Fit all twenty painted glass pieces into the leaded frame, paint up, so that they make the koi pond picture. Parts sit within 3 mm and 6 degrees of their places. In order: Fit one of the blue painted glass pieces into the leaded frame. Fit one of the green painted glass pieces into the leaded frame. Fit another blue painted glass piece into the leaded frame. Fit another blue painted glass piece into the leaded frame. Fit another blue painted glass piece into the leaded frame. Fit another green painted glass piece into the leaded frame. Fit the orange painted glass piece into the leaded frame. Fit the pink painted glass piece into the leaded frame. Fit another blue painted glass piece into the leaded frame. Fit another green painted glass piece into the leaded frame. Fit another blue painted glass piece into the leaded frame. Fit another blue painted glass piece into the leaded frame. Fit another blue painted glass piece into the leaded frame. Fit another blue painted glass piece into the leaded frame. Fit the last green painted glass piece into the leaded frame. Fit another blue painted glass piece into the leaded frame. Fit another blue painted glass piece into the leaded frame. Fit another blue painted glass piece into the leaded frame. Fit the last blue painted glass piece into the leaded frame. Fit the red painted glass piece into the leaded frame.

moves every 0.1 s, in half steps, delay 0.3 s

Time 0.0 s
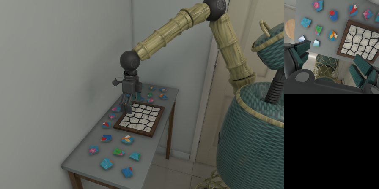C530 R486628443500600500534500594112e584525497

hold
B495500500
B482500500
B470500500
B466500500
B471500500
B485500500
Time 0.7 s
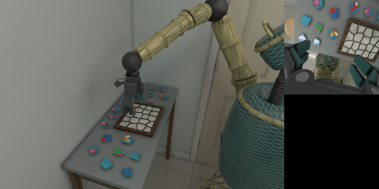C530 R493628441500600500534500594112e590525495

hold
hold
hold
hold
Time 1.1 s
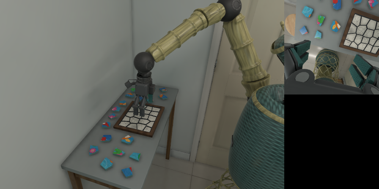C530 R500628438500600500534500594112e598525492

hold
hold
hold
R499500499500498500500
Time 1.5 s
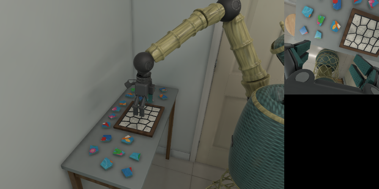C530 R500628438500600500534500594112e598525492

R493504502500494500500
R487508502500490500500e490504496
R483510503500486500500e487506493
R479512502500482500500e481510493
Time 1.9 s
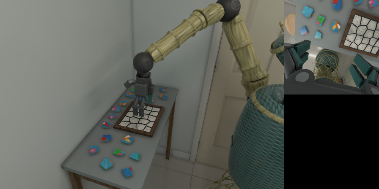C530 R499629439500600500532500595112e597525492

R472518504499478499500e477512495
R468522505499474499500e473514494
R466524506499470501500e470516494
R463526507499468501500e470518494
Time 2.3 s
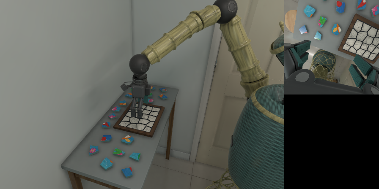C530 R495632439501600500519500598112e593528491

R461530507499464501500e464522491
R456534508500462500500e463524490
R455536510500460500500e460526490
R455538510499458501500e460526490
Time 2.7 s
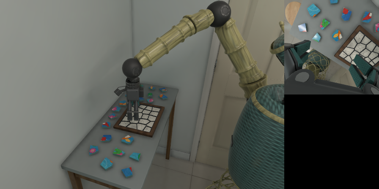C530 R486638441501600499493501600112e585532489

R455540510499456501500e462528488
R454540508500456503500e460530487
R455542510500456503500e462532488
R456544508500454503500e463532487
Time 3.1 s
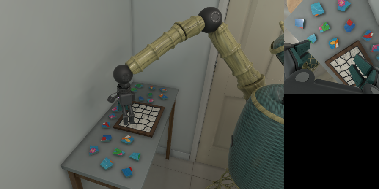C530 R476646443502600498461502592112e576538487

R458544507500454503500e463532487
R459544508500456503500e464532485
R462542508500458503500e467532485
R465540505501458501500e469532487
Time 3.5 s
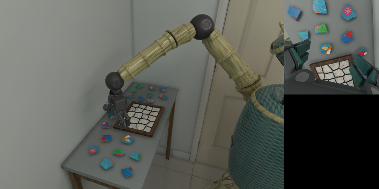C530 R466656445501600499431502573112e567546485

R468538505501460501500e470530488
R470536505500464503500e473528488
R473534505500466503500e477526489
R476530505501470501500e480524489
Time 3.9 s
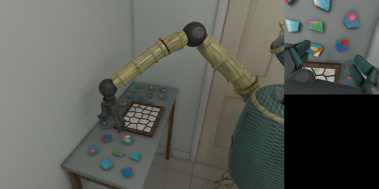C530 R458665447502600499412502547112e559554482

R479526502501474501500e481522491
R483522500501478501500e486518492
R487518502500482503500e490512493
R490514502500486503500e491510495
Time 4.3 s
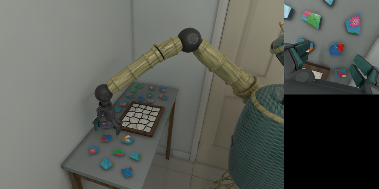C530 R453672447501600500403501524112e554560480

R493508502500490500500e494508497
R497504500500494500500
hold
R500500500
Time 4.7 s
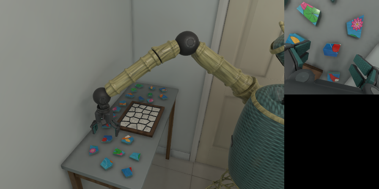C530 R450676448501600500401500513112e552562479

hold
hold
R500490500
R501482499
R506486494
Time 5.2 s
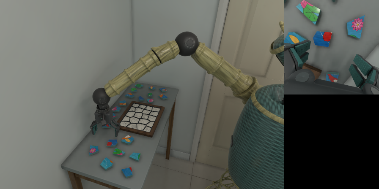C530 R450676448500600500401500512112e552562479

R511494488500500500474
R522502477
R535506467501498499460
R536510465501496499463
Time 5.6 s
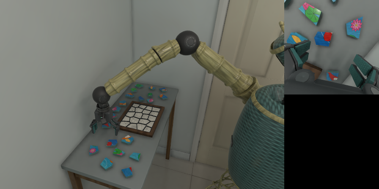C530 R451673447500600500401500512112e554560478

R528512471
R517508483
R507504493
hold
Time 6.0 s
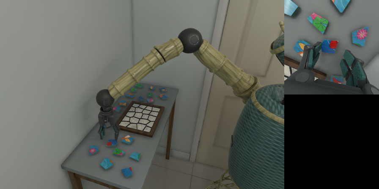C530 R457675440500600501401500510059e556557475

hold
hold
R501512499
R501526499
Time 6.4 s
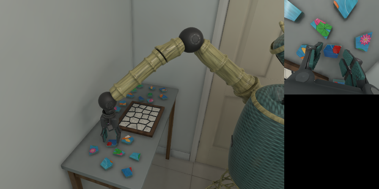C530 R459676439501600501401501510059e556557474

R500528500
R500522500
R501516501
R500514500
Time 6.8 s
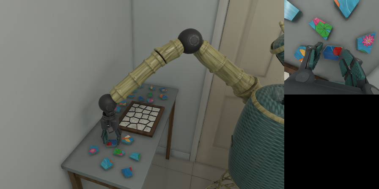C530 R459680439501600501401501510059e554559474

R500508500
R500502500501500501484
hold
hold
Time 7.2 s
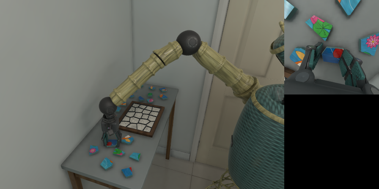C530 R459683439501600501401501510059e553560474

hold
R500498500
R500486500
R501472501
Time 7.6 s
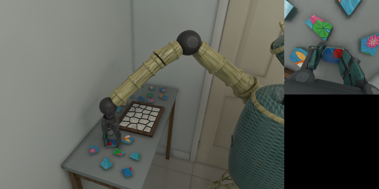C530 R459683439500600501401500510052e554560473

R509462505500506500500
R517458514500516500500
R533466532500534500500
R554476551499552499500
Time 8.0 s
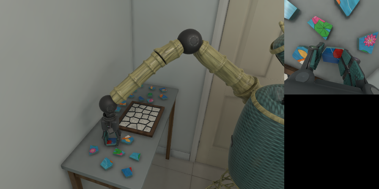C530 R460678439500600501401500512052e556557474

R568486565499566499500
R574490570500574500500
R575494572501576499500
R577496573501576499500
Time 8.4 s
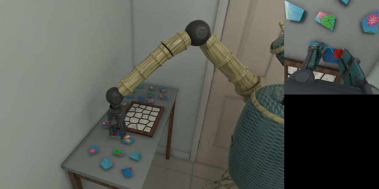C530 R471673450500600500412500547052e566545475

R575498575501576499500
R574500573501576499500
R575502572501576499500
R577504573501576499500
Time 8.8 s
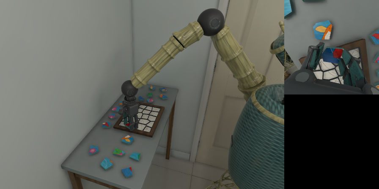C530 R487672466500600500454500589052e578534472

R574504570500574500500
R570506566500570500500
R556506554501556499500
R541506539501540499500
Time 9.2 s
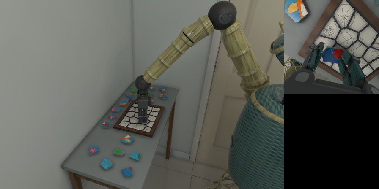C530 R504673482500600500511500599052e586528468

R523504522501524499500
R510502510501510499500
hold
R500500500500500500500
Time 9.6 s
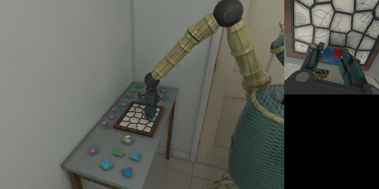C530 R514674491500600500543500590052e589526466

hold
hold
R503516497
R503530497499500499500
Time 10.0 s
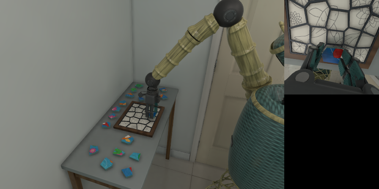C530 R514674492500600501544499590052e589526466

R500528497
R499514499
R501506499
R501502499500498500510
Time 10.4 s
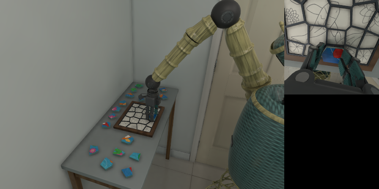C530 R514679491501600500544500590052e586528467

R500502500500500500508
hold
R500500500500500500500
R500496500
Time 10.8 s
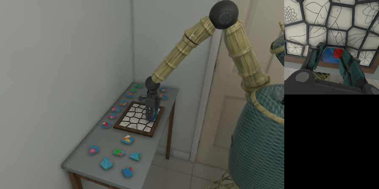C530 R515680491501600500544500590061e586528467

R500486500
R501474501
R502466510500498500500
R499464524500496500500
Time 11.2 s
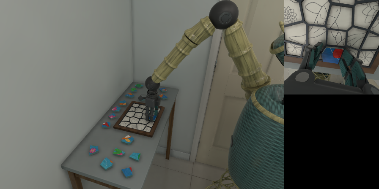C530 R514679491501600500544500590060e586528467

R497468555500492500500
R498476586500486500500
R497484610500482500500
R497490622500480500500
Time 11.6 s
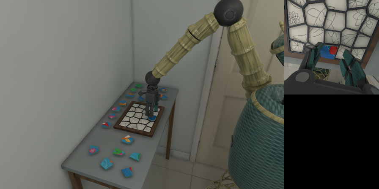C530 R514672498501600500540500592060e591525471

R496494626500480500500
R497500625501480499500
R497506625503480500500
R496510623501480501500
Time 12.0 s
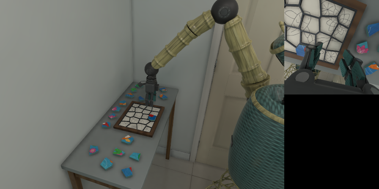C530 R514669524501600499526501596060e594527492

R496516620501482501500
R496520615501482501500
R497520593503486500500
R497516567503490500500
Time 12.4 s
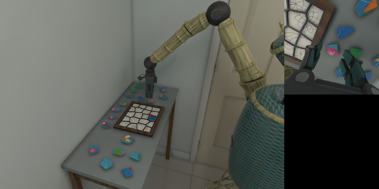C530 R513671552501600499512501599060e595534512

R498508537501494501500
R498504514
R500502503
R500500497501498499500
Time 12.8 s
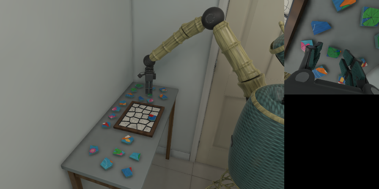C530 R513675568501600500503500600060e595541523

hold
hold
R500500500
hold
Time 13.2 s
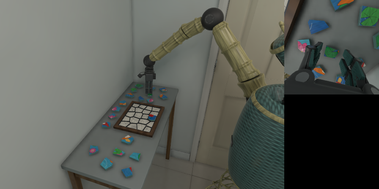C530 R513675568501600500502500600060e594541523

R500506500
R500518500501496501500
R501526501501494501500
R501526501500496500500
R500522500
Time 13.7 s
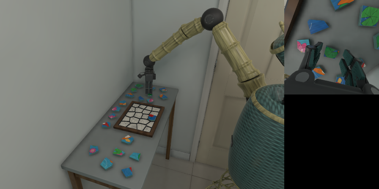C530 R513677568501600501501499600060e594542524

R499516499
R500508497
hold
R500500500500500500474
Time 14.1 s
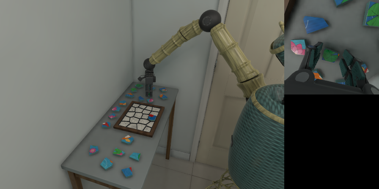C530 R513683569501600501499499600060e592544526

hold
hold
hold
hold
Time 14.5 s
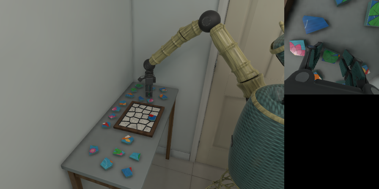C530 R513683569501600500499500600046e591545526

hold
R500492497
R500480497
R500466494
R500458486500502500500
R498462459500504500500
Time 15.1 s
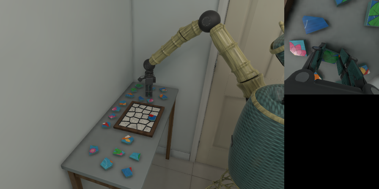C530 R513682568501600500499500600043e592544525

R495472427500506500500
R492480401500510500500
R490486386500512500500
R491494379499510499500
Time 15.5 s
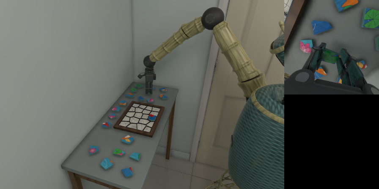C530 R512674562501600500501500600043e594538518

R491496379499510499500
R491496379499512499500
R493498377499512499500
R490500377499512501500
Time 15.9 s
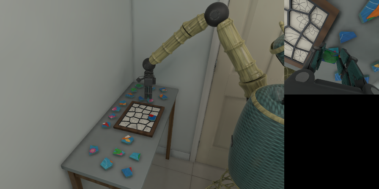C530 R510672537501600501510499600043e591531500

R490502377499512501500
R491504379499512499500
R491504379499512499500
R490504380499510501500
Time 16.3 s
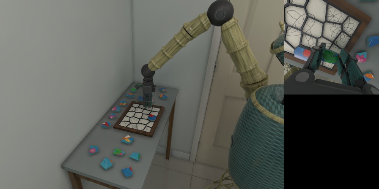C530 R508672509501600501519499598043e589528481

R491506381499510501500
R492508396497510500500
R492508421497508500500e495504465
R496504449e497500494
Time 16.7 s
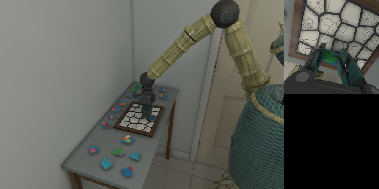C530 R506673483501600501527499596043e587527461

R498502476e500500506
R498500490e500500506
R498500496500502500500e500500503
Re499500501
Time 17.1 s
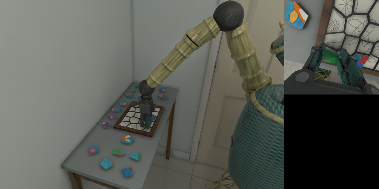C530 R505674467501600500532499595043e586528456

R500500500500500500500
hold
R500506500
R500520500
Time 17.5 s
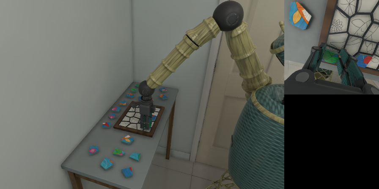C530 R505675466501600500533500594043e586528457

R500528500
R500522500
R500510500
R500502500
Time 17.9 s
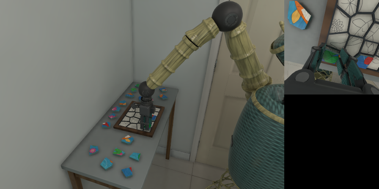C530 R505678466501600500533500595043e583530457

R500500500500500500510
R500500500500500500508
hold
R500500500
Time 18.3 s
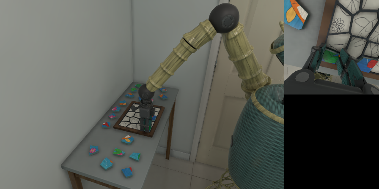C530 R505680466501600500533500595043e582530457

R500494500
R500480500
R496470496500498500500
R487468490500494500500
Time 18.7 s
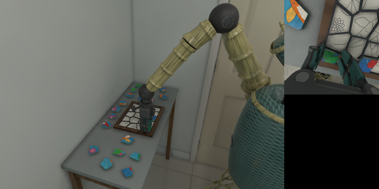C530 R505680466501600500533500595051e583530457

R464470480500486500505
R434474465500476500500e479516513
R408480451500468500510e458530526
R393488445500462500500e442542520
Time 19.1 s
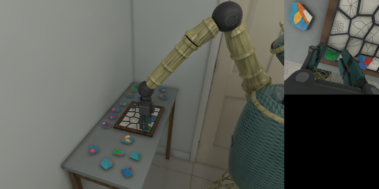C530 R503673465501600500529500596051e585529457

R388494440500460500504
R388498438500460500500
R387504436499458501505
R387512439499458501500e424580510
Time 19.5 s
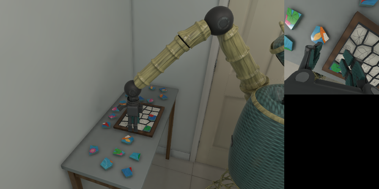C530 R482669454501600501504499600064e573538460

R388516440499460501500e421592519
R390520442500460503500e424598505
R404522447500466503500e433596497
R425520457499474501500e449584504
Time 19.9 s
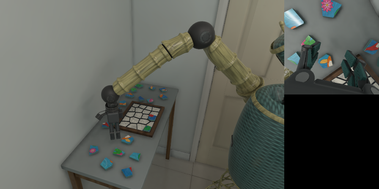C530 R457671441502600501472500596071e556556462

R451516473497482503500e465560505
R476510488499490504500
R491504495500496503500
hold
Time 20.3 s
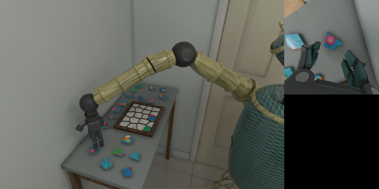C530 R437675430502600501450500587071e544574461

hold
hold
hold
hold
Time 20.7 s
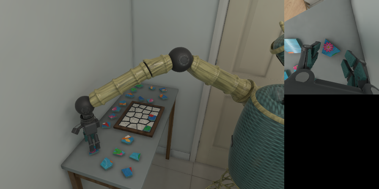C530 R435676429501600501448500585071e543576461

R501514501
R501526501
R500528500
R500524500
R501518499
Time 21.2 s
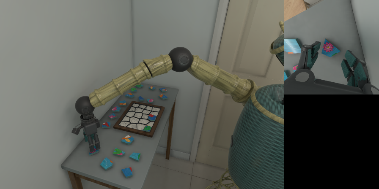C530 R435678429501600501448500585071e542577461

R500512500
R500506500
R500502500500500500478
hold
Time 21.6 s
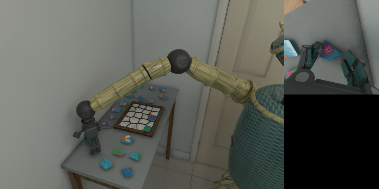C530 R435683429501600501448500585071e541579461

hold
hold
R500498500
R500488500
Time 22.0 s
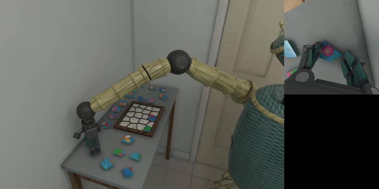C530 R435683429501600501448500585058e541579461

R503474500
R510460507500496500500
R520456516500488500500
R542466540500472500500
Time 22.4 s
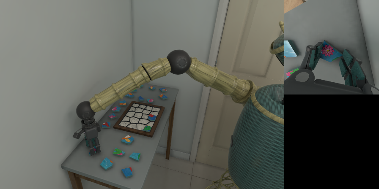C530 R435682429501600501448500585058e542577461

R567476563500456500500
R585484579500446500500e552434596
R593490585500442497500
R596498588500438497500
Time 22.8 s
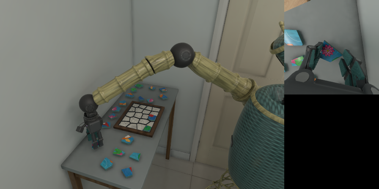C530 R442674436500600501435499576058e549565471

R594502587500438497500
R594504584500440497500
R588506581500444497500
R570508566501454499500e550492586
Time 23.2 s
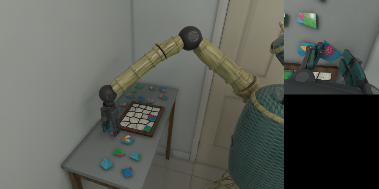C530 R463673455499600501408499539058e562554494

R551508548501466499500e537500566
R530506526501480499500e521500536
R514502511501490499500e509500514
Re503500503
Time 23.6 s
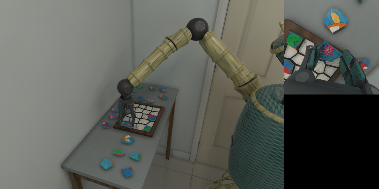C530 R480674471499600501400499501058e574551513

hold
hold
hold
R500516500
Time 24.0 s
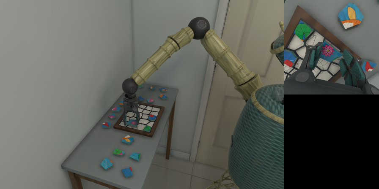C530 R483675473500600501400500494058e575552515

R501530499
R501528499
R500514500
R500506500
R500504500500500500510
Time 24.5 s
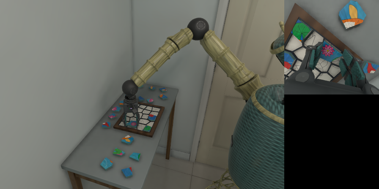C530 R483679473500600501400500494058e573553514

R501502499500500500508
hold
hold
R500496500
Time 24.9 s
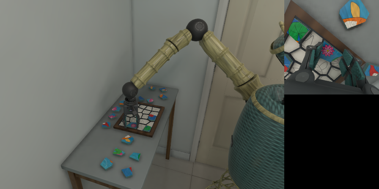C530 R483681473500600501400500494067e572554514

R500486500
R501474499
R501468490500502500500
R502466477500504500500
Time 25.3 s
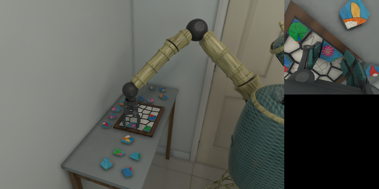C530 R483680473500600501400500494066e573553514

R506470448500508500500
R509476421500512500500
R512484401500514500500
R513492391500516500497
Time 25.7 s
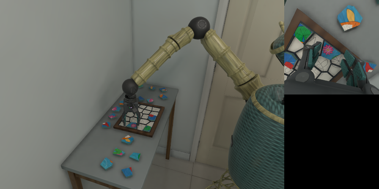C530 R484673469500600501400500497066e575549510

R513502388500516500500
R511506387499516499500
R511512389499516499500e478498424
R512516398499516501500e480502428
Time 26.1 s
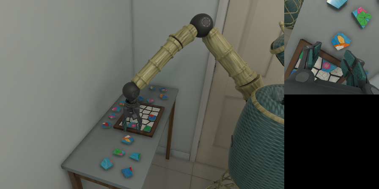C530 R486670447500600501400500508063e572544493

R509518418499512501500e484502438
R508516439499508499500e486504454
R503512465499506499500e491504475
R501508484e496504490
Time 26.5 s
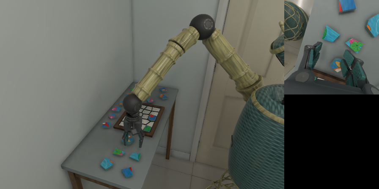C530 R489673424500600501402500520063e568544476

hold
hold
hold
hold
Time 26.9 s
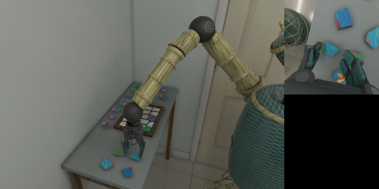C530 R489676417500600501403500524063e566544472

R502504507493502513500
R502510513485504524500
R503508508489502517500
R501510501
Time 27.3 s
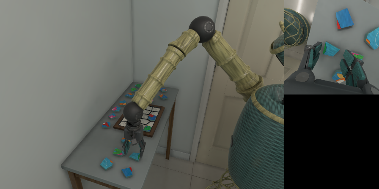C530 R489676417497600499403497524063e568543473

R499518499
R500520500
R501514501499500501500
R501508501
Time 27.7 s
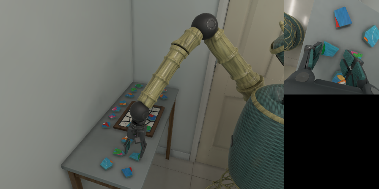C530 R490679418489599494404491525063e569542475

R500502500
hold
R500498500500500500478
hold
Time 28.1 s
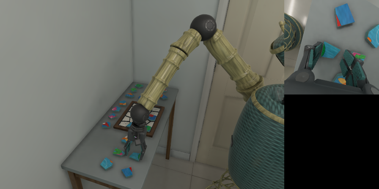C530 R490681418489599493404491525063e568543475

hold
hold
R500498500
R501486499
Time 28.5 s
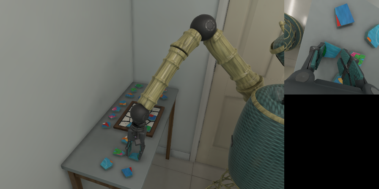C530 R490681418489599493404491525041e568543475

R501472499
R500464500
R500466500
R500478500
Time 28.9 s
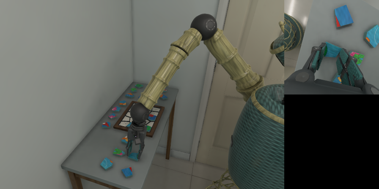C530 R490678418489599493404491525041e570541475

R500488500
hold
hold
hold
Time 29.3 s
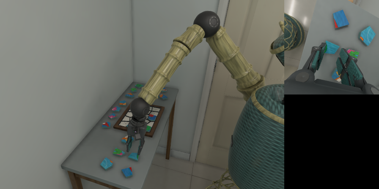C530 R490673418489599494404491525041e572539477

R500500497500506497512
R500502497501512496523
R500508494504524490500
R500510492505534486500
R500512489507534487500
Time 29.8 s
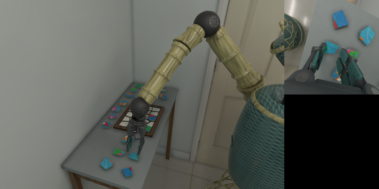C530 R490673418490599494404492529053e572540475

R498510493507528490500
R501506496504518493500
hold
R500500500500502500500
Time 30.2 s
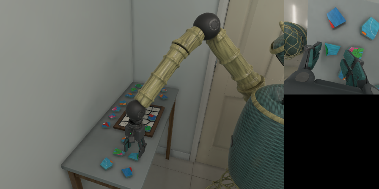C530 R490675416498600500413499550064e569541465

hold
hold
R500514500
R500526500
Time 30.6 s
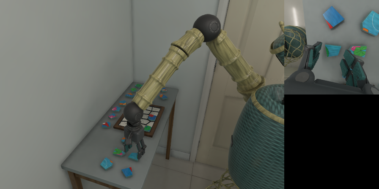C530 R490675416500600501416500555064e569541464

R500528500
R500524500
R500518500
R500514500
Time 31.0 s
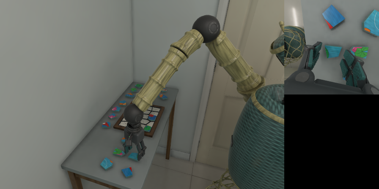C530 R490679416500600501416500555064e567543463

hold
R500502500500500500478
hold
hold
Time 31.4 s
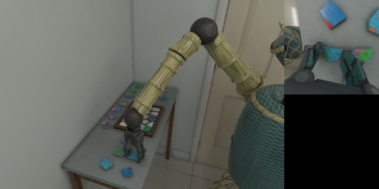C530 R490683416500600501416500555064e566545463

hold
R501496499
R501486499
R501474501
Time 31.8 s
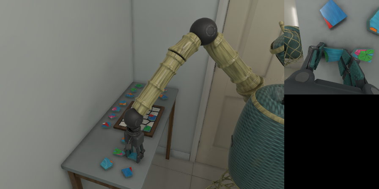C530 R490683416500600501416500555051e566545463

R499462510500506500500
R494458524500516500500
R487466554500532500500e519484524
R481478584500548500500
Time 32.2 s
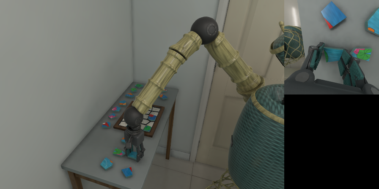C530 R490679416500600501417500555051e568542464

R477488605500560500500
R476492615500568500500
R475494619501570499500
R473498621501570499500
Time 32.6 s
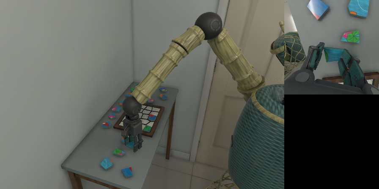C530 R486673431500600500436500577051e572539469

R473502621503570500500
R475504619501570501500
R475504617501570501500
R474508611503566500500
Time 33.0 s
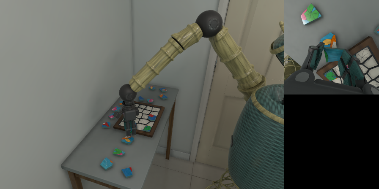C530 R481672457501600500485500599051e573539473

R480508588503552500500
R486506564501538501500
R492504537501522501500
R498504514500508500500
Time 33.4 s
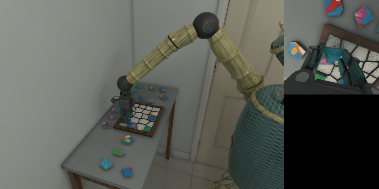C530 R475674482501600500536500593051e570542476

R499502504500502500500
R500498500
hold
hold
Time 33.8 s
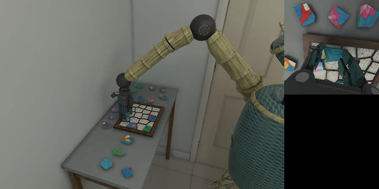C530 R474675490501600500549500587051e568543478

hold
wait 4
R501516499
R501530499
R499526499501500499500
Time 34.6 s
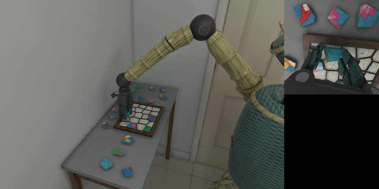C530 R474675490501600500549500587051e568543477

R499514499
R500506500
R500504500500500500510
R500502500500500500508
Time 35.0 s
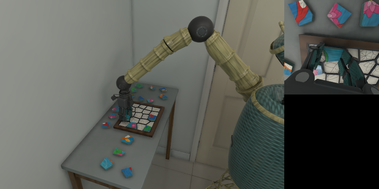C530 R474680489501600500549499587051e566546477

hold
hold
R501496499
R500486500
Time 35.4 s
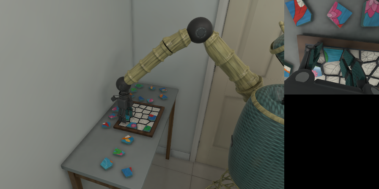C530 R474680490501600500549499587059e566546477

R500474500
R493470502500504500500
R483470506500508500500
R464478515500518500500
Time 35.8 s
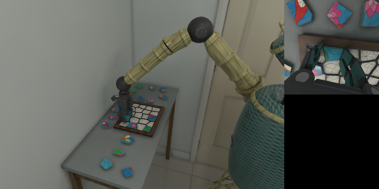C530 R474678490501600500549499587059e567545477

R444488524500530500497
R431502529500536500500
R427510530501536501500
R440512526501530501500
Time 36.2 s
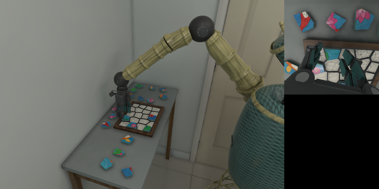C530 R468672492501600500558499582059e564547476

R455512518500522503500
R475508512500514503500
R490504504
R497500500500502500500
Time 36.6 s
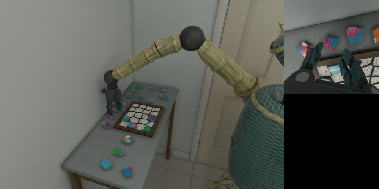C530 R454674498502600500576499565056e555558475

hold
hold
R501500501
hold
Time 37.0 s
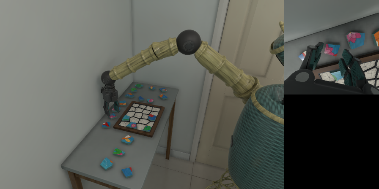C530 R451675499501600500579499561056e554560475

hold
R500512500
R500526500
R500530500
R500524500
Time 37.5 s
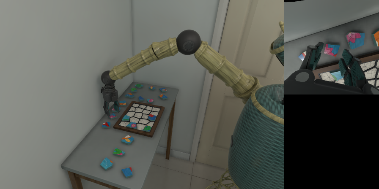C530 R451676499501600500579499561056e554560476

R500518500
R500514500
hold
R501500499500500500478
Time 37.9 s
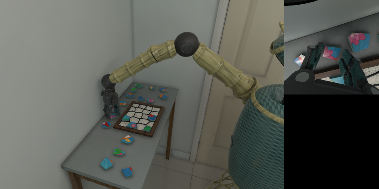C530 R451682499501600500579499561056e552563476

R501498499
hold
hold
R500498500
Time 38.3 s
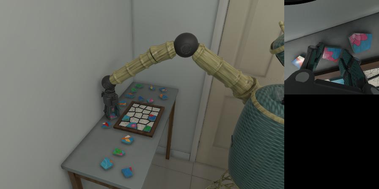C530 R451683499501600500579499561044e552563476

R500488500
R501474501501502501500
R509460503501506501500e517476502
R520458508500514500500e523468502
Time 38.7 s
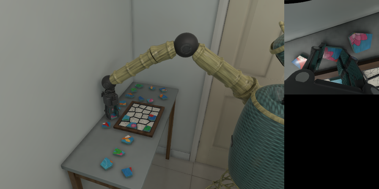C530 R451682499501600500579499561043e552563476

R544468523499530499500
R569480535499546499500
R586486543500558500500
R596492550500566500500
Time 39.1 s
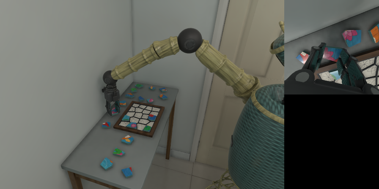C530 R456674502501600500586499550043e557555475

R599498550500568497500
R599502550500566497500
R595504549501564499500
R589504546501562499500
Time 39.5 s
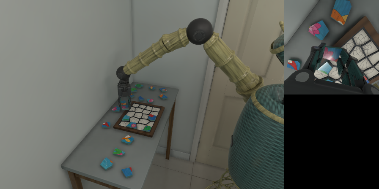C530 R477673512500600499600500504043e566544472

R573504536500550497500
R553506526500536497500
R530504515501522499500
R513502507
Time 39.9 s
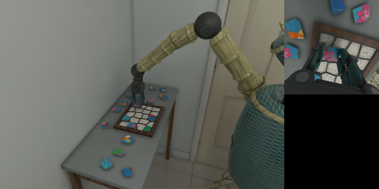C530 R496674522500600499591500460043e572539469

R504500501500502500500
hold
R500500500
hold
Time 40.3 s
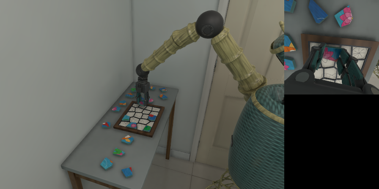C530 R501674524501600500587499450043e573538468

R499502499
R499514499
R497528500500498500500
R499526501
R500514500
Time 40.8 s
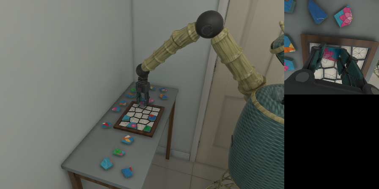C530 R501675524501600500587499450043e572539468

R501506499
R500504500500500500510
R500502500500500500508
hold
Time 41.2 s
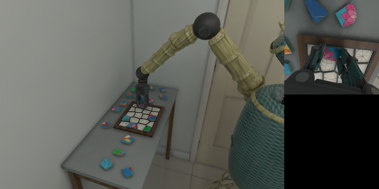C530 R500680524501600499587499451043e570540470

hold
R499496499
R500486500
R501474501
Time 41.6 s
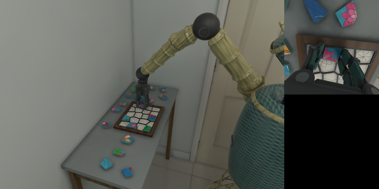C530 R500680525501600499587499451052e570541470

R500468508500494500500
R498468520500486500503
R494472550500470500503
R493476577500452500503
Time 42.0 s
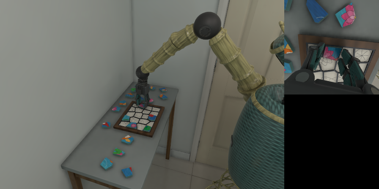C530 R500676525501600500587499452052e572539470

R492482598500442500500
R490488606500436500500
R491494608501432499500
R491498608500434500504
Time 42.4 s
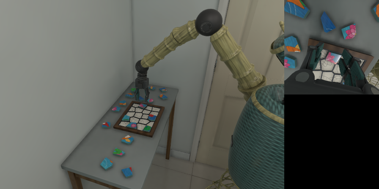C530 R499670538501600500598499478055e576538485

R490500609501434501500
R490504609501434501500
R490508609501432501500
R491512608501432501500
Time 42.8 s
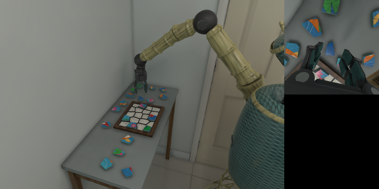C530 R497669562502600499596499529059e580544510

R491516605501436501500
R490518598501440501500
R491518579500450500500
R494514558500462500500
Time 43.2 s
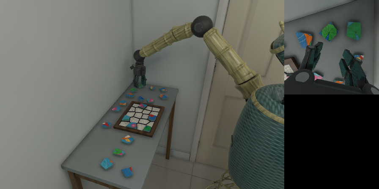C530 R495671587501600500568499573059e583556532

R497508533501478501500
R497504511501492501500
R500502500501498501500
hold
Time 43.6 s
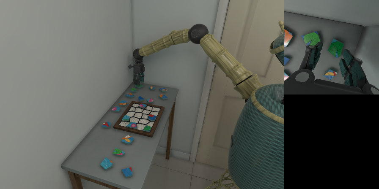C530 R494675603502600500540500592059e584567543

hold
hold
R499498499
hold
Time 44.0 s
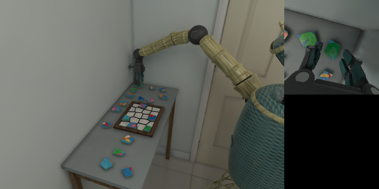C530 R494676604501600500538500593059e584567543

R500506497
R500518497
R500524500
R500524500
R500520500
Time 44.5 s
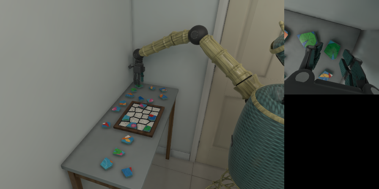C530 R493677604501600500538499593059e583568544

R500514497
R500508497
hold
R500500500500500500479
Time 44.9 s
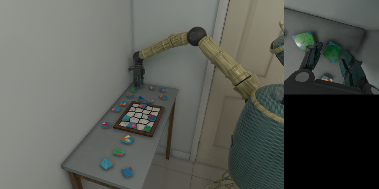C530 R493682604501600500538499593059e582570544

hold
hold
hold
R501492499
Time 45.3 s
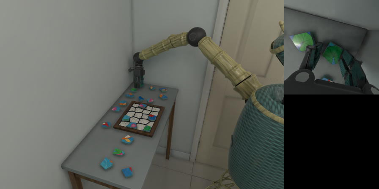C530 R493683604501600500538499593049e582570544

R501480499
R498466493
R497456483
R493460461501496499500
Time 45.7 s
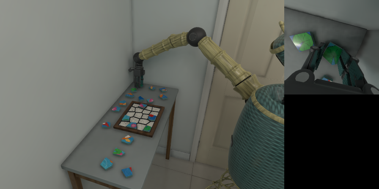C530 R493682604501600500538500593047e583569544

R490472430501494499500
R485482403500494500500e502458460
R480486387500492500500e500458456
R482490380499492499500e493460449
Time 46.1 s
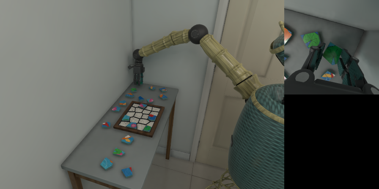C530 R492674598501600501536499593047e584562539

R482494380499492499500
R480496379499492501500
R482496380499492501500
R480496382499492499500
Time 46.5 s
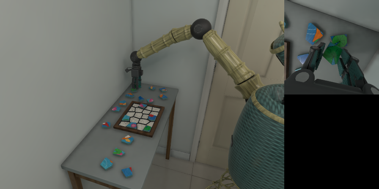C530 R488672573501600501531499595047e582553527

R479498380499492499500
R480500379499490499500
R482500380500490500500
R480500382500492500500
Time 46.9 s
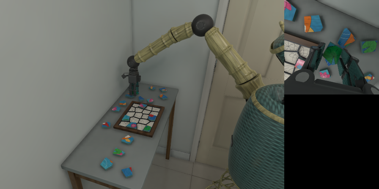C530 R484672546501600501525499597047e579547514

R482502380497492500500
R480504379497492500500
R480504382500492500500e482496444
R480504384500492500500
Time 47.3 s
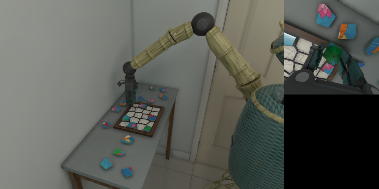C530 R479672520501600501518499598047e575544499

R482506386499492501500
R485506400499492501500
R488504422
R492502451499498499500
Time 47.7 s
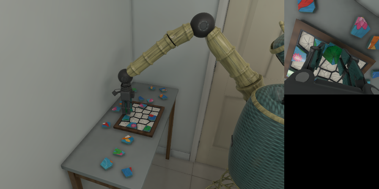C530 R475673493501600501512499599047e570543486

R495502476
R498502490499498501500
R500500497
hold
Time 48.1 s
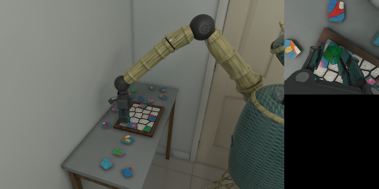C530 R472674478501600501509499600047e568544479

hold
hold
R500512500
R500524500
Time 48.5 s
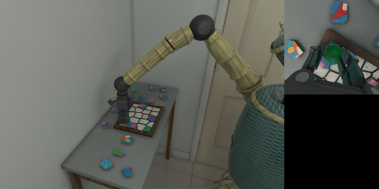C530 R472674478501600500508500600047e568544479

R500522500
R500512500
hold
R500500500500500500510
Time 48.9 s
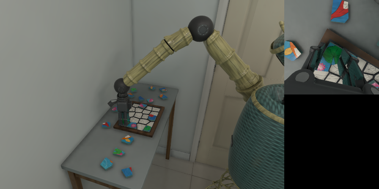C530 R472678478501600500508500600047e566545480

R500500500500500500508
hold
hold
R500498497
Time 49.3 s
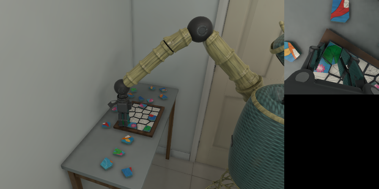C530 R472679478501600500508500600057e566546480

R499488499
R501476499
R504472493500496500500
R505478483500488500505
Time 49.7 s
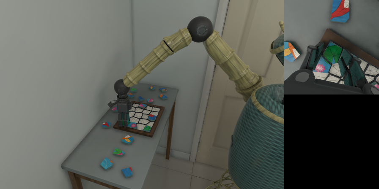C530 R472678478501600500508499600055e567545479

R508484463501472499500
R514488442501458499505
R519494425500450500500
R521502420500446500504
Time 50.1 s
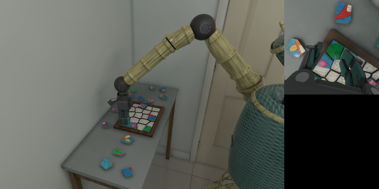C530 R473673473501600501497499600060e569543479

R519510419500444500500
R518514423499446499500
R515514437499456499500
R513512454499468499500
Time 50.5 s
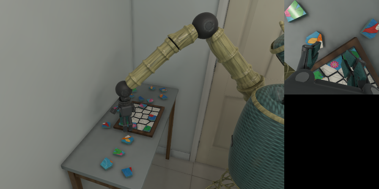C530 R477673456500600502457499590070e570541476

R508508474500482500500
R503504489499492501500
hold
hold
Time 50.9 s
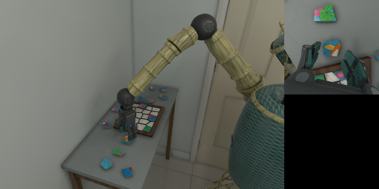C530 R480676446501600502435499576070e569542475

R500500500
hold
R500506500
R500518500
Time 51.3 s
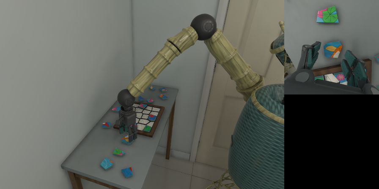C530 R480676445500600501434499575070e569543476

R500526500
R500526500
R501520501
R500516500
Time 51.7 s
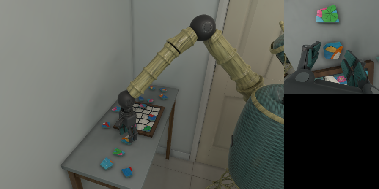C530 R480679445500600501434500576070e567544476

R501510499
hold
R500498500500500500479
hold
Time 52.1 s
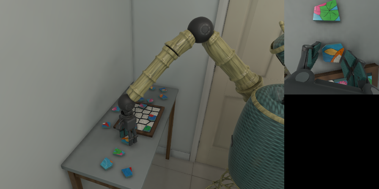C530 R480683445500600501435500576070e565546475

hold
hold
hold
hold
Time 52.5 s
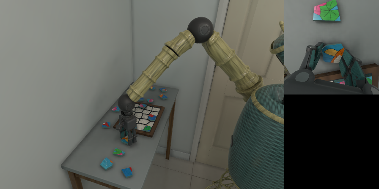C530 R480683445500600501435500576057e565546475

R500494500
R500482500
R500468503500502500500
R503458508500508500500
R506462525501522499500
R510474548501540499500
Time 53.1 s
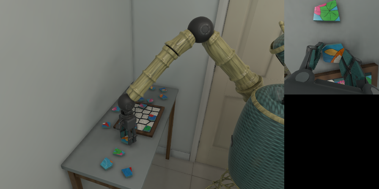C530 R480680445500600501435500576057e567544476

R510486565500554500500e521482509
R512494578500562500500e520484508
R513498582500566500500
R515498580500568500500
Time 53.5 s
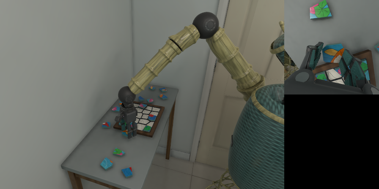C530 R482673453501600501454499589057e572539477

R513500579501566499500
R513504579501566499500
R512506569503558500500
R508504552501544501500
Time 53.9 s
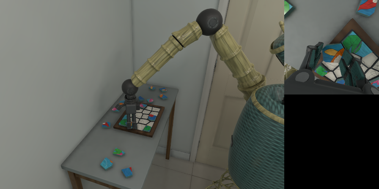C530 R485673471501600500504500600057e576536477

R506502534501528501500
R503502517501514499500
R502500504501504499500
R500500500
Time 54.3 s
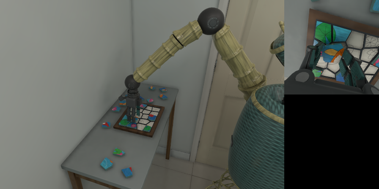C530 R487674485501600500542500591057e576536476

hold
hold
R500512500500502500500
R500522500
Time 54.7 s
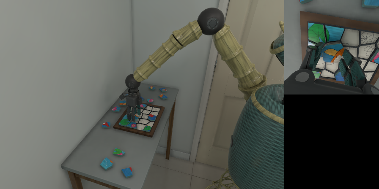C530 R487675486501600501545499589057e576536475

R500522500
R500512500
hold
R501502499500500500510
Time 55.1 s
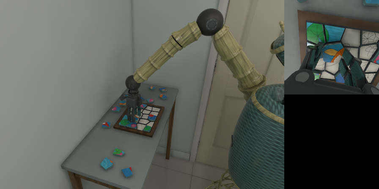C530 R487678486501600501546499589057e574538475

R500502500500500500508
R500500500
hold
R500498500
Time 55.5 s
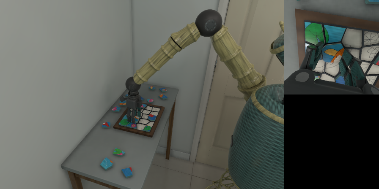C530 R487679486501600500546499589067e574538475

R500486500
R500474500
R504470507500496500500
R510476518500492500497
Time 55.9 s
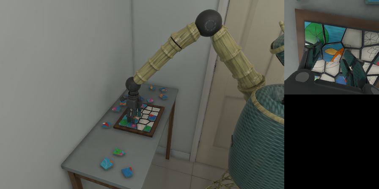C530 R487679486501600501546499589065e574538475

R519478543500484500500
R530480567500474500495
R540484585500466500500
R543490594500464500497
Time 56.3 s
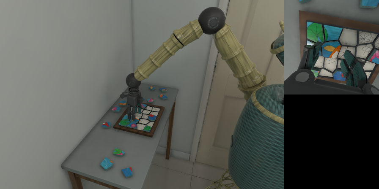C530 R489673489501600501542499591062e579534479

R545496595500462500500
R546500596500462500500
R543504597501462499500
R543510597501462499500e543514588
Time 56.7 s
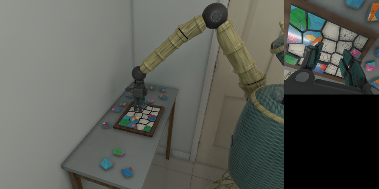C530 R497670509500600500517499599057e589532498

R542514592501464499500e545520589
R540518588500466500497e542520578
R534518571500472500500e531518560
R524514550501480499500e521514542
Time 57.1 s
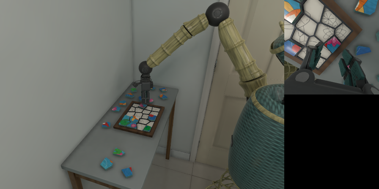C530 R507671530501600500488500599057e599535519

R512510528501488499500
R506506511
hold
R500498500
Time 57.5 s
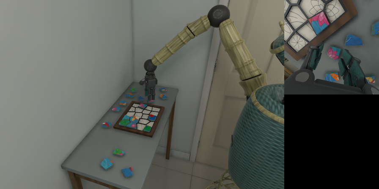C530 R514675545501600500469500595054e604539530

hold
hold
R500514497
R500526497
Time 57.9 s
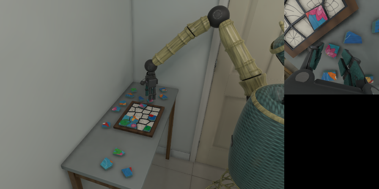C530 R515676546501600500468500595054e604539530

R500528500
R500524500
R501518499
R499512499
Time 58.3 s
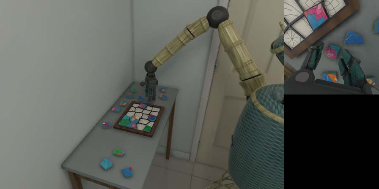C530 R514679546501600500468500595054e602541530

R499506499
R500502500501500501479
hold
R501498499
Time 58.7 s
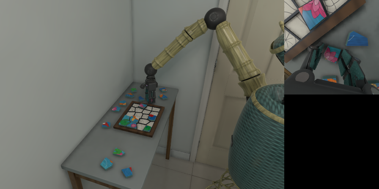C530 R514683546501600500468500595054e600542531

hold
R500498500
R499486499
R499472499
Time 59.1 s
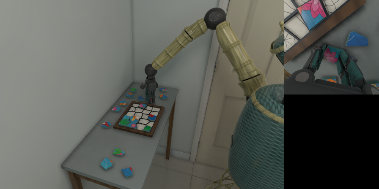C530 R515683546501600501468499595041e600542530

R493462493500506500500
R481458485500514500500
R457468470499530499500
R434482456500546500500
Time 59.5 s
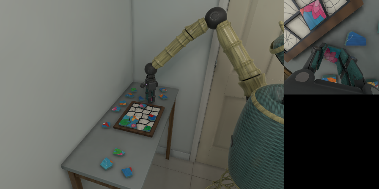C530 R514679546501600501469499595041e602540529

R418496447501556499500
R415500444500560500500
R428504454499552501500
R448504467500538503500
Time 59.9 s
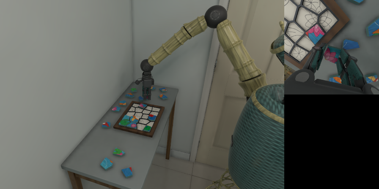C530 R503673538501600501496499600041e591539516

R473504482501522501500
R488500492500508500500
R497500497499502501500
hold
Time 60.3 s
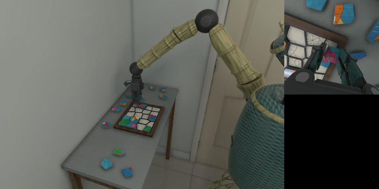C530 R489674529501600501530499595041e579542504

hold
hold
R500514500
R500528500500502500500
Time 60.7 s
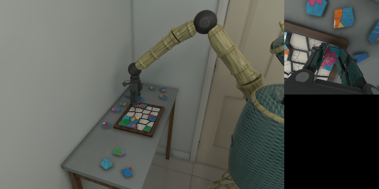C530 R488675529501600500532500595041e579542504

R500528500
R501514499
R501504499
R499502499500500500510
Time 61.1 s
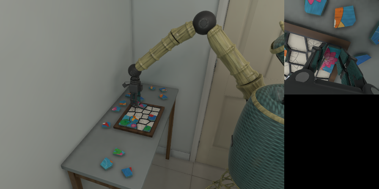C530 R488679529501600500533500594041e577544505

R499502499500500500508
hold
hold
R500496500
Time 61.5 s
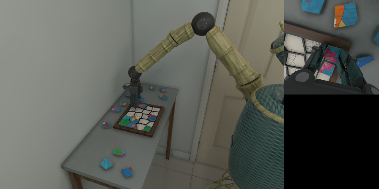C530 R488680528501600500533500594049e577544505

R500486500
R500474500
R499468504500494500500e516492510
R496470516500486500506
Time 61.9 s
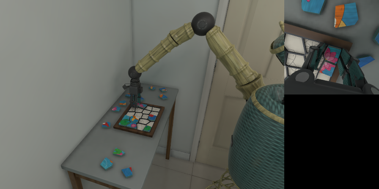C530 R488680528501600500533500594049e577544505

R490478534500470500500
R484484551501456499510
R479492563501444499500
R478496570500438500505
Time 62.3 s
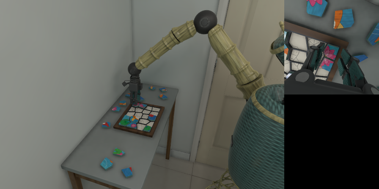C530 R487673531501600500525499597055e581543509

R478502573500436500500
R476508571500436500500
R476512568500436500503
R479514566500440500500
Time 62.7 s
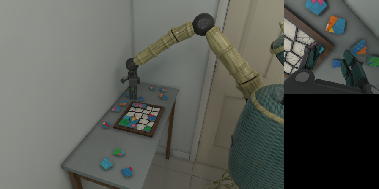C530 R483671545501600501482500598065e582551525

R483512556500452503500
R487512540500466503500
R492508520501480501500
R496504507501490501500
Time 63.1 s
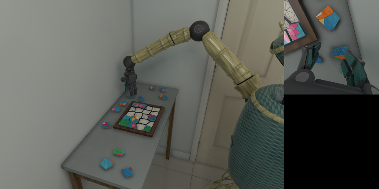C530 R478674561502600501439501579068e582563538

hold
hold
hold
hold
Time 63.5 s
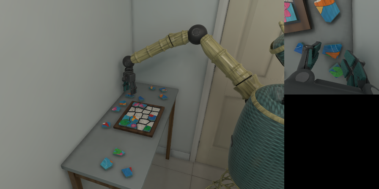C530 R476676565501600501428500570068e582566540

R501512499
R501524499
R500528500
R500524500
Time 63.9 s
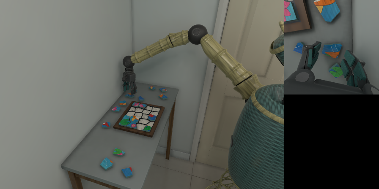C530 R477677565500600501428500570068e582566540

R501516499
R501512499
hold
R500502500501500499478
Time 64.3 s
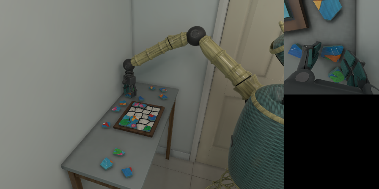C530 R477682565500600501428500570068e580568541

hold
hold
hold
R499498499
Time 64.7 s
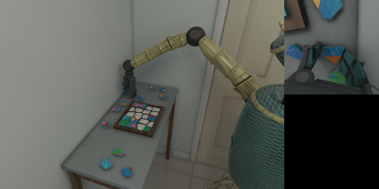C530 R477683565501600501428500570055e580568540

R499486499
R500472497
R504460490500504500500
R506456476500508500500e517472491
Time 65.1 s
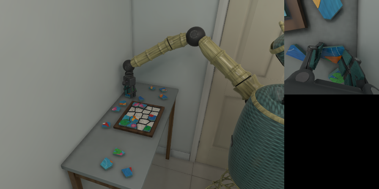C530 R476683565501600501428500570055e580568540

R511464447500518500500
R518478420500528500500
R522486399500534500500
R524488388499536499500
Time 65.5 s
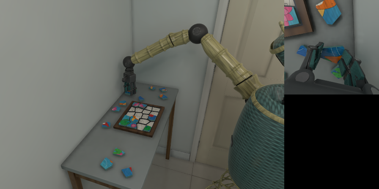C530 R478675559501600501434500575055e583561537

R526492386499538499500
R526496386499538499500
R526498386499538499500
R526498386499540499500
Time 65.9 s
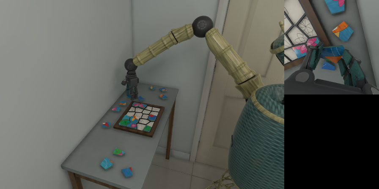C530 R483672536501600501457499590055e583549522

R524498388500538500500
R524502388500538500500
R526504386499538499500
R524504388499538499500e498476415
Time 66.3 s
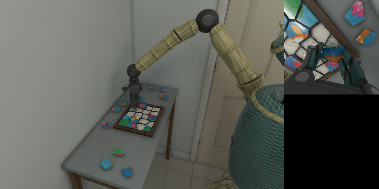C530 R489672511501600501486499599055e582539503

R524506390499538501500
R523506398499534501500
R519506413499528499500
R513504437499520499500
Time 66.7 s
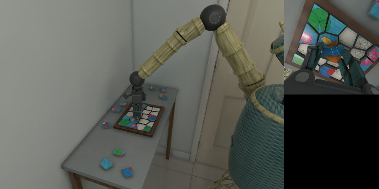C530 R494673486501600501516499599055e582533482

R508504466499512499500
R502502486
hold
hold
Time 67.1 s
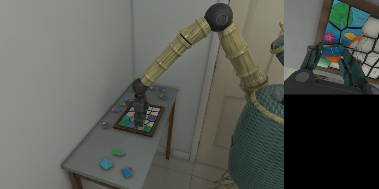C530 R497675471501600501532499595055e582531469

R500498500
hold
R500502500
R501514499
R501526499
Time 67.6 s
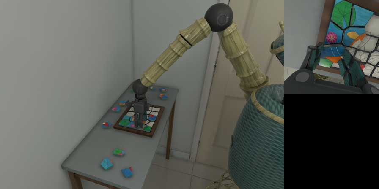C530 R497675471501600500532499595055e581531469

R501526499
R500516500500502503500
R500506500
R501502499500500500510
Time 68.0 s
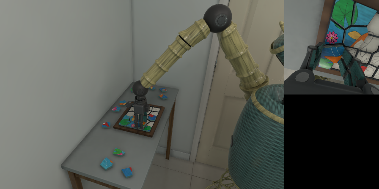C530 R497679470502600500532499595055e579533469

R500502500500500500508
R500500500500500500500
hold
R500496500
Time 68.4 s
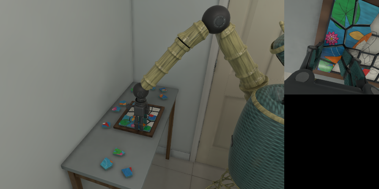C530 R498680470501600500532499595064e578533469

R500488500
R499476499500498500500
R496468490500494500500
R490466479500488500503
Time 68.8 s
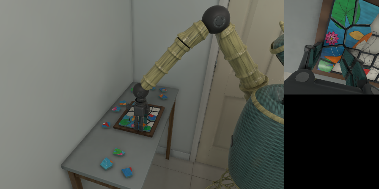C530 R497680471501600500533499595063e579533469

R474472458500472500500
R460478434500456500505
R450488419501446499500
R444496408501440499503
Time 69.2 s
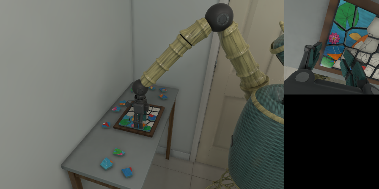C530 R496673467500600500525499597066e581531468

R443502407500440500500
R443508407499440501500
R444514411497440500500
R448518415497442500500
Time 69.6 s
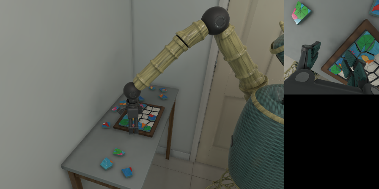C530 R484670449501600502482499598071e574537466

R456518430499454501500
R469516448499466501500
R482512469499480501500
R493508487
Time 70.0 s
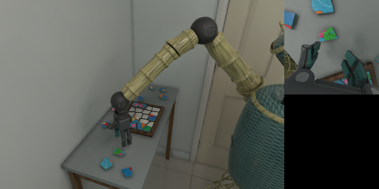C530 R472674430501600501442500581071e563548464

R498502496500498500500
hold
hold
hold
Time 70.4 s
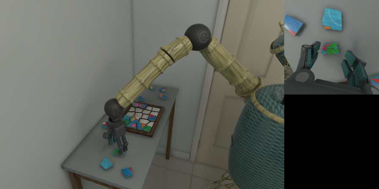C530 R468676424501600501432500573071e560551462

R494512494
R490524490
R491528492
R497522497
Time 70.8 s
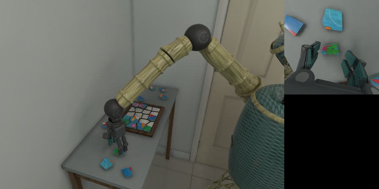C530 R468677423501600501432500573071e559552462

R501516501
R501512501
R500508500
R500502500499502501479
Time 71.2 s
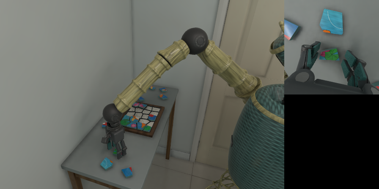C530 R467682422501600501432500573071e557555461

hold
R500498500501500501500
hold
R500498497
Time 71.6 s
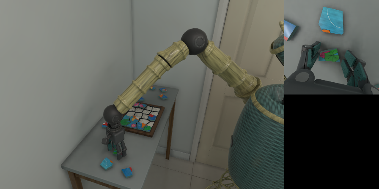C530 R467683422500600500432500573060e557555461

R500486500
R500474503
R503462508500494500500
R505458521499486499500
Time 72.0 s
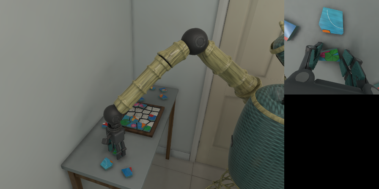C530 R467682422500600501432499573059e557554460

R510466551499472499500
R513478579500456500500
R518488597500446500500e518496606
R521492606501440499500e520502616
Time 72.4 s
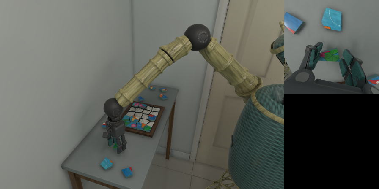C530 R468674428500600501424499565059e561550468

R520494610501438499500
R520496610501438499500
R520498610500438500500
R520500610500438500500
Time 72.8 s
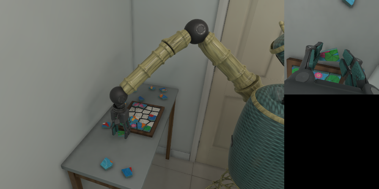C530 R472672451500600501403500525059e565550492

R521500611501438499500
R521504608501438499500
R518504608500436500500
R518504608500438500500e543540597
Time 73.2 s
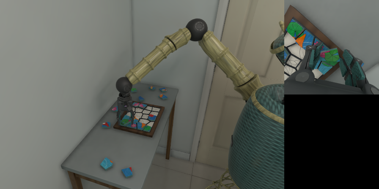C530 R477672476500600501403500477059e573554517

R521506606501440499500e543540588
R519508601503442500500e543538577
R513506582501454501500
R510506559500466500500
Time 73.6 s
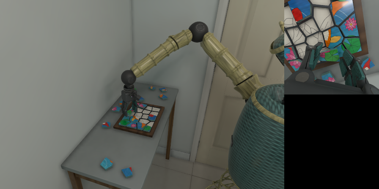C530 R481673501500600500425500434059e583563538

R505504532501480499500
R502500513501492499500
R501498501
hold
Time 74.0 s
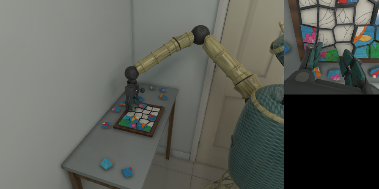C530 R484675515500600500446500416059e588568548

hold
hold
R499512499503498497500
R497526497506498494500
R497524497506500494500
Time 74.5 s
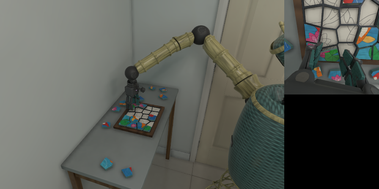C530 R484675515500600501446501416059e589568548

R500514500
hold
R500502500500500500510
R499500499500500500508
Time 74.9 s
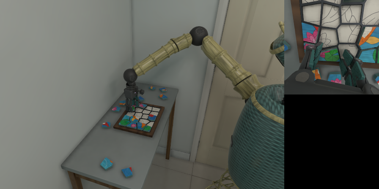C530 R483679515504600504447505415059e585569546

hold
hold
R501498499
R501488499
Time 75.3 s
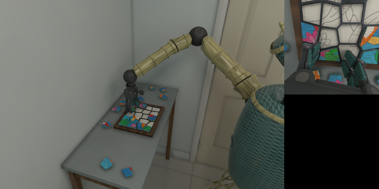C530 R483680515504600504447505415068e584569546

R500474497
R498468490
R494470478
R486474448500502500500e484488476
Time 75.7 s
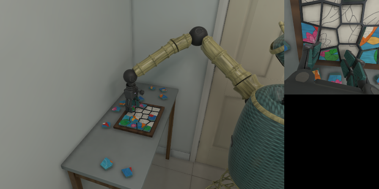C530 R483678515504600504447505415068e585568545

R478478418499504501497e469488463
R472484399e459486447
R469488388500502503500e453488439
R469492385499504501500
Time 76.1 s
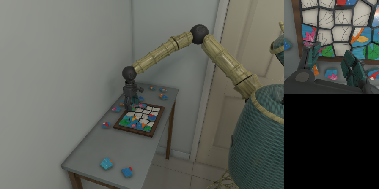C530 R481672507503600503446505416068e582565540

R470496386499504501500
R470498386499504501500
R469500385e452504432
R469502385499502501497e452508432
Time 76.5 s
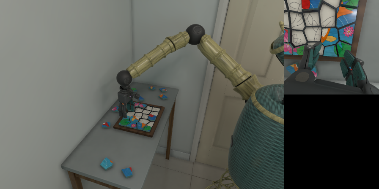C530 R474669482502600503444504417065e571563525

R469504388497504503500e456508428
R469504385497504503500e457510423
R470508386499504501500e456516422
R469512388499504501500e457518420
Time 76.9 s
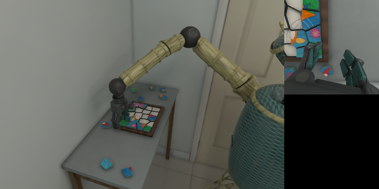C530 R467670457502600503442503419062e561564508

R469512388e461522419
R470514389497502503500e464526419
R472516396497504503500e467528422
R477514417e474524437
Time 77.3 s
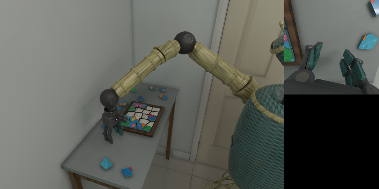C530 R460671431501600502439502421062e551568490

R484512438e480520454
R491508466
R495504487
R498502496
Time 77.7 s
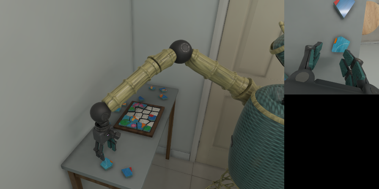C530 R455675410500600501438501422062e545574475

hold
hold
hold
R501498501
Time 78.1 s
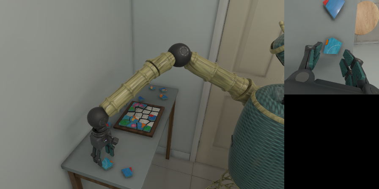C530 R454676407500600501438501422062e544575473

hold
hold
R501498501
hold
hold
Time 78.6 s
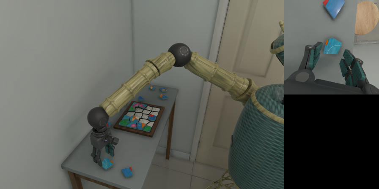C530 R454676407500600501438500422062e544574474

hold
R499514499500502500500
R497526500
R499530501
R500524500
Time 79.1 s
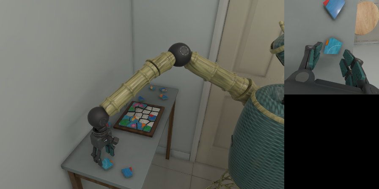C530 R454676407500600501438500422062e544575474

R501518499
R500512500
R500506500
R500502500501500501478
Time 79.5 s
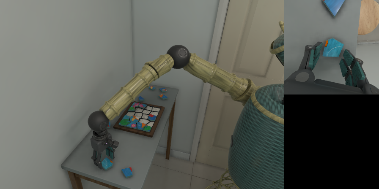C530 R454682407500600501437500422062e543577473

hold
hold
hold
R500496500
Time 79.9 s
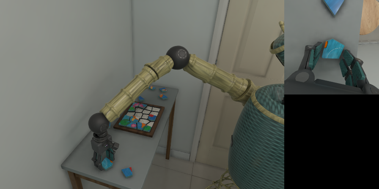C530 R454683407499600501437501422055e542577473

R500486500
R501474501
R504462510500502500500
R508458524499508499500
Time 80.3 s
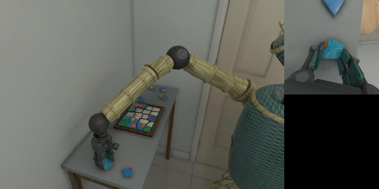C530 R454683407499600501437501422048e543577473

R515466553499518499500
R523478583500528500500e531464560
R528484604500536500500
R531490615500540500500
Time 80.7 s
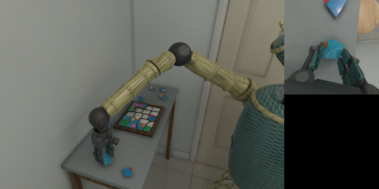C530 R455675411499600501434500425048e547571477

R533494617501540499500
R533496617500540497500
R531496618500540497500
R531498621501540499500e545476563
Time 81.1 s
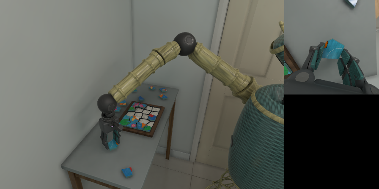C530 R461672435499600501416499447048e556562493

R533500619500540500500
R534502618500540500500
R531502618501540499500
R531504615501540499500
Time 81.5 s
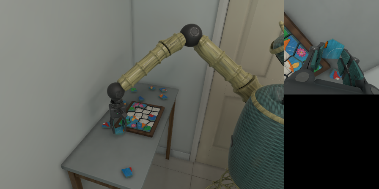C530 R468672461500600501403500475048e566556507

R531506615501540499500
R530506608501538499500e536492543
R523504589501530501500e529496536
R519506565501522501500
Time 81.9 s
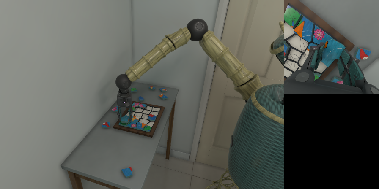C530 R476673487500600500400500506048e576552517

R511504535501512499500
R503502514501504499500
hold
hold
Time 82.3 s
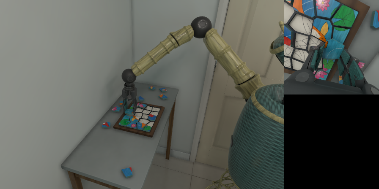C530 R481674505500600501404500527048e581552524

hold
hold
hold
R500500497
hold
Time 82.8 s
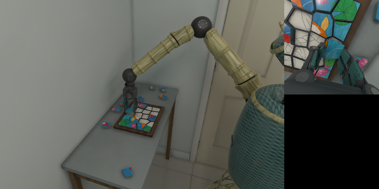C530 R481675506500600501404500527048e581552523

hold
R499498499
hold
R500502500
R501514499501498496500
R501526499504494493500
R499524499503496494500
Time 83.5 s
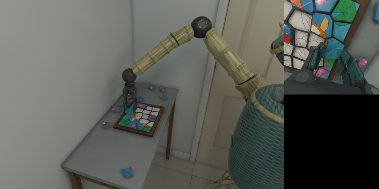C530 R481675506500600501404500527048e580552523

R499512499
R501504499
R501506499500500500510
R499504499500500500508
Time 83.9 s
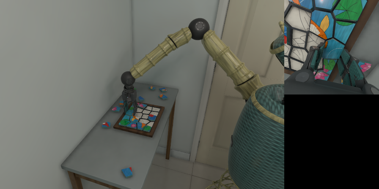C530 R481679506504600503403503525048e577554522

hold
R500498500
R500496500
R500486500
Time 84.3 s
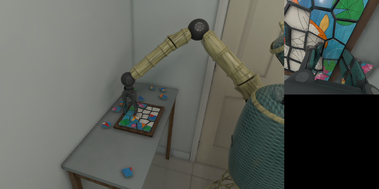C530 R481680506504600503403503525056e576555522

R500474500
R494468503500504500500
R485470510500508500500
R462480525501520501500
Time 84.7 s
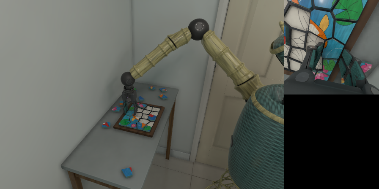C530 R481678506504600503403503525057e578553522

R443490537500530503503
R429500543499536504500
R426510548499540504500
R439514541500534503500e462542497
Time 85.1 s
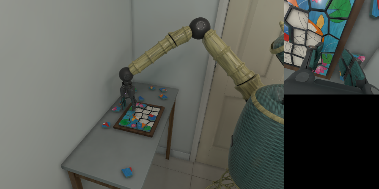C530 R475673510503600503407502536056e575555520

R454514528500524503500
R474510516500514503500
R490504507500506503500
R497502503
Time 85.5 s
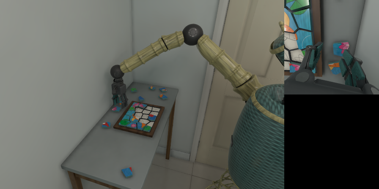C530 R460675519502600501419501559059e567564519

R500500500501500501500
hold
hold
R500510500
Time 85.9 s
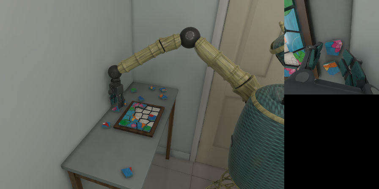C530 R458676521501600501422500563059e566565519

R500524500500502500500
R500528500
R501522499
R501516499
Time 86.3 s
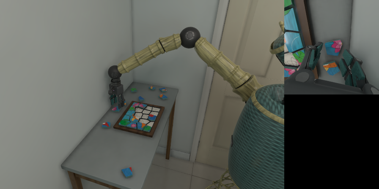C530 R458678521501600501422500563059e565566519

R500514500
hold
R500502500500500500484
hold
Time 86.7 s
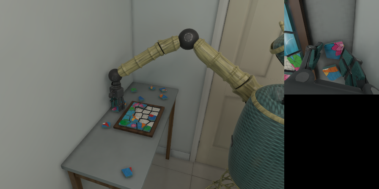C530 R458682521501600501423500563059e564568519

hold
hold
R501498499
R501486499
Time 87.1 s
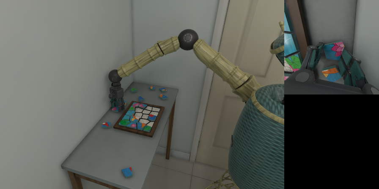C530 R458683521501600501423500563052e564568519

R501472499
R504462498500506500500
R511460497500514500500
R528468494500530500500
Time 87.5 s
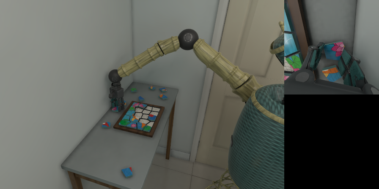C530 R458681521501600501423500563052e565566519

R545480490500546500500
R555488486500558500500
R559494484500564497500
R560496486500566497500e527452465
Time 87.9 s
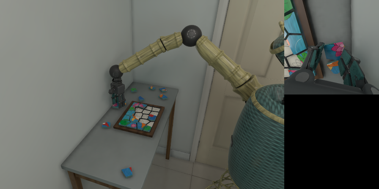C530 R462674520500600501435499576052e570558516

R562498487500566500500
R563500489500566500500
R562502487499566499500
R559502484500566497500
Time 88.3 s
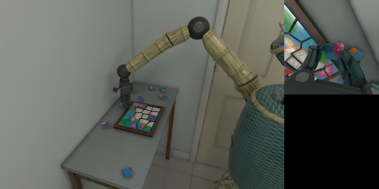C530 R476673517501600501479499598052e576546508

R556504487501562499500
R546502489500550500500
R532502492500536500500
R520502497499520499500
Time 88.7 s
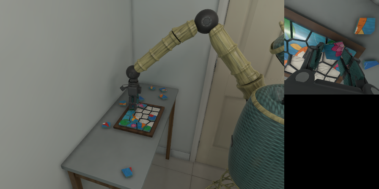C530 R489674514501600501530499596052e581538496

R508502497499508499500
hold
hold
hold
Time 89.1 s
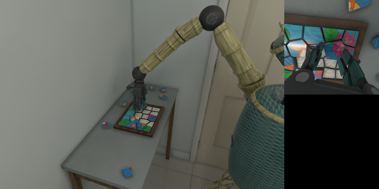C530 R496674512501600500551500586052e582535492

R500512500
R499524499
R499522499501502501500
R500512500
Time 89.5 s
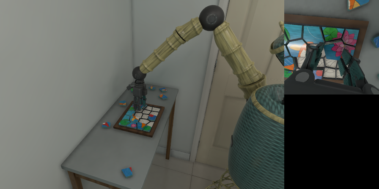C530 R496675512501600500552500586052e581536493

R501502499500500500500
R501500499500500500510
R500502500500500500508
R500500500
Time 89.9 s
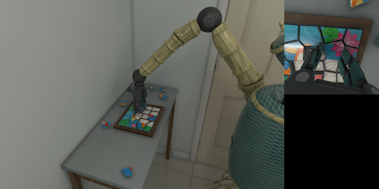C530 R496679512501600500552499585052e580537492

hold
R500498500
R500486500
R500474500500498500500
R502472507500494500500
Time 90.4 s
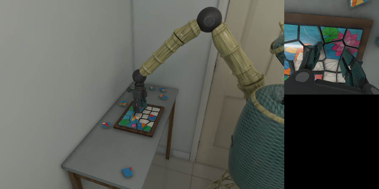C530 R496679512501600500552499585060e580537492

R502476521500486500503
R500482550500468500500
R502486576500450500505
R504494595500438500500
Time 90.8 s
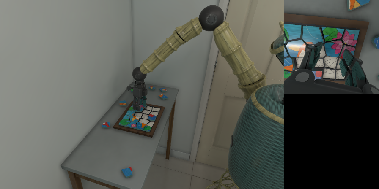C530 R496674514501600500549499587060e583535494

R503500605500432500503
R503510605501432499500
R504514598501436499500
R502516579500448500500e523542583
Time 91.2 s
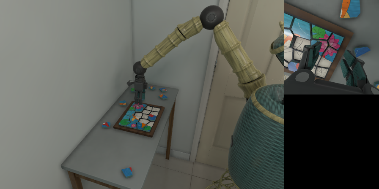C530 R496671532501600500511500599068e589540516

R501514559501460501500
R502512532501478501500
R499504510501490501500
R499500501
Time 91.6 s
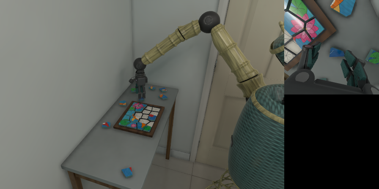C530 R497675552501600500467500594069e594549534

hold
hold
hold
R500510497
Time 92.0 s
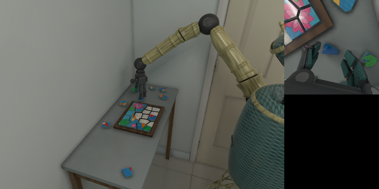C530 R497676555501600501459499591069e594550535

R501522499
R500528500
R500524500
R501516499
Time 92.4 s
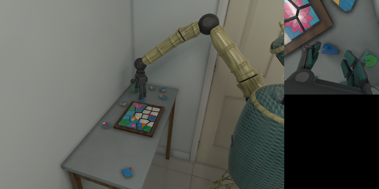C530 R497678555501600501459499591069e593551535

R500512497
hold
R500502500500500500478
hold
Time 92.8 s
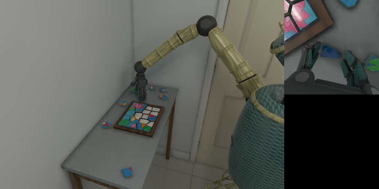C530 R497682555501600501459499591069e591553536

hold
hold
R500496500
R500486500
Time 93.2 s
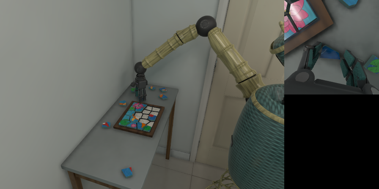C530 R497683555501600501459499591056e591553536

R500474497500502500500
R502462486500504500500
R506456473500508500500
R513464443500520497500
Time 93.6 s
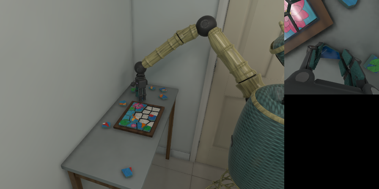C530 R497681555501600501460499591056e592551535

R518476412500532497500
R523486389500538500500
R525490378500542500500e496450414
R527494376500544500500
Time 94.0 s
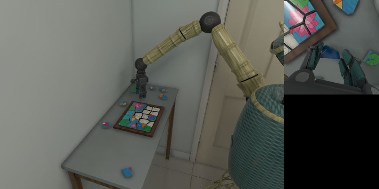C530 R499674545501600501471500596056e594543525

R527498373499544499500
R527502373499544499500
R527504373499544499500
R525506378497542500500
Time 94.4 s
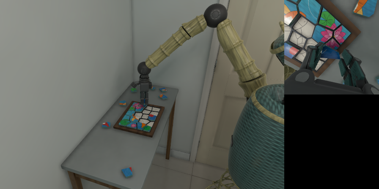C530 R504672519501600501503499600056e593532504

R524508385497540500500
R520508406500534500500
R514506430500524500500
R506504459497514500500
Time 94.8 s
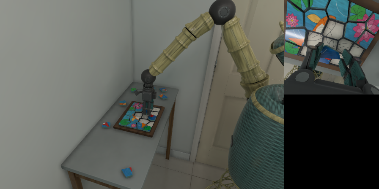C530 R510673491501600501536499593056e591526479

R504504484
R501502496
hold
R499498499500500500500
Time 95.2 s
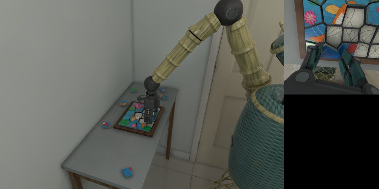C530 R513674478501600501550499586056e591525470

hold
hold
hold
R501512499
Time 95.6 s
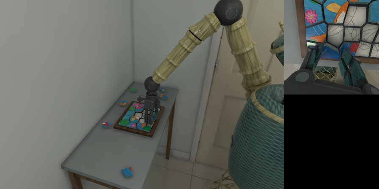C530 R513674478501600500550499586056e591525470

R501524499
R500522500
R500512500
hold
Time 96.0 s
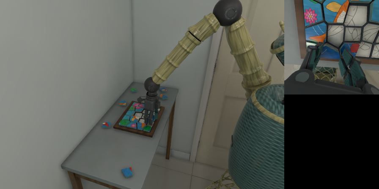C530 R513677478501600500550499586056e589526471

R500502500500500500510
R500502500500500500508
hold
hold
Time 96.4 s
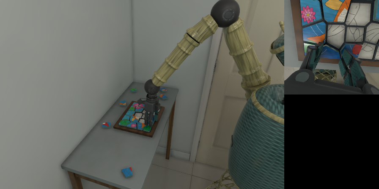C530 R513679478501600500550500586057e588527471

R500496500
R500486500
R499476501
R493472507500504500500
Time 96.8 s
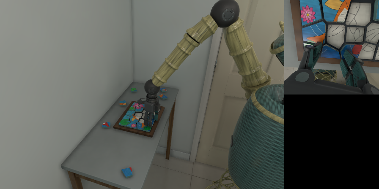C530 R513679478501600500550500586064e588527471

R485472519500510500500
R464476543500520500500
R445478566501530499497
R430484585500538500500
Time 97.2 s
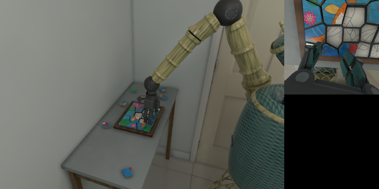C530 R511673480501600500554500584064e591525471

R423490592500542500496
R422496597501544501500e447542527
R422502597501544501500
R422506597501546501500
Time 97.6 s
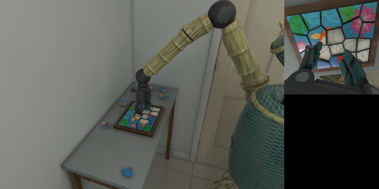C530 R497669498501600499575499566060e583531475

R420510595501544501500
R422516594501542501500
R426520590501542501500
R441520574501534501500
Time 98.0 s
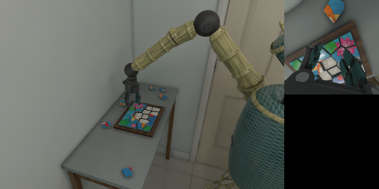C530 R480670519502600499593499537060e570543482

R457518553503524503500
R475512529503514503500
R489506512501506501500
R497504503
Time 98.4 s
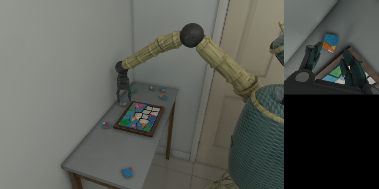C530 R466675536502600499599499512060e559556488

hold
hold
hold
R500512500
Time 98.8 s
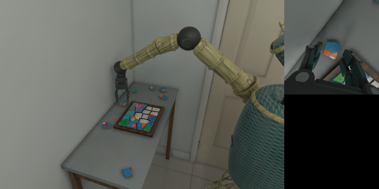C530 R465676538501600500600499510060e557558489

R500524500
R500526500
R501522499
R501518499
R500514500
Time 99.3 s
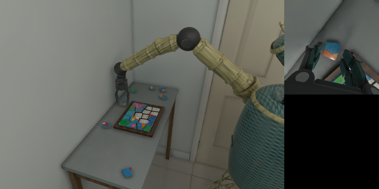C530 R465679538501600500600499510060e556560489

hold
R500500500500500500476
hold
hold
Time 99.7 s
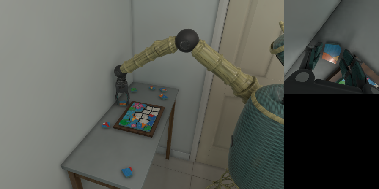C530 R465683538501600500600499510060e555562490

hold
R500498497
R500488497
R501474499
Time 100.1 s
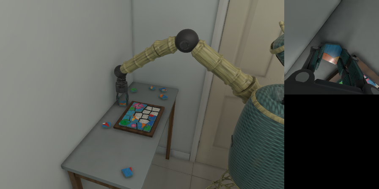C530 R465683538501600500600499510046e555562490

R507462493500502500500
R516458480500506500500
R533466454500514500500
R551478429500520500500
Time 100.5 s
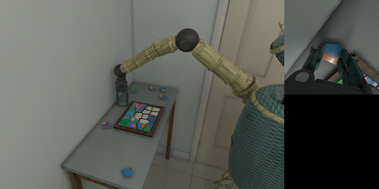C530 R465679537501600500600499509046e557559489

R563488414500524500500
R570494406499526499500
R573500406500526497500
R569504411500526497500e543456449
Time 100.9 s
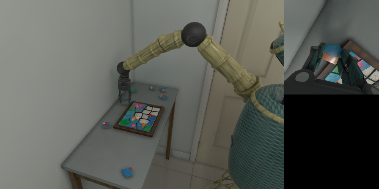C530 R474673526500600500600500498046e564547476

R555506425499520499500e538464475
R541506448499514499500e527476487
R523506470499510499500e517486502
R508502486e510492512
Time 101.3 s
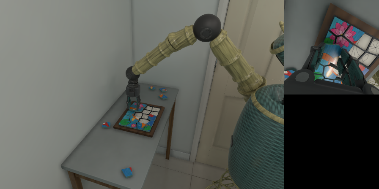C530 R489673505500600501598500478046e573538463

Re505496513
R501500499
hold
hold
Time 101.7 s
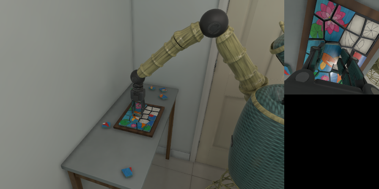C530 R493674500501600500596500472046e575536464

R500512503
R500524503
R499522501
R500510500
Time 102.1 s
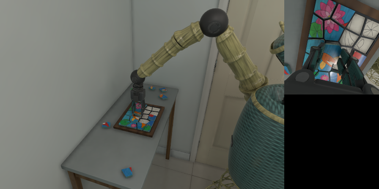C530 R493674500501600500596499473046e575536464

R501502499
R500502500500500500510
R500500500500500500507
R500500500
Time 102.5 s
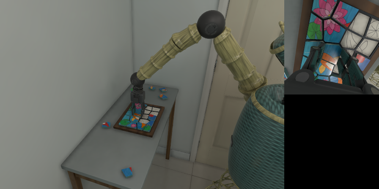C530 R493678500501600500596499473046e573537465

hold
R500498500
R500486500
R500474500
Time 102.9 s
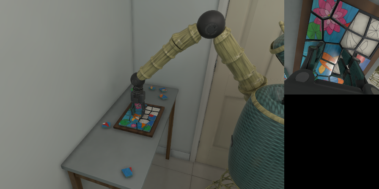C530 R493678500501600500596499473053e573538465

R499472507500494500500
R498478520500486500503
R494482547500468500500
R490482574500448500500
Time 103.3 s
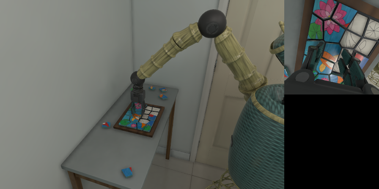C530 R493675500501600500596499473053e575536465

R490484592500436500500
R487488601500430500505
R487492604501428499500
R487496604503428500500
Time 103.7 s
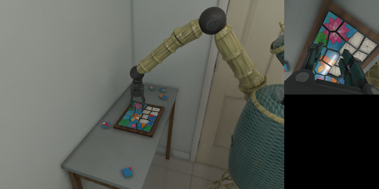C530 R492671513501600500600499503056e578536482

R487498604501426501500
R488500602500426500504
R487504604500426500500
R486508602500428500500
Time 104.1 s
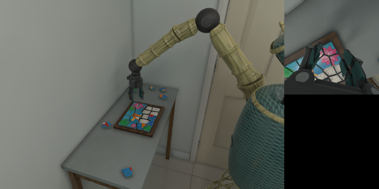C530 R489669536501600501583499556061e581541507

R487510604501428501500e517558599
R487512604501428501500
R487514601500428500500
R488516594500432500500
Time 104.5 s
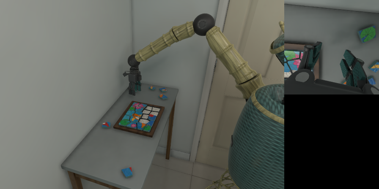C530 R486670559502600500539499592065e585553530

R492516575501446501500
R493514554501460501500
R494508530501476501500
R497504511501490501500
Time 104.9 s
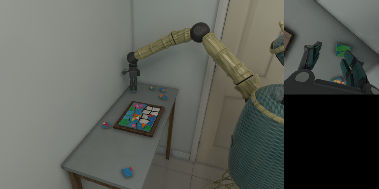C530 R483674582502600500487500599065e586567545

hold
hold
R499500499
hold
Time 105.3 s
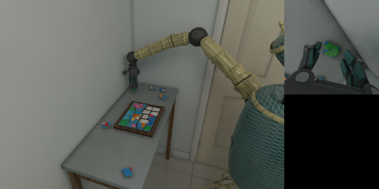C530 R483676588501600501472500596065e586571548

hold
R500512497
R499524499
R500528500
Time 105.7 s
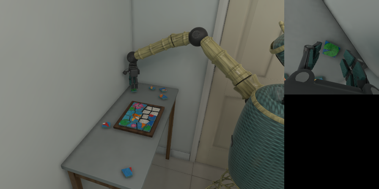C530 R483676588501600501472500596065e586571548

R500522500
R501516499
R500512497
hold
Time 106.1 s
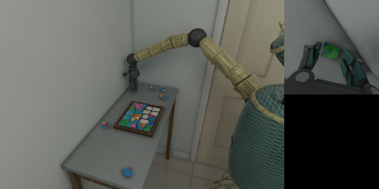C530 R482681588501600501472500596065e584573548

R500502500500500500478
hold
hold
hold
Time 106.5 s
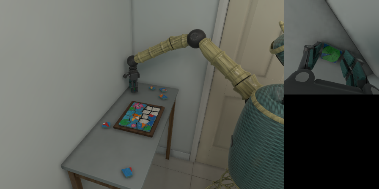C530 R482683588501600501472500596065e584574548

R499496499
R499486499
R500472497
R505460491500504500500
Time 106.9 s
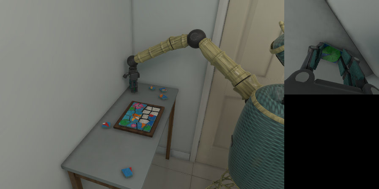C530 R482683588501600501472500596052e584574548

R512456481500514500500
R523464458500532500500e521454481
R535476440501548499500
R545484424500558497500
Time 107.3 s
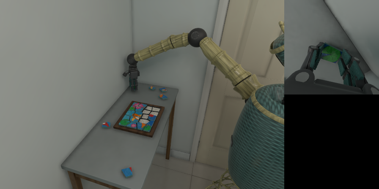C530 R483677587501600501475500597052e586569547

R547488415499566499500
R549492414499568499500
R549494414499568499500
R549498414499568499500
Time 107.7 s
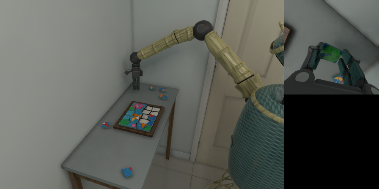C530 R491673572501600501513499599052e591554536

R550498412499568499500
R550500412499568499500e502448414
R549500414501570499500e501452409
R549502414501570499500e499458405
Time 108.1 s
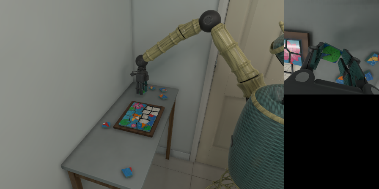C530 R502672553501600500562499579052e592539519

R549504414499568499500e496464402
R549506417499566499500
R545506421500562500500
R537508435500550500500
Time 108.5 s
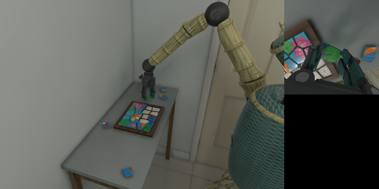C530 R513673534501600500594499535052e592530497

R527506454499536499500
R515504473497522500500
R505502489499510501500
hold
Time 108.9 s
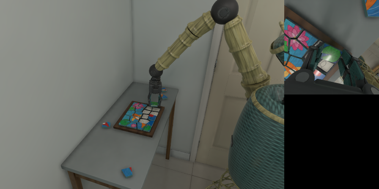C530 R522674518501600501600499493052e592525479

hold
hold
R500514500
R500528500
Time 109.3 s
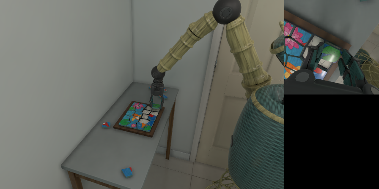C530 R524675516500600500599500486052e592525478

R500526500
R500516500
hold
R500502500500500500510
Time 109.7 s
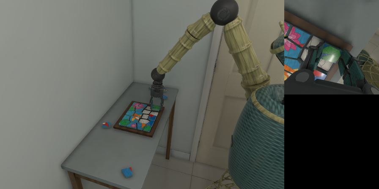C530 R524679516500600500599500486052e589527479

R500500500500500500508
hold
hold
R500498497
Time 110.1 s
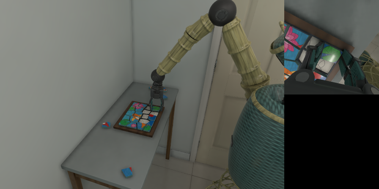C530 R524680516500600500599500486062e589527480

R500488497
R501474501
R503466511500504500500
R506466522499510499500
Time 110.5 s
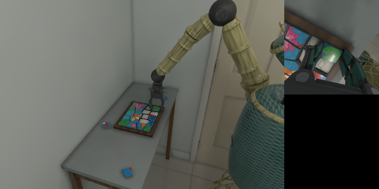C530 R524679516500600500599500486060e589527479

R513470551499522499500
R520476580501536499500
R526482600500546500500e502504527
R530490611500550500503e500508538
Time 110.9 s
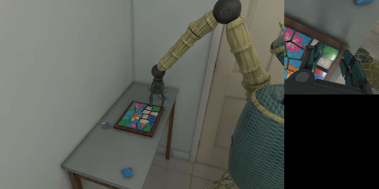C530 R525672522501600499597499477060e593524479

R531496615501550499500e490514537
R531500615501552499500
R530506614503552500500
R530512614503550500500
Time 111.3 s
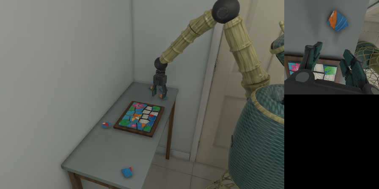C530 R532669546501600499582499443063e593526487

R530516611500550500500
R527518605501548501500
R523520586503538500500
R517518560501528499500
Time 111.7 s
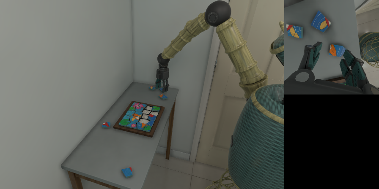C530 R538671571500600498554498416063e588532498

R508512535503516500500
R505506515503506500500
hold
hold
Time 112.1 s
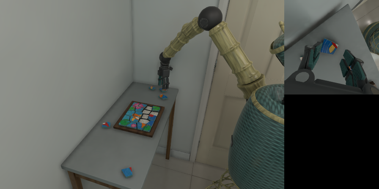C530 R542675586500600499534499406063e584538505

hold
hold
R500512500500502500500
R501526501
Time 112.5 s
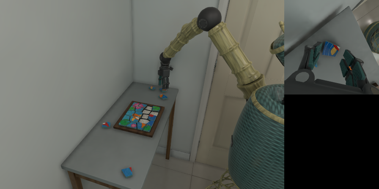C530 R543675586500600500533499406063e584538505

R501530501
R500522500
R500516497
R500512497
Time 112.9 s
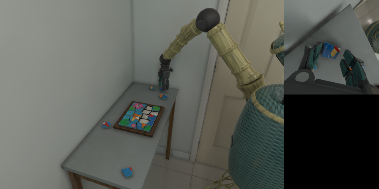C530 R543680587501600499532499405063e582541507

R500508500
R500502500500500500478
R501498499
hold
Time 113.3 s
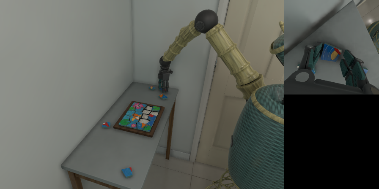C530 R543683587500600500532499405063e581542508

hold
R500498500
R500486500
R500472497
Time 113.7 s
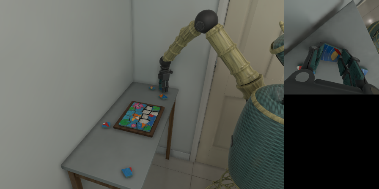C530 R543683587500600500532500405050e582542508

R498462493500494500500
R497458489500484500500e524476490
R494468478500468500500e531474494
R491480463500450500500e532476495
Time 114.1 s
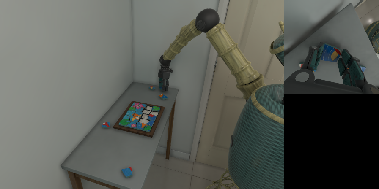C530 R543678586500600500534499406050e583539506

R486488454500438500500e534476499
R485490449501432499500e535478503
R485494449500430500500e537480508
R485496449500428500500e537482510
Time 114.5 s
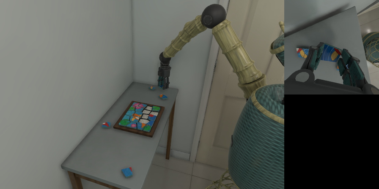C530 R540673579500600500565500424050e590534505

R486496448500428500500
R486496448500428500500
R486496448499428499500
R485498449499430499500
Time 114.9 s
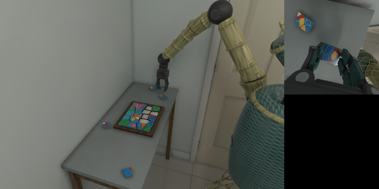C530 R537672568501600501595500470050e598530507

R485498449500430500500
R486498448500428500500
R486498448500430500500
R485498449500430500500e528502529
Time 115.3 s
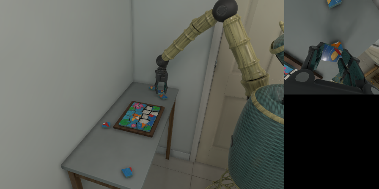C530 R534672556501600501597499525050e604528510

R485500449499428499500e526504533
R486500448497428500500e521506531
R486500448499430501500e516506529
R486500448500430500500e513508529
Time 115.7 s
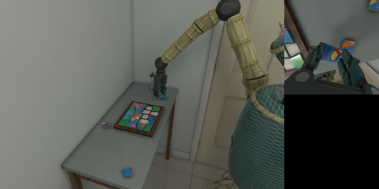C530 R530672545501600501569498573050e609528515

R486500448500428500500e509512531
R485502449499428499500e508516532
R485502449499428499500e505518532
R486502448500430500500e504520534
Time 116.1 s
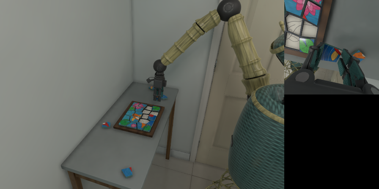C530 R527672533500600501520498598050e612529521

R486502448500430500500
R486504448499430501500
R485504449497430500500
R485504449499428499500
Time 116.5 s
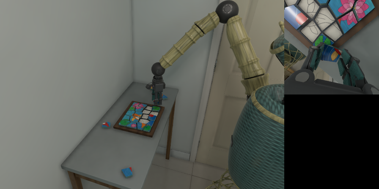C530 R524673522501600502465499594050e612533527

R485504449500430500500
R488504452500436500500
R489502462500446500500e488524524
R492504473499462499500
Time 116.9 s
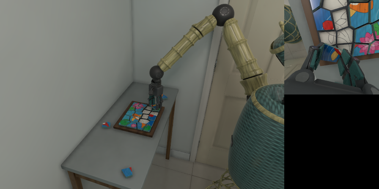C530 R520674511500600501421500561050e610539533

R495504485497478500500
R497502492499490501500
hold
R501498499500500500500
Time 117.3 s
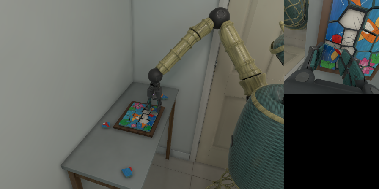C530 R519675505501600501406500534050e607543537

hold
hold
R500516500
R500530500
R500526500
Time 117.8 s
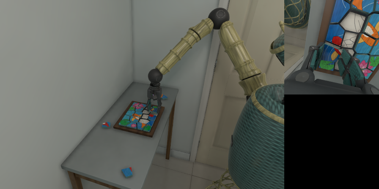C530 R519675504500600501405500533050e608543537

R501514499
R501506499
R500504500500500500510
R500502500500500500508
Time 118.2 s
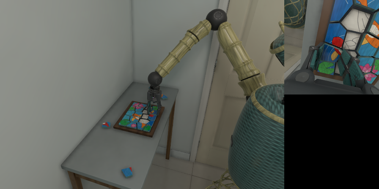C530 R519680504500600501406500533050e605544537

hold
hold
R500496497
R501486499
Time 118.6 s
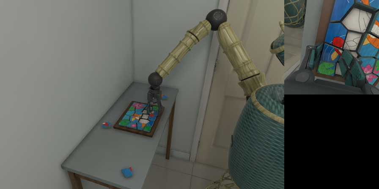C530 R519680504500600501406500533058e604544537

R500474497
R497466489500496500500
R492466476501494499500
R483472448501488499500
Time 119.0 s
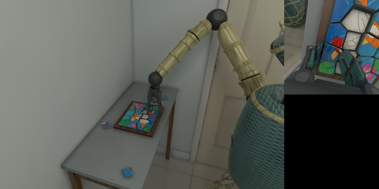C530 R519678504500600501406500533058e606543537

R473478419500480500500e467496468
R465484398500476500500e452500460
R463488388500474500500e442502450
R463492382500474500500e439504448
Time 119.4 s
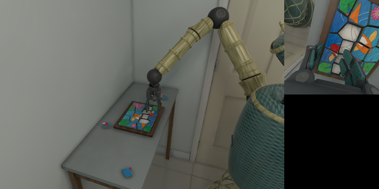C530 R515671493500600501403500523058e603541532

R463496382499472501500
R462498384497472500500
R462500384497472500500
R462502384499472501500
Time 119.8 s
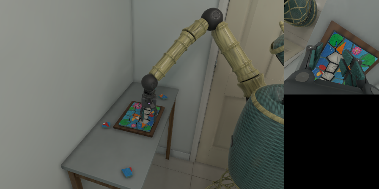C530 R507669467500600502400500503058e590542519

R463504382499472501500e438522435
R463506382500474500500e436528436
R462508384499474501500
R462512384499472501500
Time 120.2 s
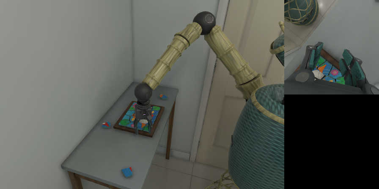C530 R498669441500600501402500481058e576545505

R462514384499472501500
R462514386499472501500
R465516395499474501500e450544436
R472516413499480501500
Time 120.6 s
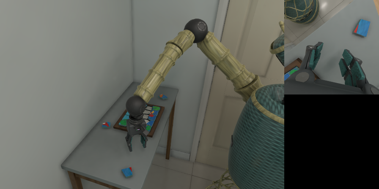C530 R490672415500600502408500461058e562552488

R480514437499486501500
R488508466499492501500
R494504486499496501500
hold
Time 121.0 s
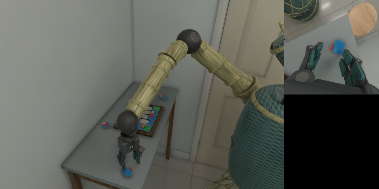C530 R484675396500600501415501447058e553560475

hold
hold
R500500500
R500502500
R500512500
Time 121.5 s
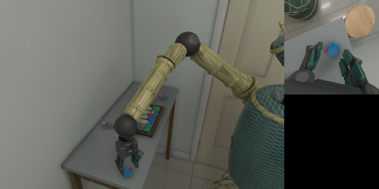C530 R483676394499600501416500446058e552561474

R500522500
R500524500
R500522500
R500518500
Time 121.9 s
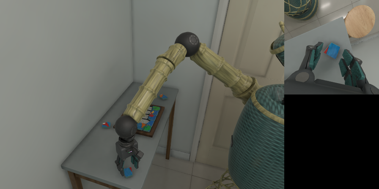C530 R483678394499600501416500446058e552562474

R500512500
R500506500
R500502500500500500478
hold
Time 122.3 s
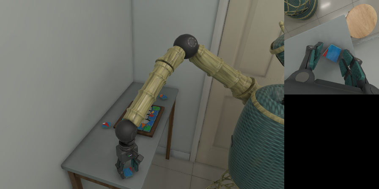C530 R483682394499600501416500446058e550564473

hold
hold
R503498500
R503486500
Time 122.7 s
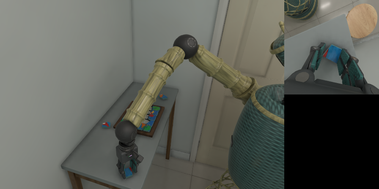C530 R483683394499600501416500446045e550564473

R500472500
R502462507500506500500
R503460517500514500500
R508470538500532500500e523472522
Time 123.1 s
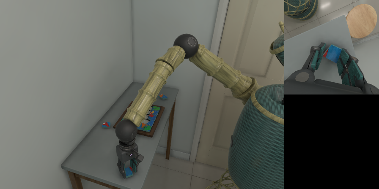C530 R483680394499600501416500446045e551563473

R513480559500552497500
R516488573500564497500
R518492580500570500500
R519494582500572500500
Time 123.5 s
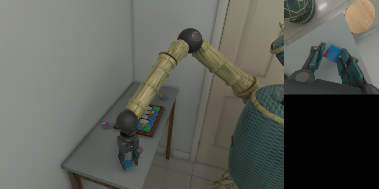C530 R485673402500600501405500468045e557556478

R519494584501574499500
R519496584501574499500
R518496580501572499500e537464508
R518496583501574499500e536468506
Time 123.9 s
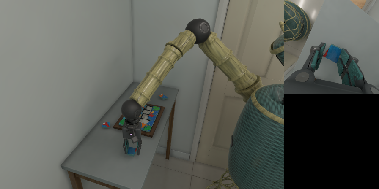C530 R489672421500600500403500523045e567546481

R519498584501574499500
R519498582501572499500
R518498580503572500500
R518500583503574500500
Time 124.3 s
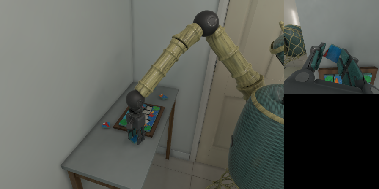C530 R493671439501600500431501572045e575538483

R518500583501574499500
R518498583500572500500
R518500583500572500500
R518500583503574500500
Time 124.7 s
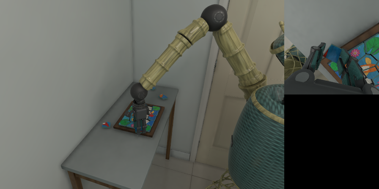C530 R497671458501600500481500598045e582532481

R519502582501574499500e512490487
R519502582501572499500e511492494
R518502586503572500500e507494490
R518502583503572500500e502496486
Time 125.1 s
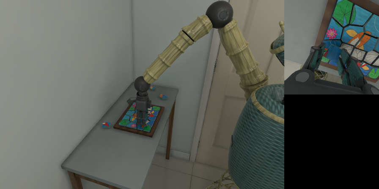C530 R501672476501600499537500593045e586529479

R518502580501572499500
R518504583500574500500
R518504583501574501500
R518504580503572500500
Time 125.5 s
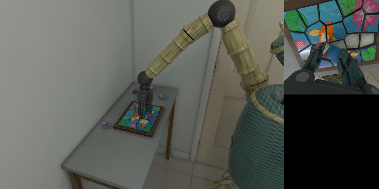C530 R505672495501600499581499558045e587528478

R517504575501566499500
R514506560501554499500
R510504545503540500500
R506502525503522500500
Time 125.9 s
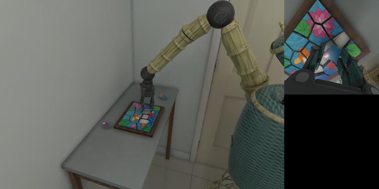C530 R509673513501600499600499506045e585530476

R502500510500510500500
hold
hold
hold
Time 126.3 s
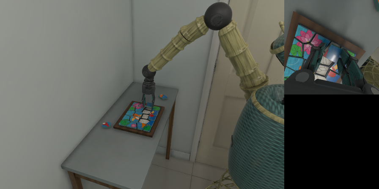C530 R510674519501600499599499486045e583531475

R501510499503502500500
R501522499504504498500
R500522497
R500512497
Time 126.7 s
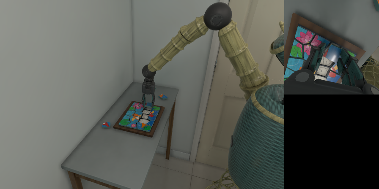C530 R510675520501600500599499485045e582531475

R500504500
R500500500501500501510
R500500500500500500508
hold
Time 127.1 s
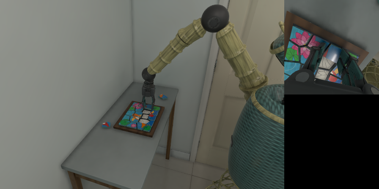C530 R510678519501600501599499484045e580533474

hold
R499498499
R500486497
R501474501
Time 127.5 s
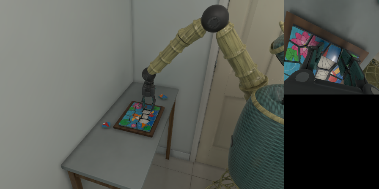C530 R510678519501600501599499484053e580533474

R502472510500496500500
R503476523500490500500
R508480555500480500500
R513478587500470500500
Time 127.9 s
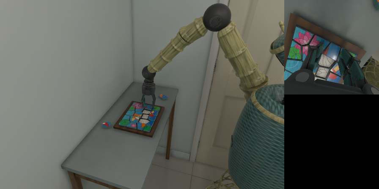C530 R511674520501600501599499485053e582531474

R515482609500464500500
R517490616499460499497
R518496620499458499500
R519500623500456500500e534522612
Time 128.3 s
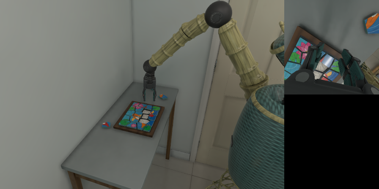C530 R513669538501600501600499506053e587530489

R517506621501456501500e534528610
R517510621500458500500e531534604
R517516616500460500500e528540598
R517520610501462501500
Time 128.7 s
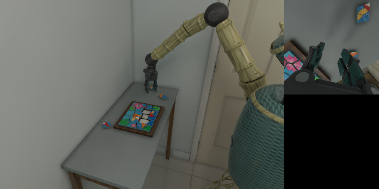C530 R517670565501600500592499539050e595535514

R512518592501468501500
R509516563500476500500
R504510534503486500500
R500504514503494500500
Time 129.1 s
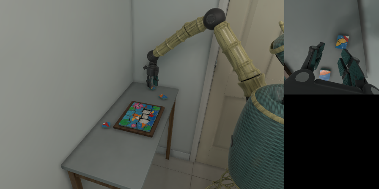C530 R521674589501600499577499564050e600545534

hold
hold
R501514499
R501526499
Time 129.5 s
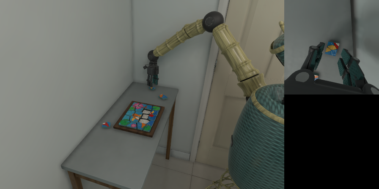C530 R521675594502600500572499569050e601547538

R500526500
R500520500
R500516497
R500514497
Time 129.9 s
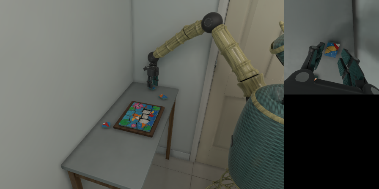C530 R521680594502600500573499569050e599549539

hold
R500500500500500500478
hold
hold
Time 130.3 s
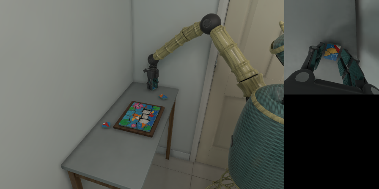C530 R521683594502600500573499569050e598550539

hold
hold
R500486497
R500472497
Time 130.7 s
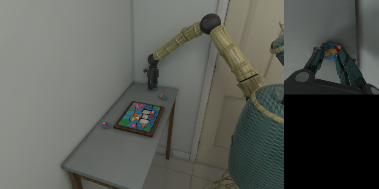C530 R521683594502600500573499569036e598550539

R500460489500504500500
R497458475500508500500
R490466446500516500500
R485478417500524500500
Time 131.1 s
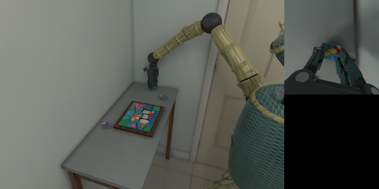C530 R521678593501600500573499568036e600548537

R482484394500530500500e478462427
R482488383500534500500e475464419
R482494380499536499500e471468412
R479496380499536499500e470472410
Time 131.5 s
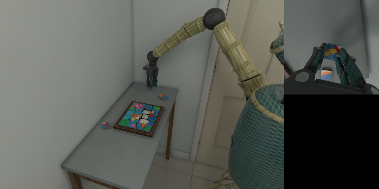C530 R518672577501600500584499554036e597540524

R479498380499536499500e469476407
R480498382500534500500
R480500382499534501500
R479500380499536501500
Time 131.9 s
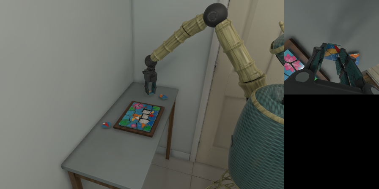C530 R514671550501600500596499529036e590533503

R480504382499536499500
R480504382499534499500
R479506386499534501500
R480506393499532501500
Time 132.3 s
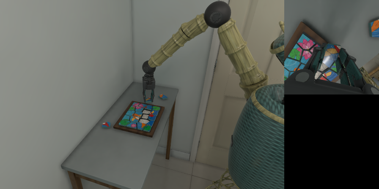C530 R509672524501600500600499502036e584530480

R485506411499526501500
R488506434499520501500e498502465
R493504463499510499500e503498500
R497502486499504499500e505498515
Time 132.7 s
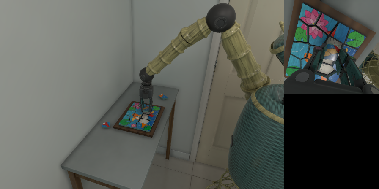C530 R505673500501600500598500478036e581531459

R498500496
hold
hold
hold
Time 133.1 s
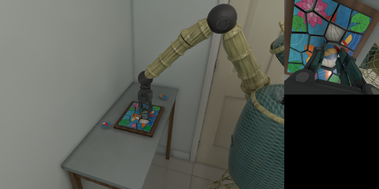C530 R504674495501600500596499473036e582531460

hold
hold
R500512500
R500524500
R500522500
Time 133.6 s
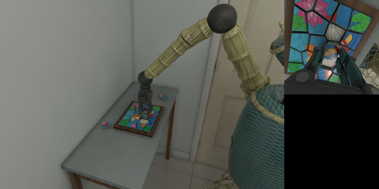C530 R504674495501600500596499473036e582531460

R500512500
hold
R500500500499500501510
R500502500500500500508
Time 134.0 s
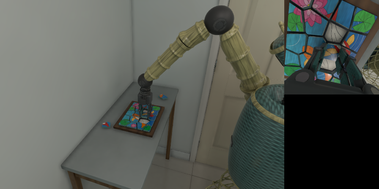C530 R504678495501600500596499473036e579533461

hold
hold
R500498500
R500486500
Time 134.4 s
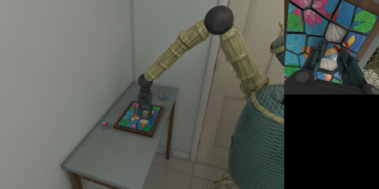C530 R504678495501600500596499473045e579533461

R500476500500498500500
R504472504500494500500
R509478514500486500506
R518482536500466500500
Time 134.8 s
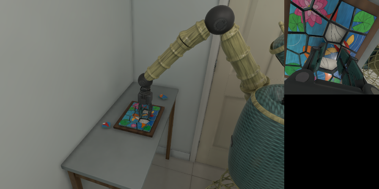C530 R504676495501600500596499474045e581532460

R528482554500448500506
R537484568500438500500
R540488574500430500505
R540492577500426500500
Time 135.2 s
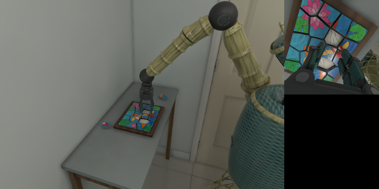C530 R508671503501600500600499498056e587528470

R542496578501428499505
R542498578501428499500
R540500577500428500505e555508610
R540504577500428500500e558514610
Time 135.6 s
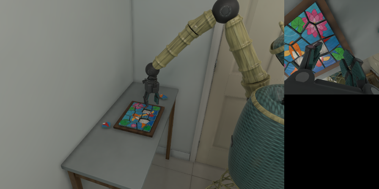C530 R517669520501600500586499551067e598526494

R542508578501426499500e558522602
R539510575501428499500e558528596
R539510575501430499500e560532593
R539514575501430501500e560534590
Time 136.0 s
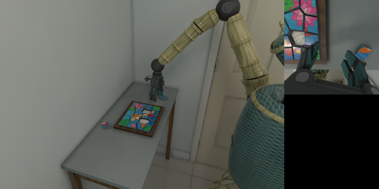C530 R527670538501600500545500590072e611529518

R537518571500434500500e559538583
R530516556501446499500e547534564
R522514540501460499500
R512506522501476501500
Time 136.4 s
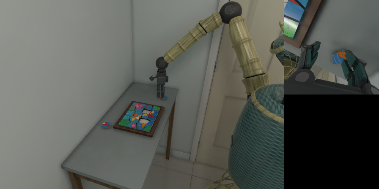C530 R535674554501600500492500600072e625537539

R506502508501490501500
R501500501
hold
R499500499
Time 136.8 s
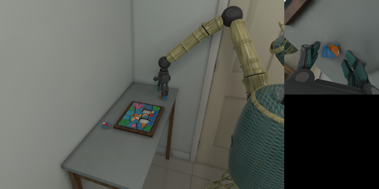C530 R539676561500600500472500596072e630541546

hold
R500502500
R501512499
R501522499
R500526500
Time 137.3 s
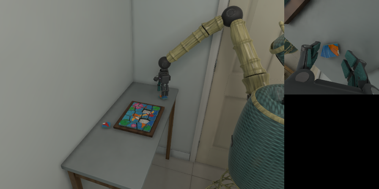C530 R538676561501600501472500596072e630541546

R500522500
R500518497
R500512497
R500506500
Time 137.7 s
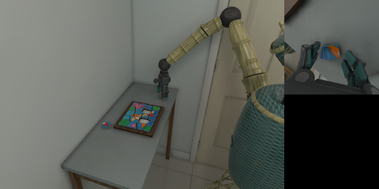C530 R538681561501600501472500596072e627543547

R500502500500500500478
hold
hold
hold
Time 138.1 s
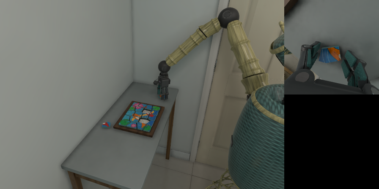C530 R538683561501600501472500596072e626543547

R501496499
R501486499
R500472497
R496462490
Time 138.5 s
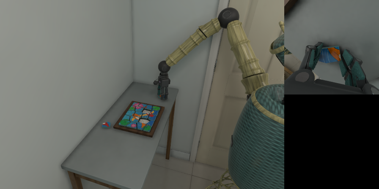C530 R538683561501600501472500596059e626543547

R488458478500496500500
R475466451500490497500e494486483
R464476424500486497500
R455486408500482500500
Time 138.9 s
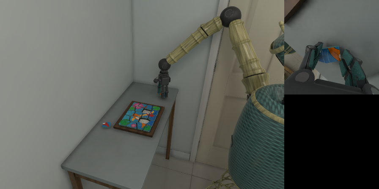C530 R538677559500600501472499596059e628540545

R449490397499478501500
R448494392499478501500
R449498394499480501500e447498466
R448500392499480501500e445502467
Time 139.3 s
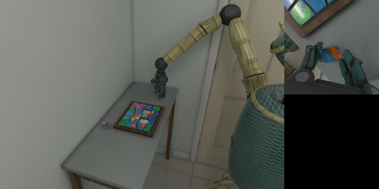C530 R529672542501600501460499592059e620537537

R446500394499478501500e443504465
R446502394499478501500e440504462
R446504394499478501500e440506459
R449506397499480501500e440510459
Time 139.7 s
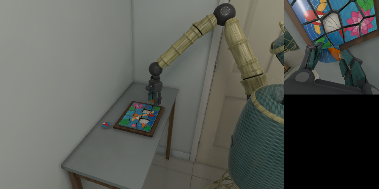C530 R518672518501600501446499584059e607537528

R452508402499480501500
R460508420499484501500
R470506441497488500500
R485504466
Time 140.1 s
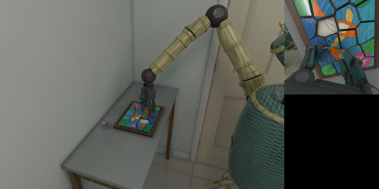C530 R506673495501600502433499574059e593538518

R493502487499498501500
hold
hold
hold
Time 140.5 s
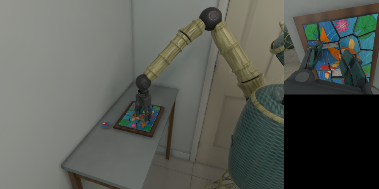C530 R501675484501600501427500569059e588540514

R501512499
R501522499503500500500
R501522499
R501512499
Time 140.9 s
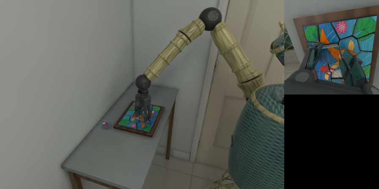C530 R501676484500600500427500569059e587540514

R500504500
R500502500500500500510
R500502500500500500508
hold
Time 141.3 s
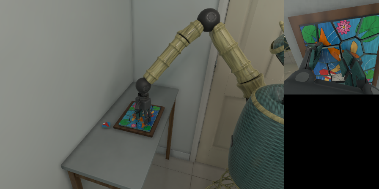C530 R501679484500600501427499569059e585541513

hold
R500496500
R500486500
R499474499
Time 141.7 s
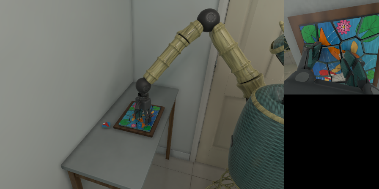C530 R501679484500600501427500569067e585541513

R490470499500504500500
R477474498500508500497
R449478493500518500500
R422482489500530500496e457518470
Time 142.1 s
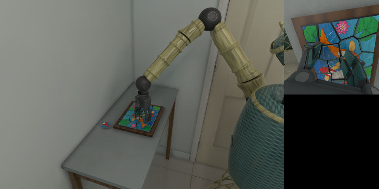C530 R500674484500600501428499570067e587539513

R402488490500538500500e442530462
R392494488500540500497e432536452
R389500489500542500500e427544449
R388508487501542501500e427550449
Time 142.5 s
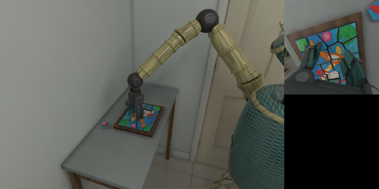C530 R484670482501600501444500583062e579543507

R391514487500542503500
R398518488500540503500
R416518492501532501500
R439518494501522501500
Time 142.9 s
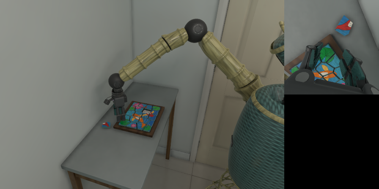C530 R460672479502600501474500596059e563555496

R465512497500514503500
R486506500
hold
R500500500
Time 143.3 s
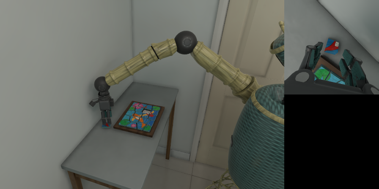C530 R445675478502600501492499600059e553565489

hold
hold
hold
hold
R501500501
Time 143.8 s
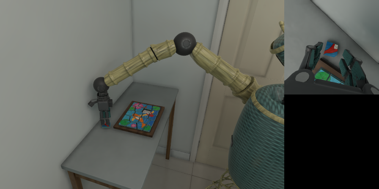C530 R445675478501600501492499600059e552565489

hold
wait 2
R500512500500502500500
R500524500
R500528500
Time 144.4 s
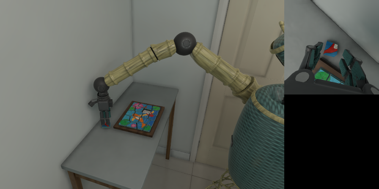C530 R445676478501600501492499600059e553565489

R500522500
R501518499
R501514499
hold
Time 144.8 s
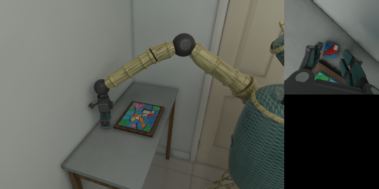C530 R445680478501600501493499600059e551567489

R500500500500500500477
hold
hold
hold
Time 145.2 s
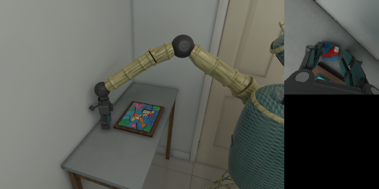C530 R445683478501600501493499600059e550568489

R500498500
R500486500
R500474500
R504462501500494500500
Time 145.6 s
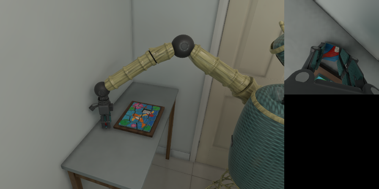C530 R445683478501600501493499600045e550568489

R513458504500486500500
R527468512500468500500
R540480522500450500500
R550488526500438500500e538478561
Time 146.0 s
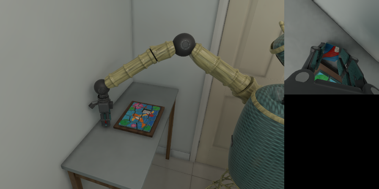C530 R446677478501600501490499599045e553564490

R556492528500432500500e541480570
R559494528501428499500e543484571
R559496528501428499500e543488568
R557498527500428497500
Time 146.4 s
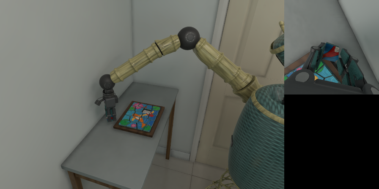C530 R455673483500600501451499587045e562558502

R557498527499428499500
R557498530500430500500
R557498530501430499500
R559500528501428499500
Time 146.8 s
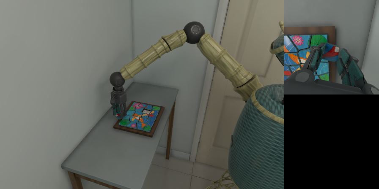C530 R468672490500600502412499548045e572556517

R557502527499428499500e547514572
R557502527500428497500e548520574
R556502528500430497500
R556504528501430499500
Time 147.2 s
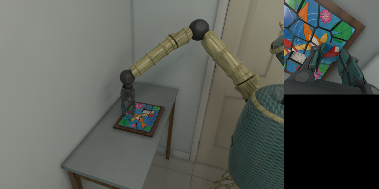C530 R481672496499600502400499494045e583557533

R557504527500428500500
R557504527499430499500
R554506527500436497500
R543506522500446497500e538524544
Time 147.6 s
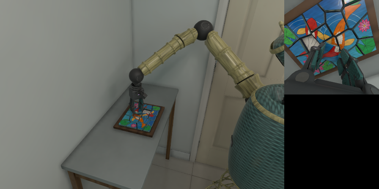C530 R494673502499600501418500442045e594561547

R530504512501460499500e529522533
R517502508501478499500e516512518
R509500503500490500500e507504507
hold
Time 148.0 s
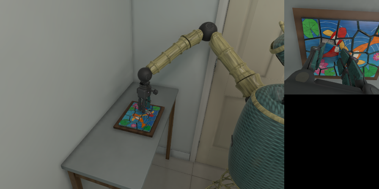C530 R504674508499600501452500412045e603566557

hold
R500500500
R500500500
R500502500
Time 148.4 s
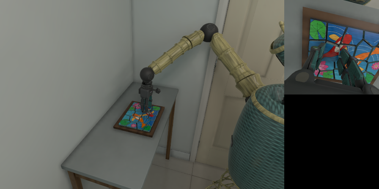C530 R506674509500600501459501409045e604567558

R499512499
R500522500
R499520501
R500512500
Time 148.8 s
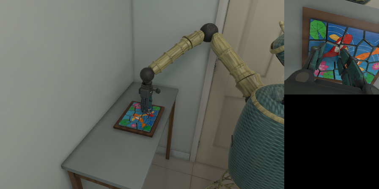C530 R506676509499600501459500409045e604567558

hold
R501500499500500500510
R500500500500500500508
hold
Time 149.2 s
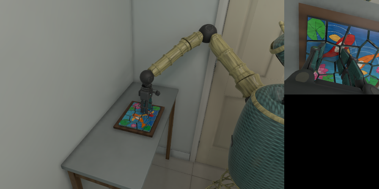C530 R506679509500600501459501409045e603568558

hold
hold
R500488500
R499474499
R493468493
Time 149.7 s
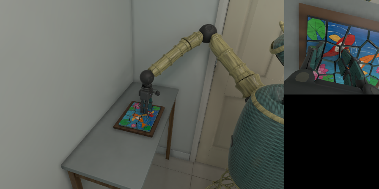C530 R506679509500600501459501409053e603568558

R481466485500500500524
R457456473
R434446459500500500540e454488462
R420440448500500500531e439490451
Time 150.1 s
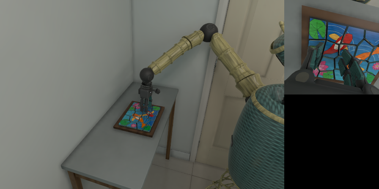C530 R505673508499600501459500409053e603565556

R418440447500500500519e438488444
R430448455e448490450
R448462467500500500500e461496463
R471480481
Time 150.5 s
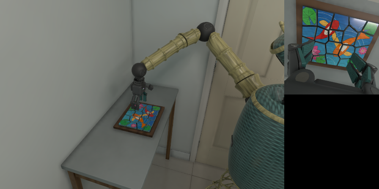C530 R490661499500600501459500409103e591563545

R487492493
R497496497
hold
hold
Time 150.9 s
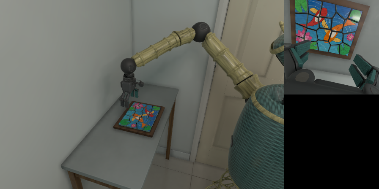C530 R480654493500600501459501409112e585562540

hold
hold
hold
hold
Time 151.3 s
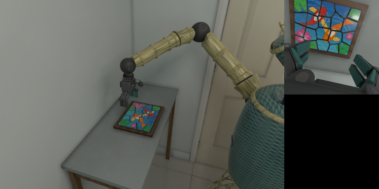C530 R480654492500600501459501409112e585562540

hold
hold
hold
hold
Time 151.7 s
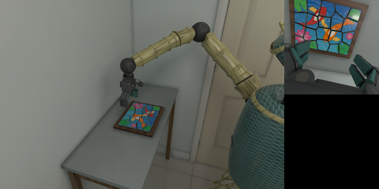C530 R480654493500600501459500409112e585562540

hold
hold
hold
hold
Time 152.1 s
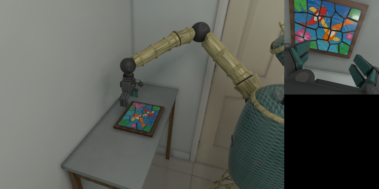C530 R480654493500600501459500409112e585562540

done
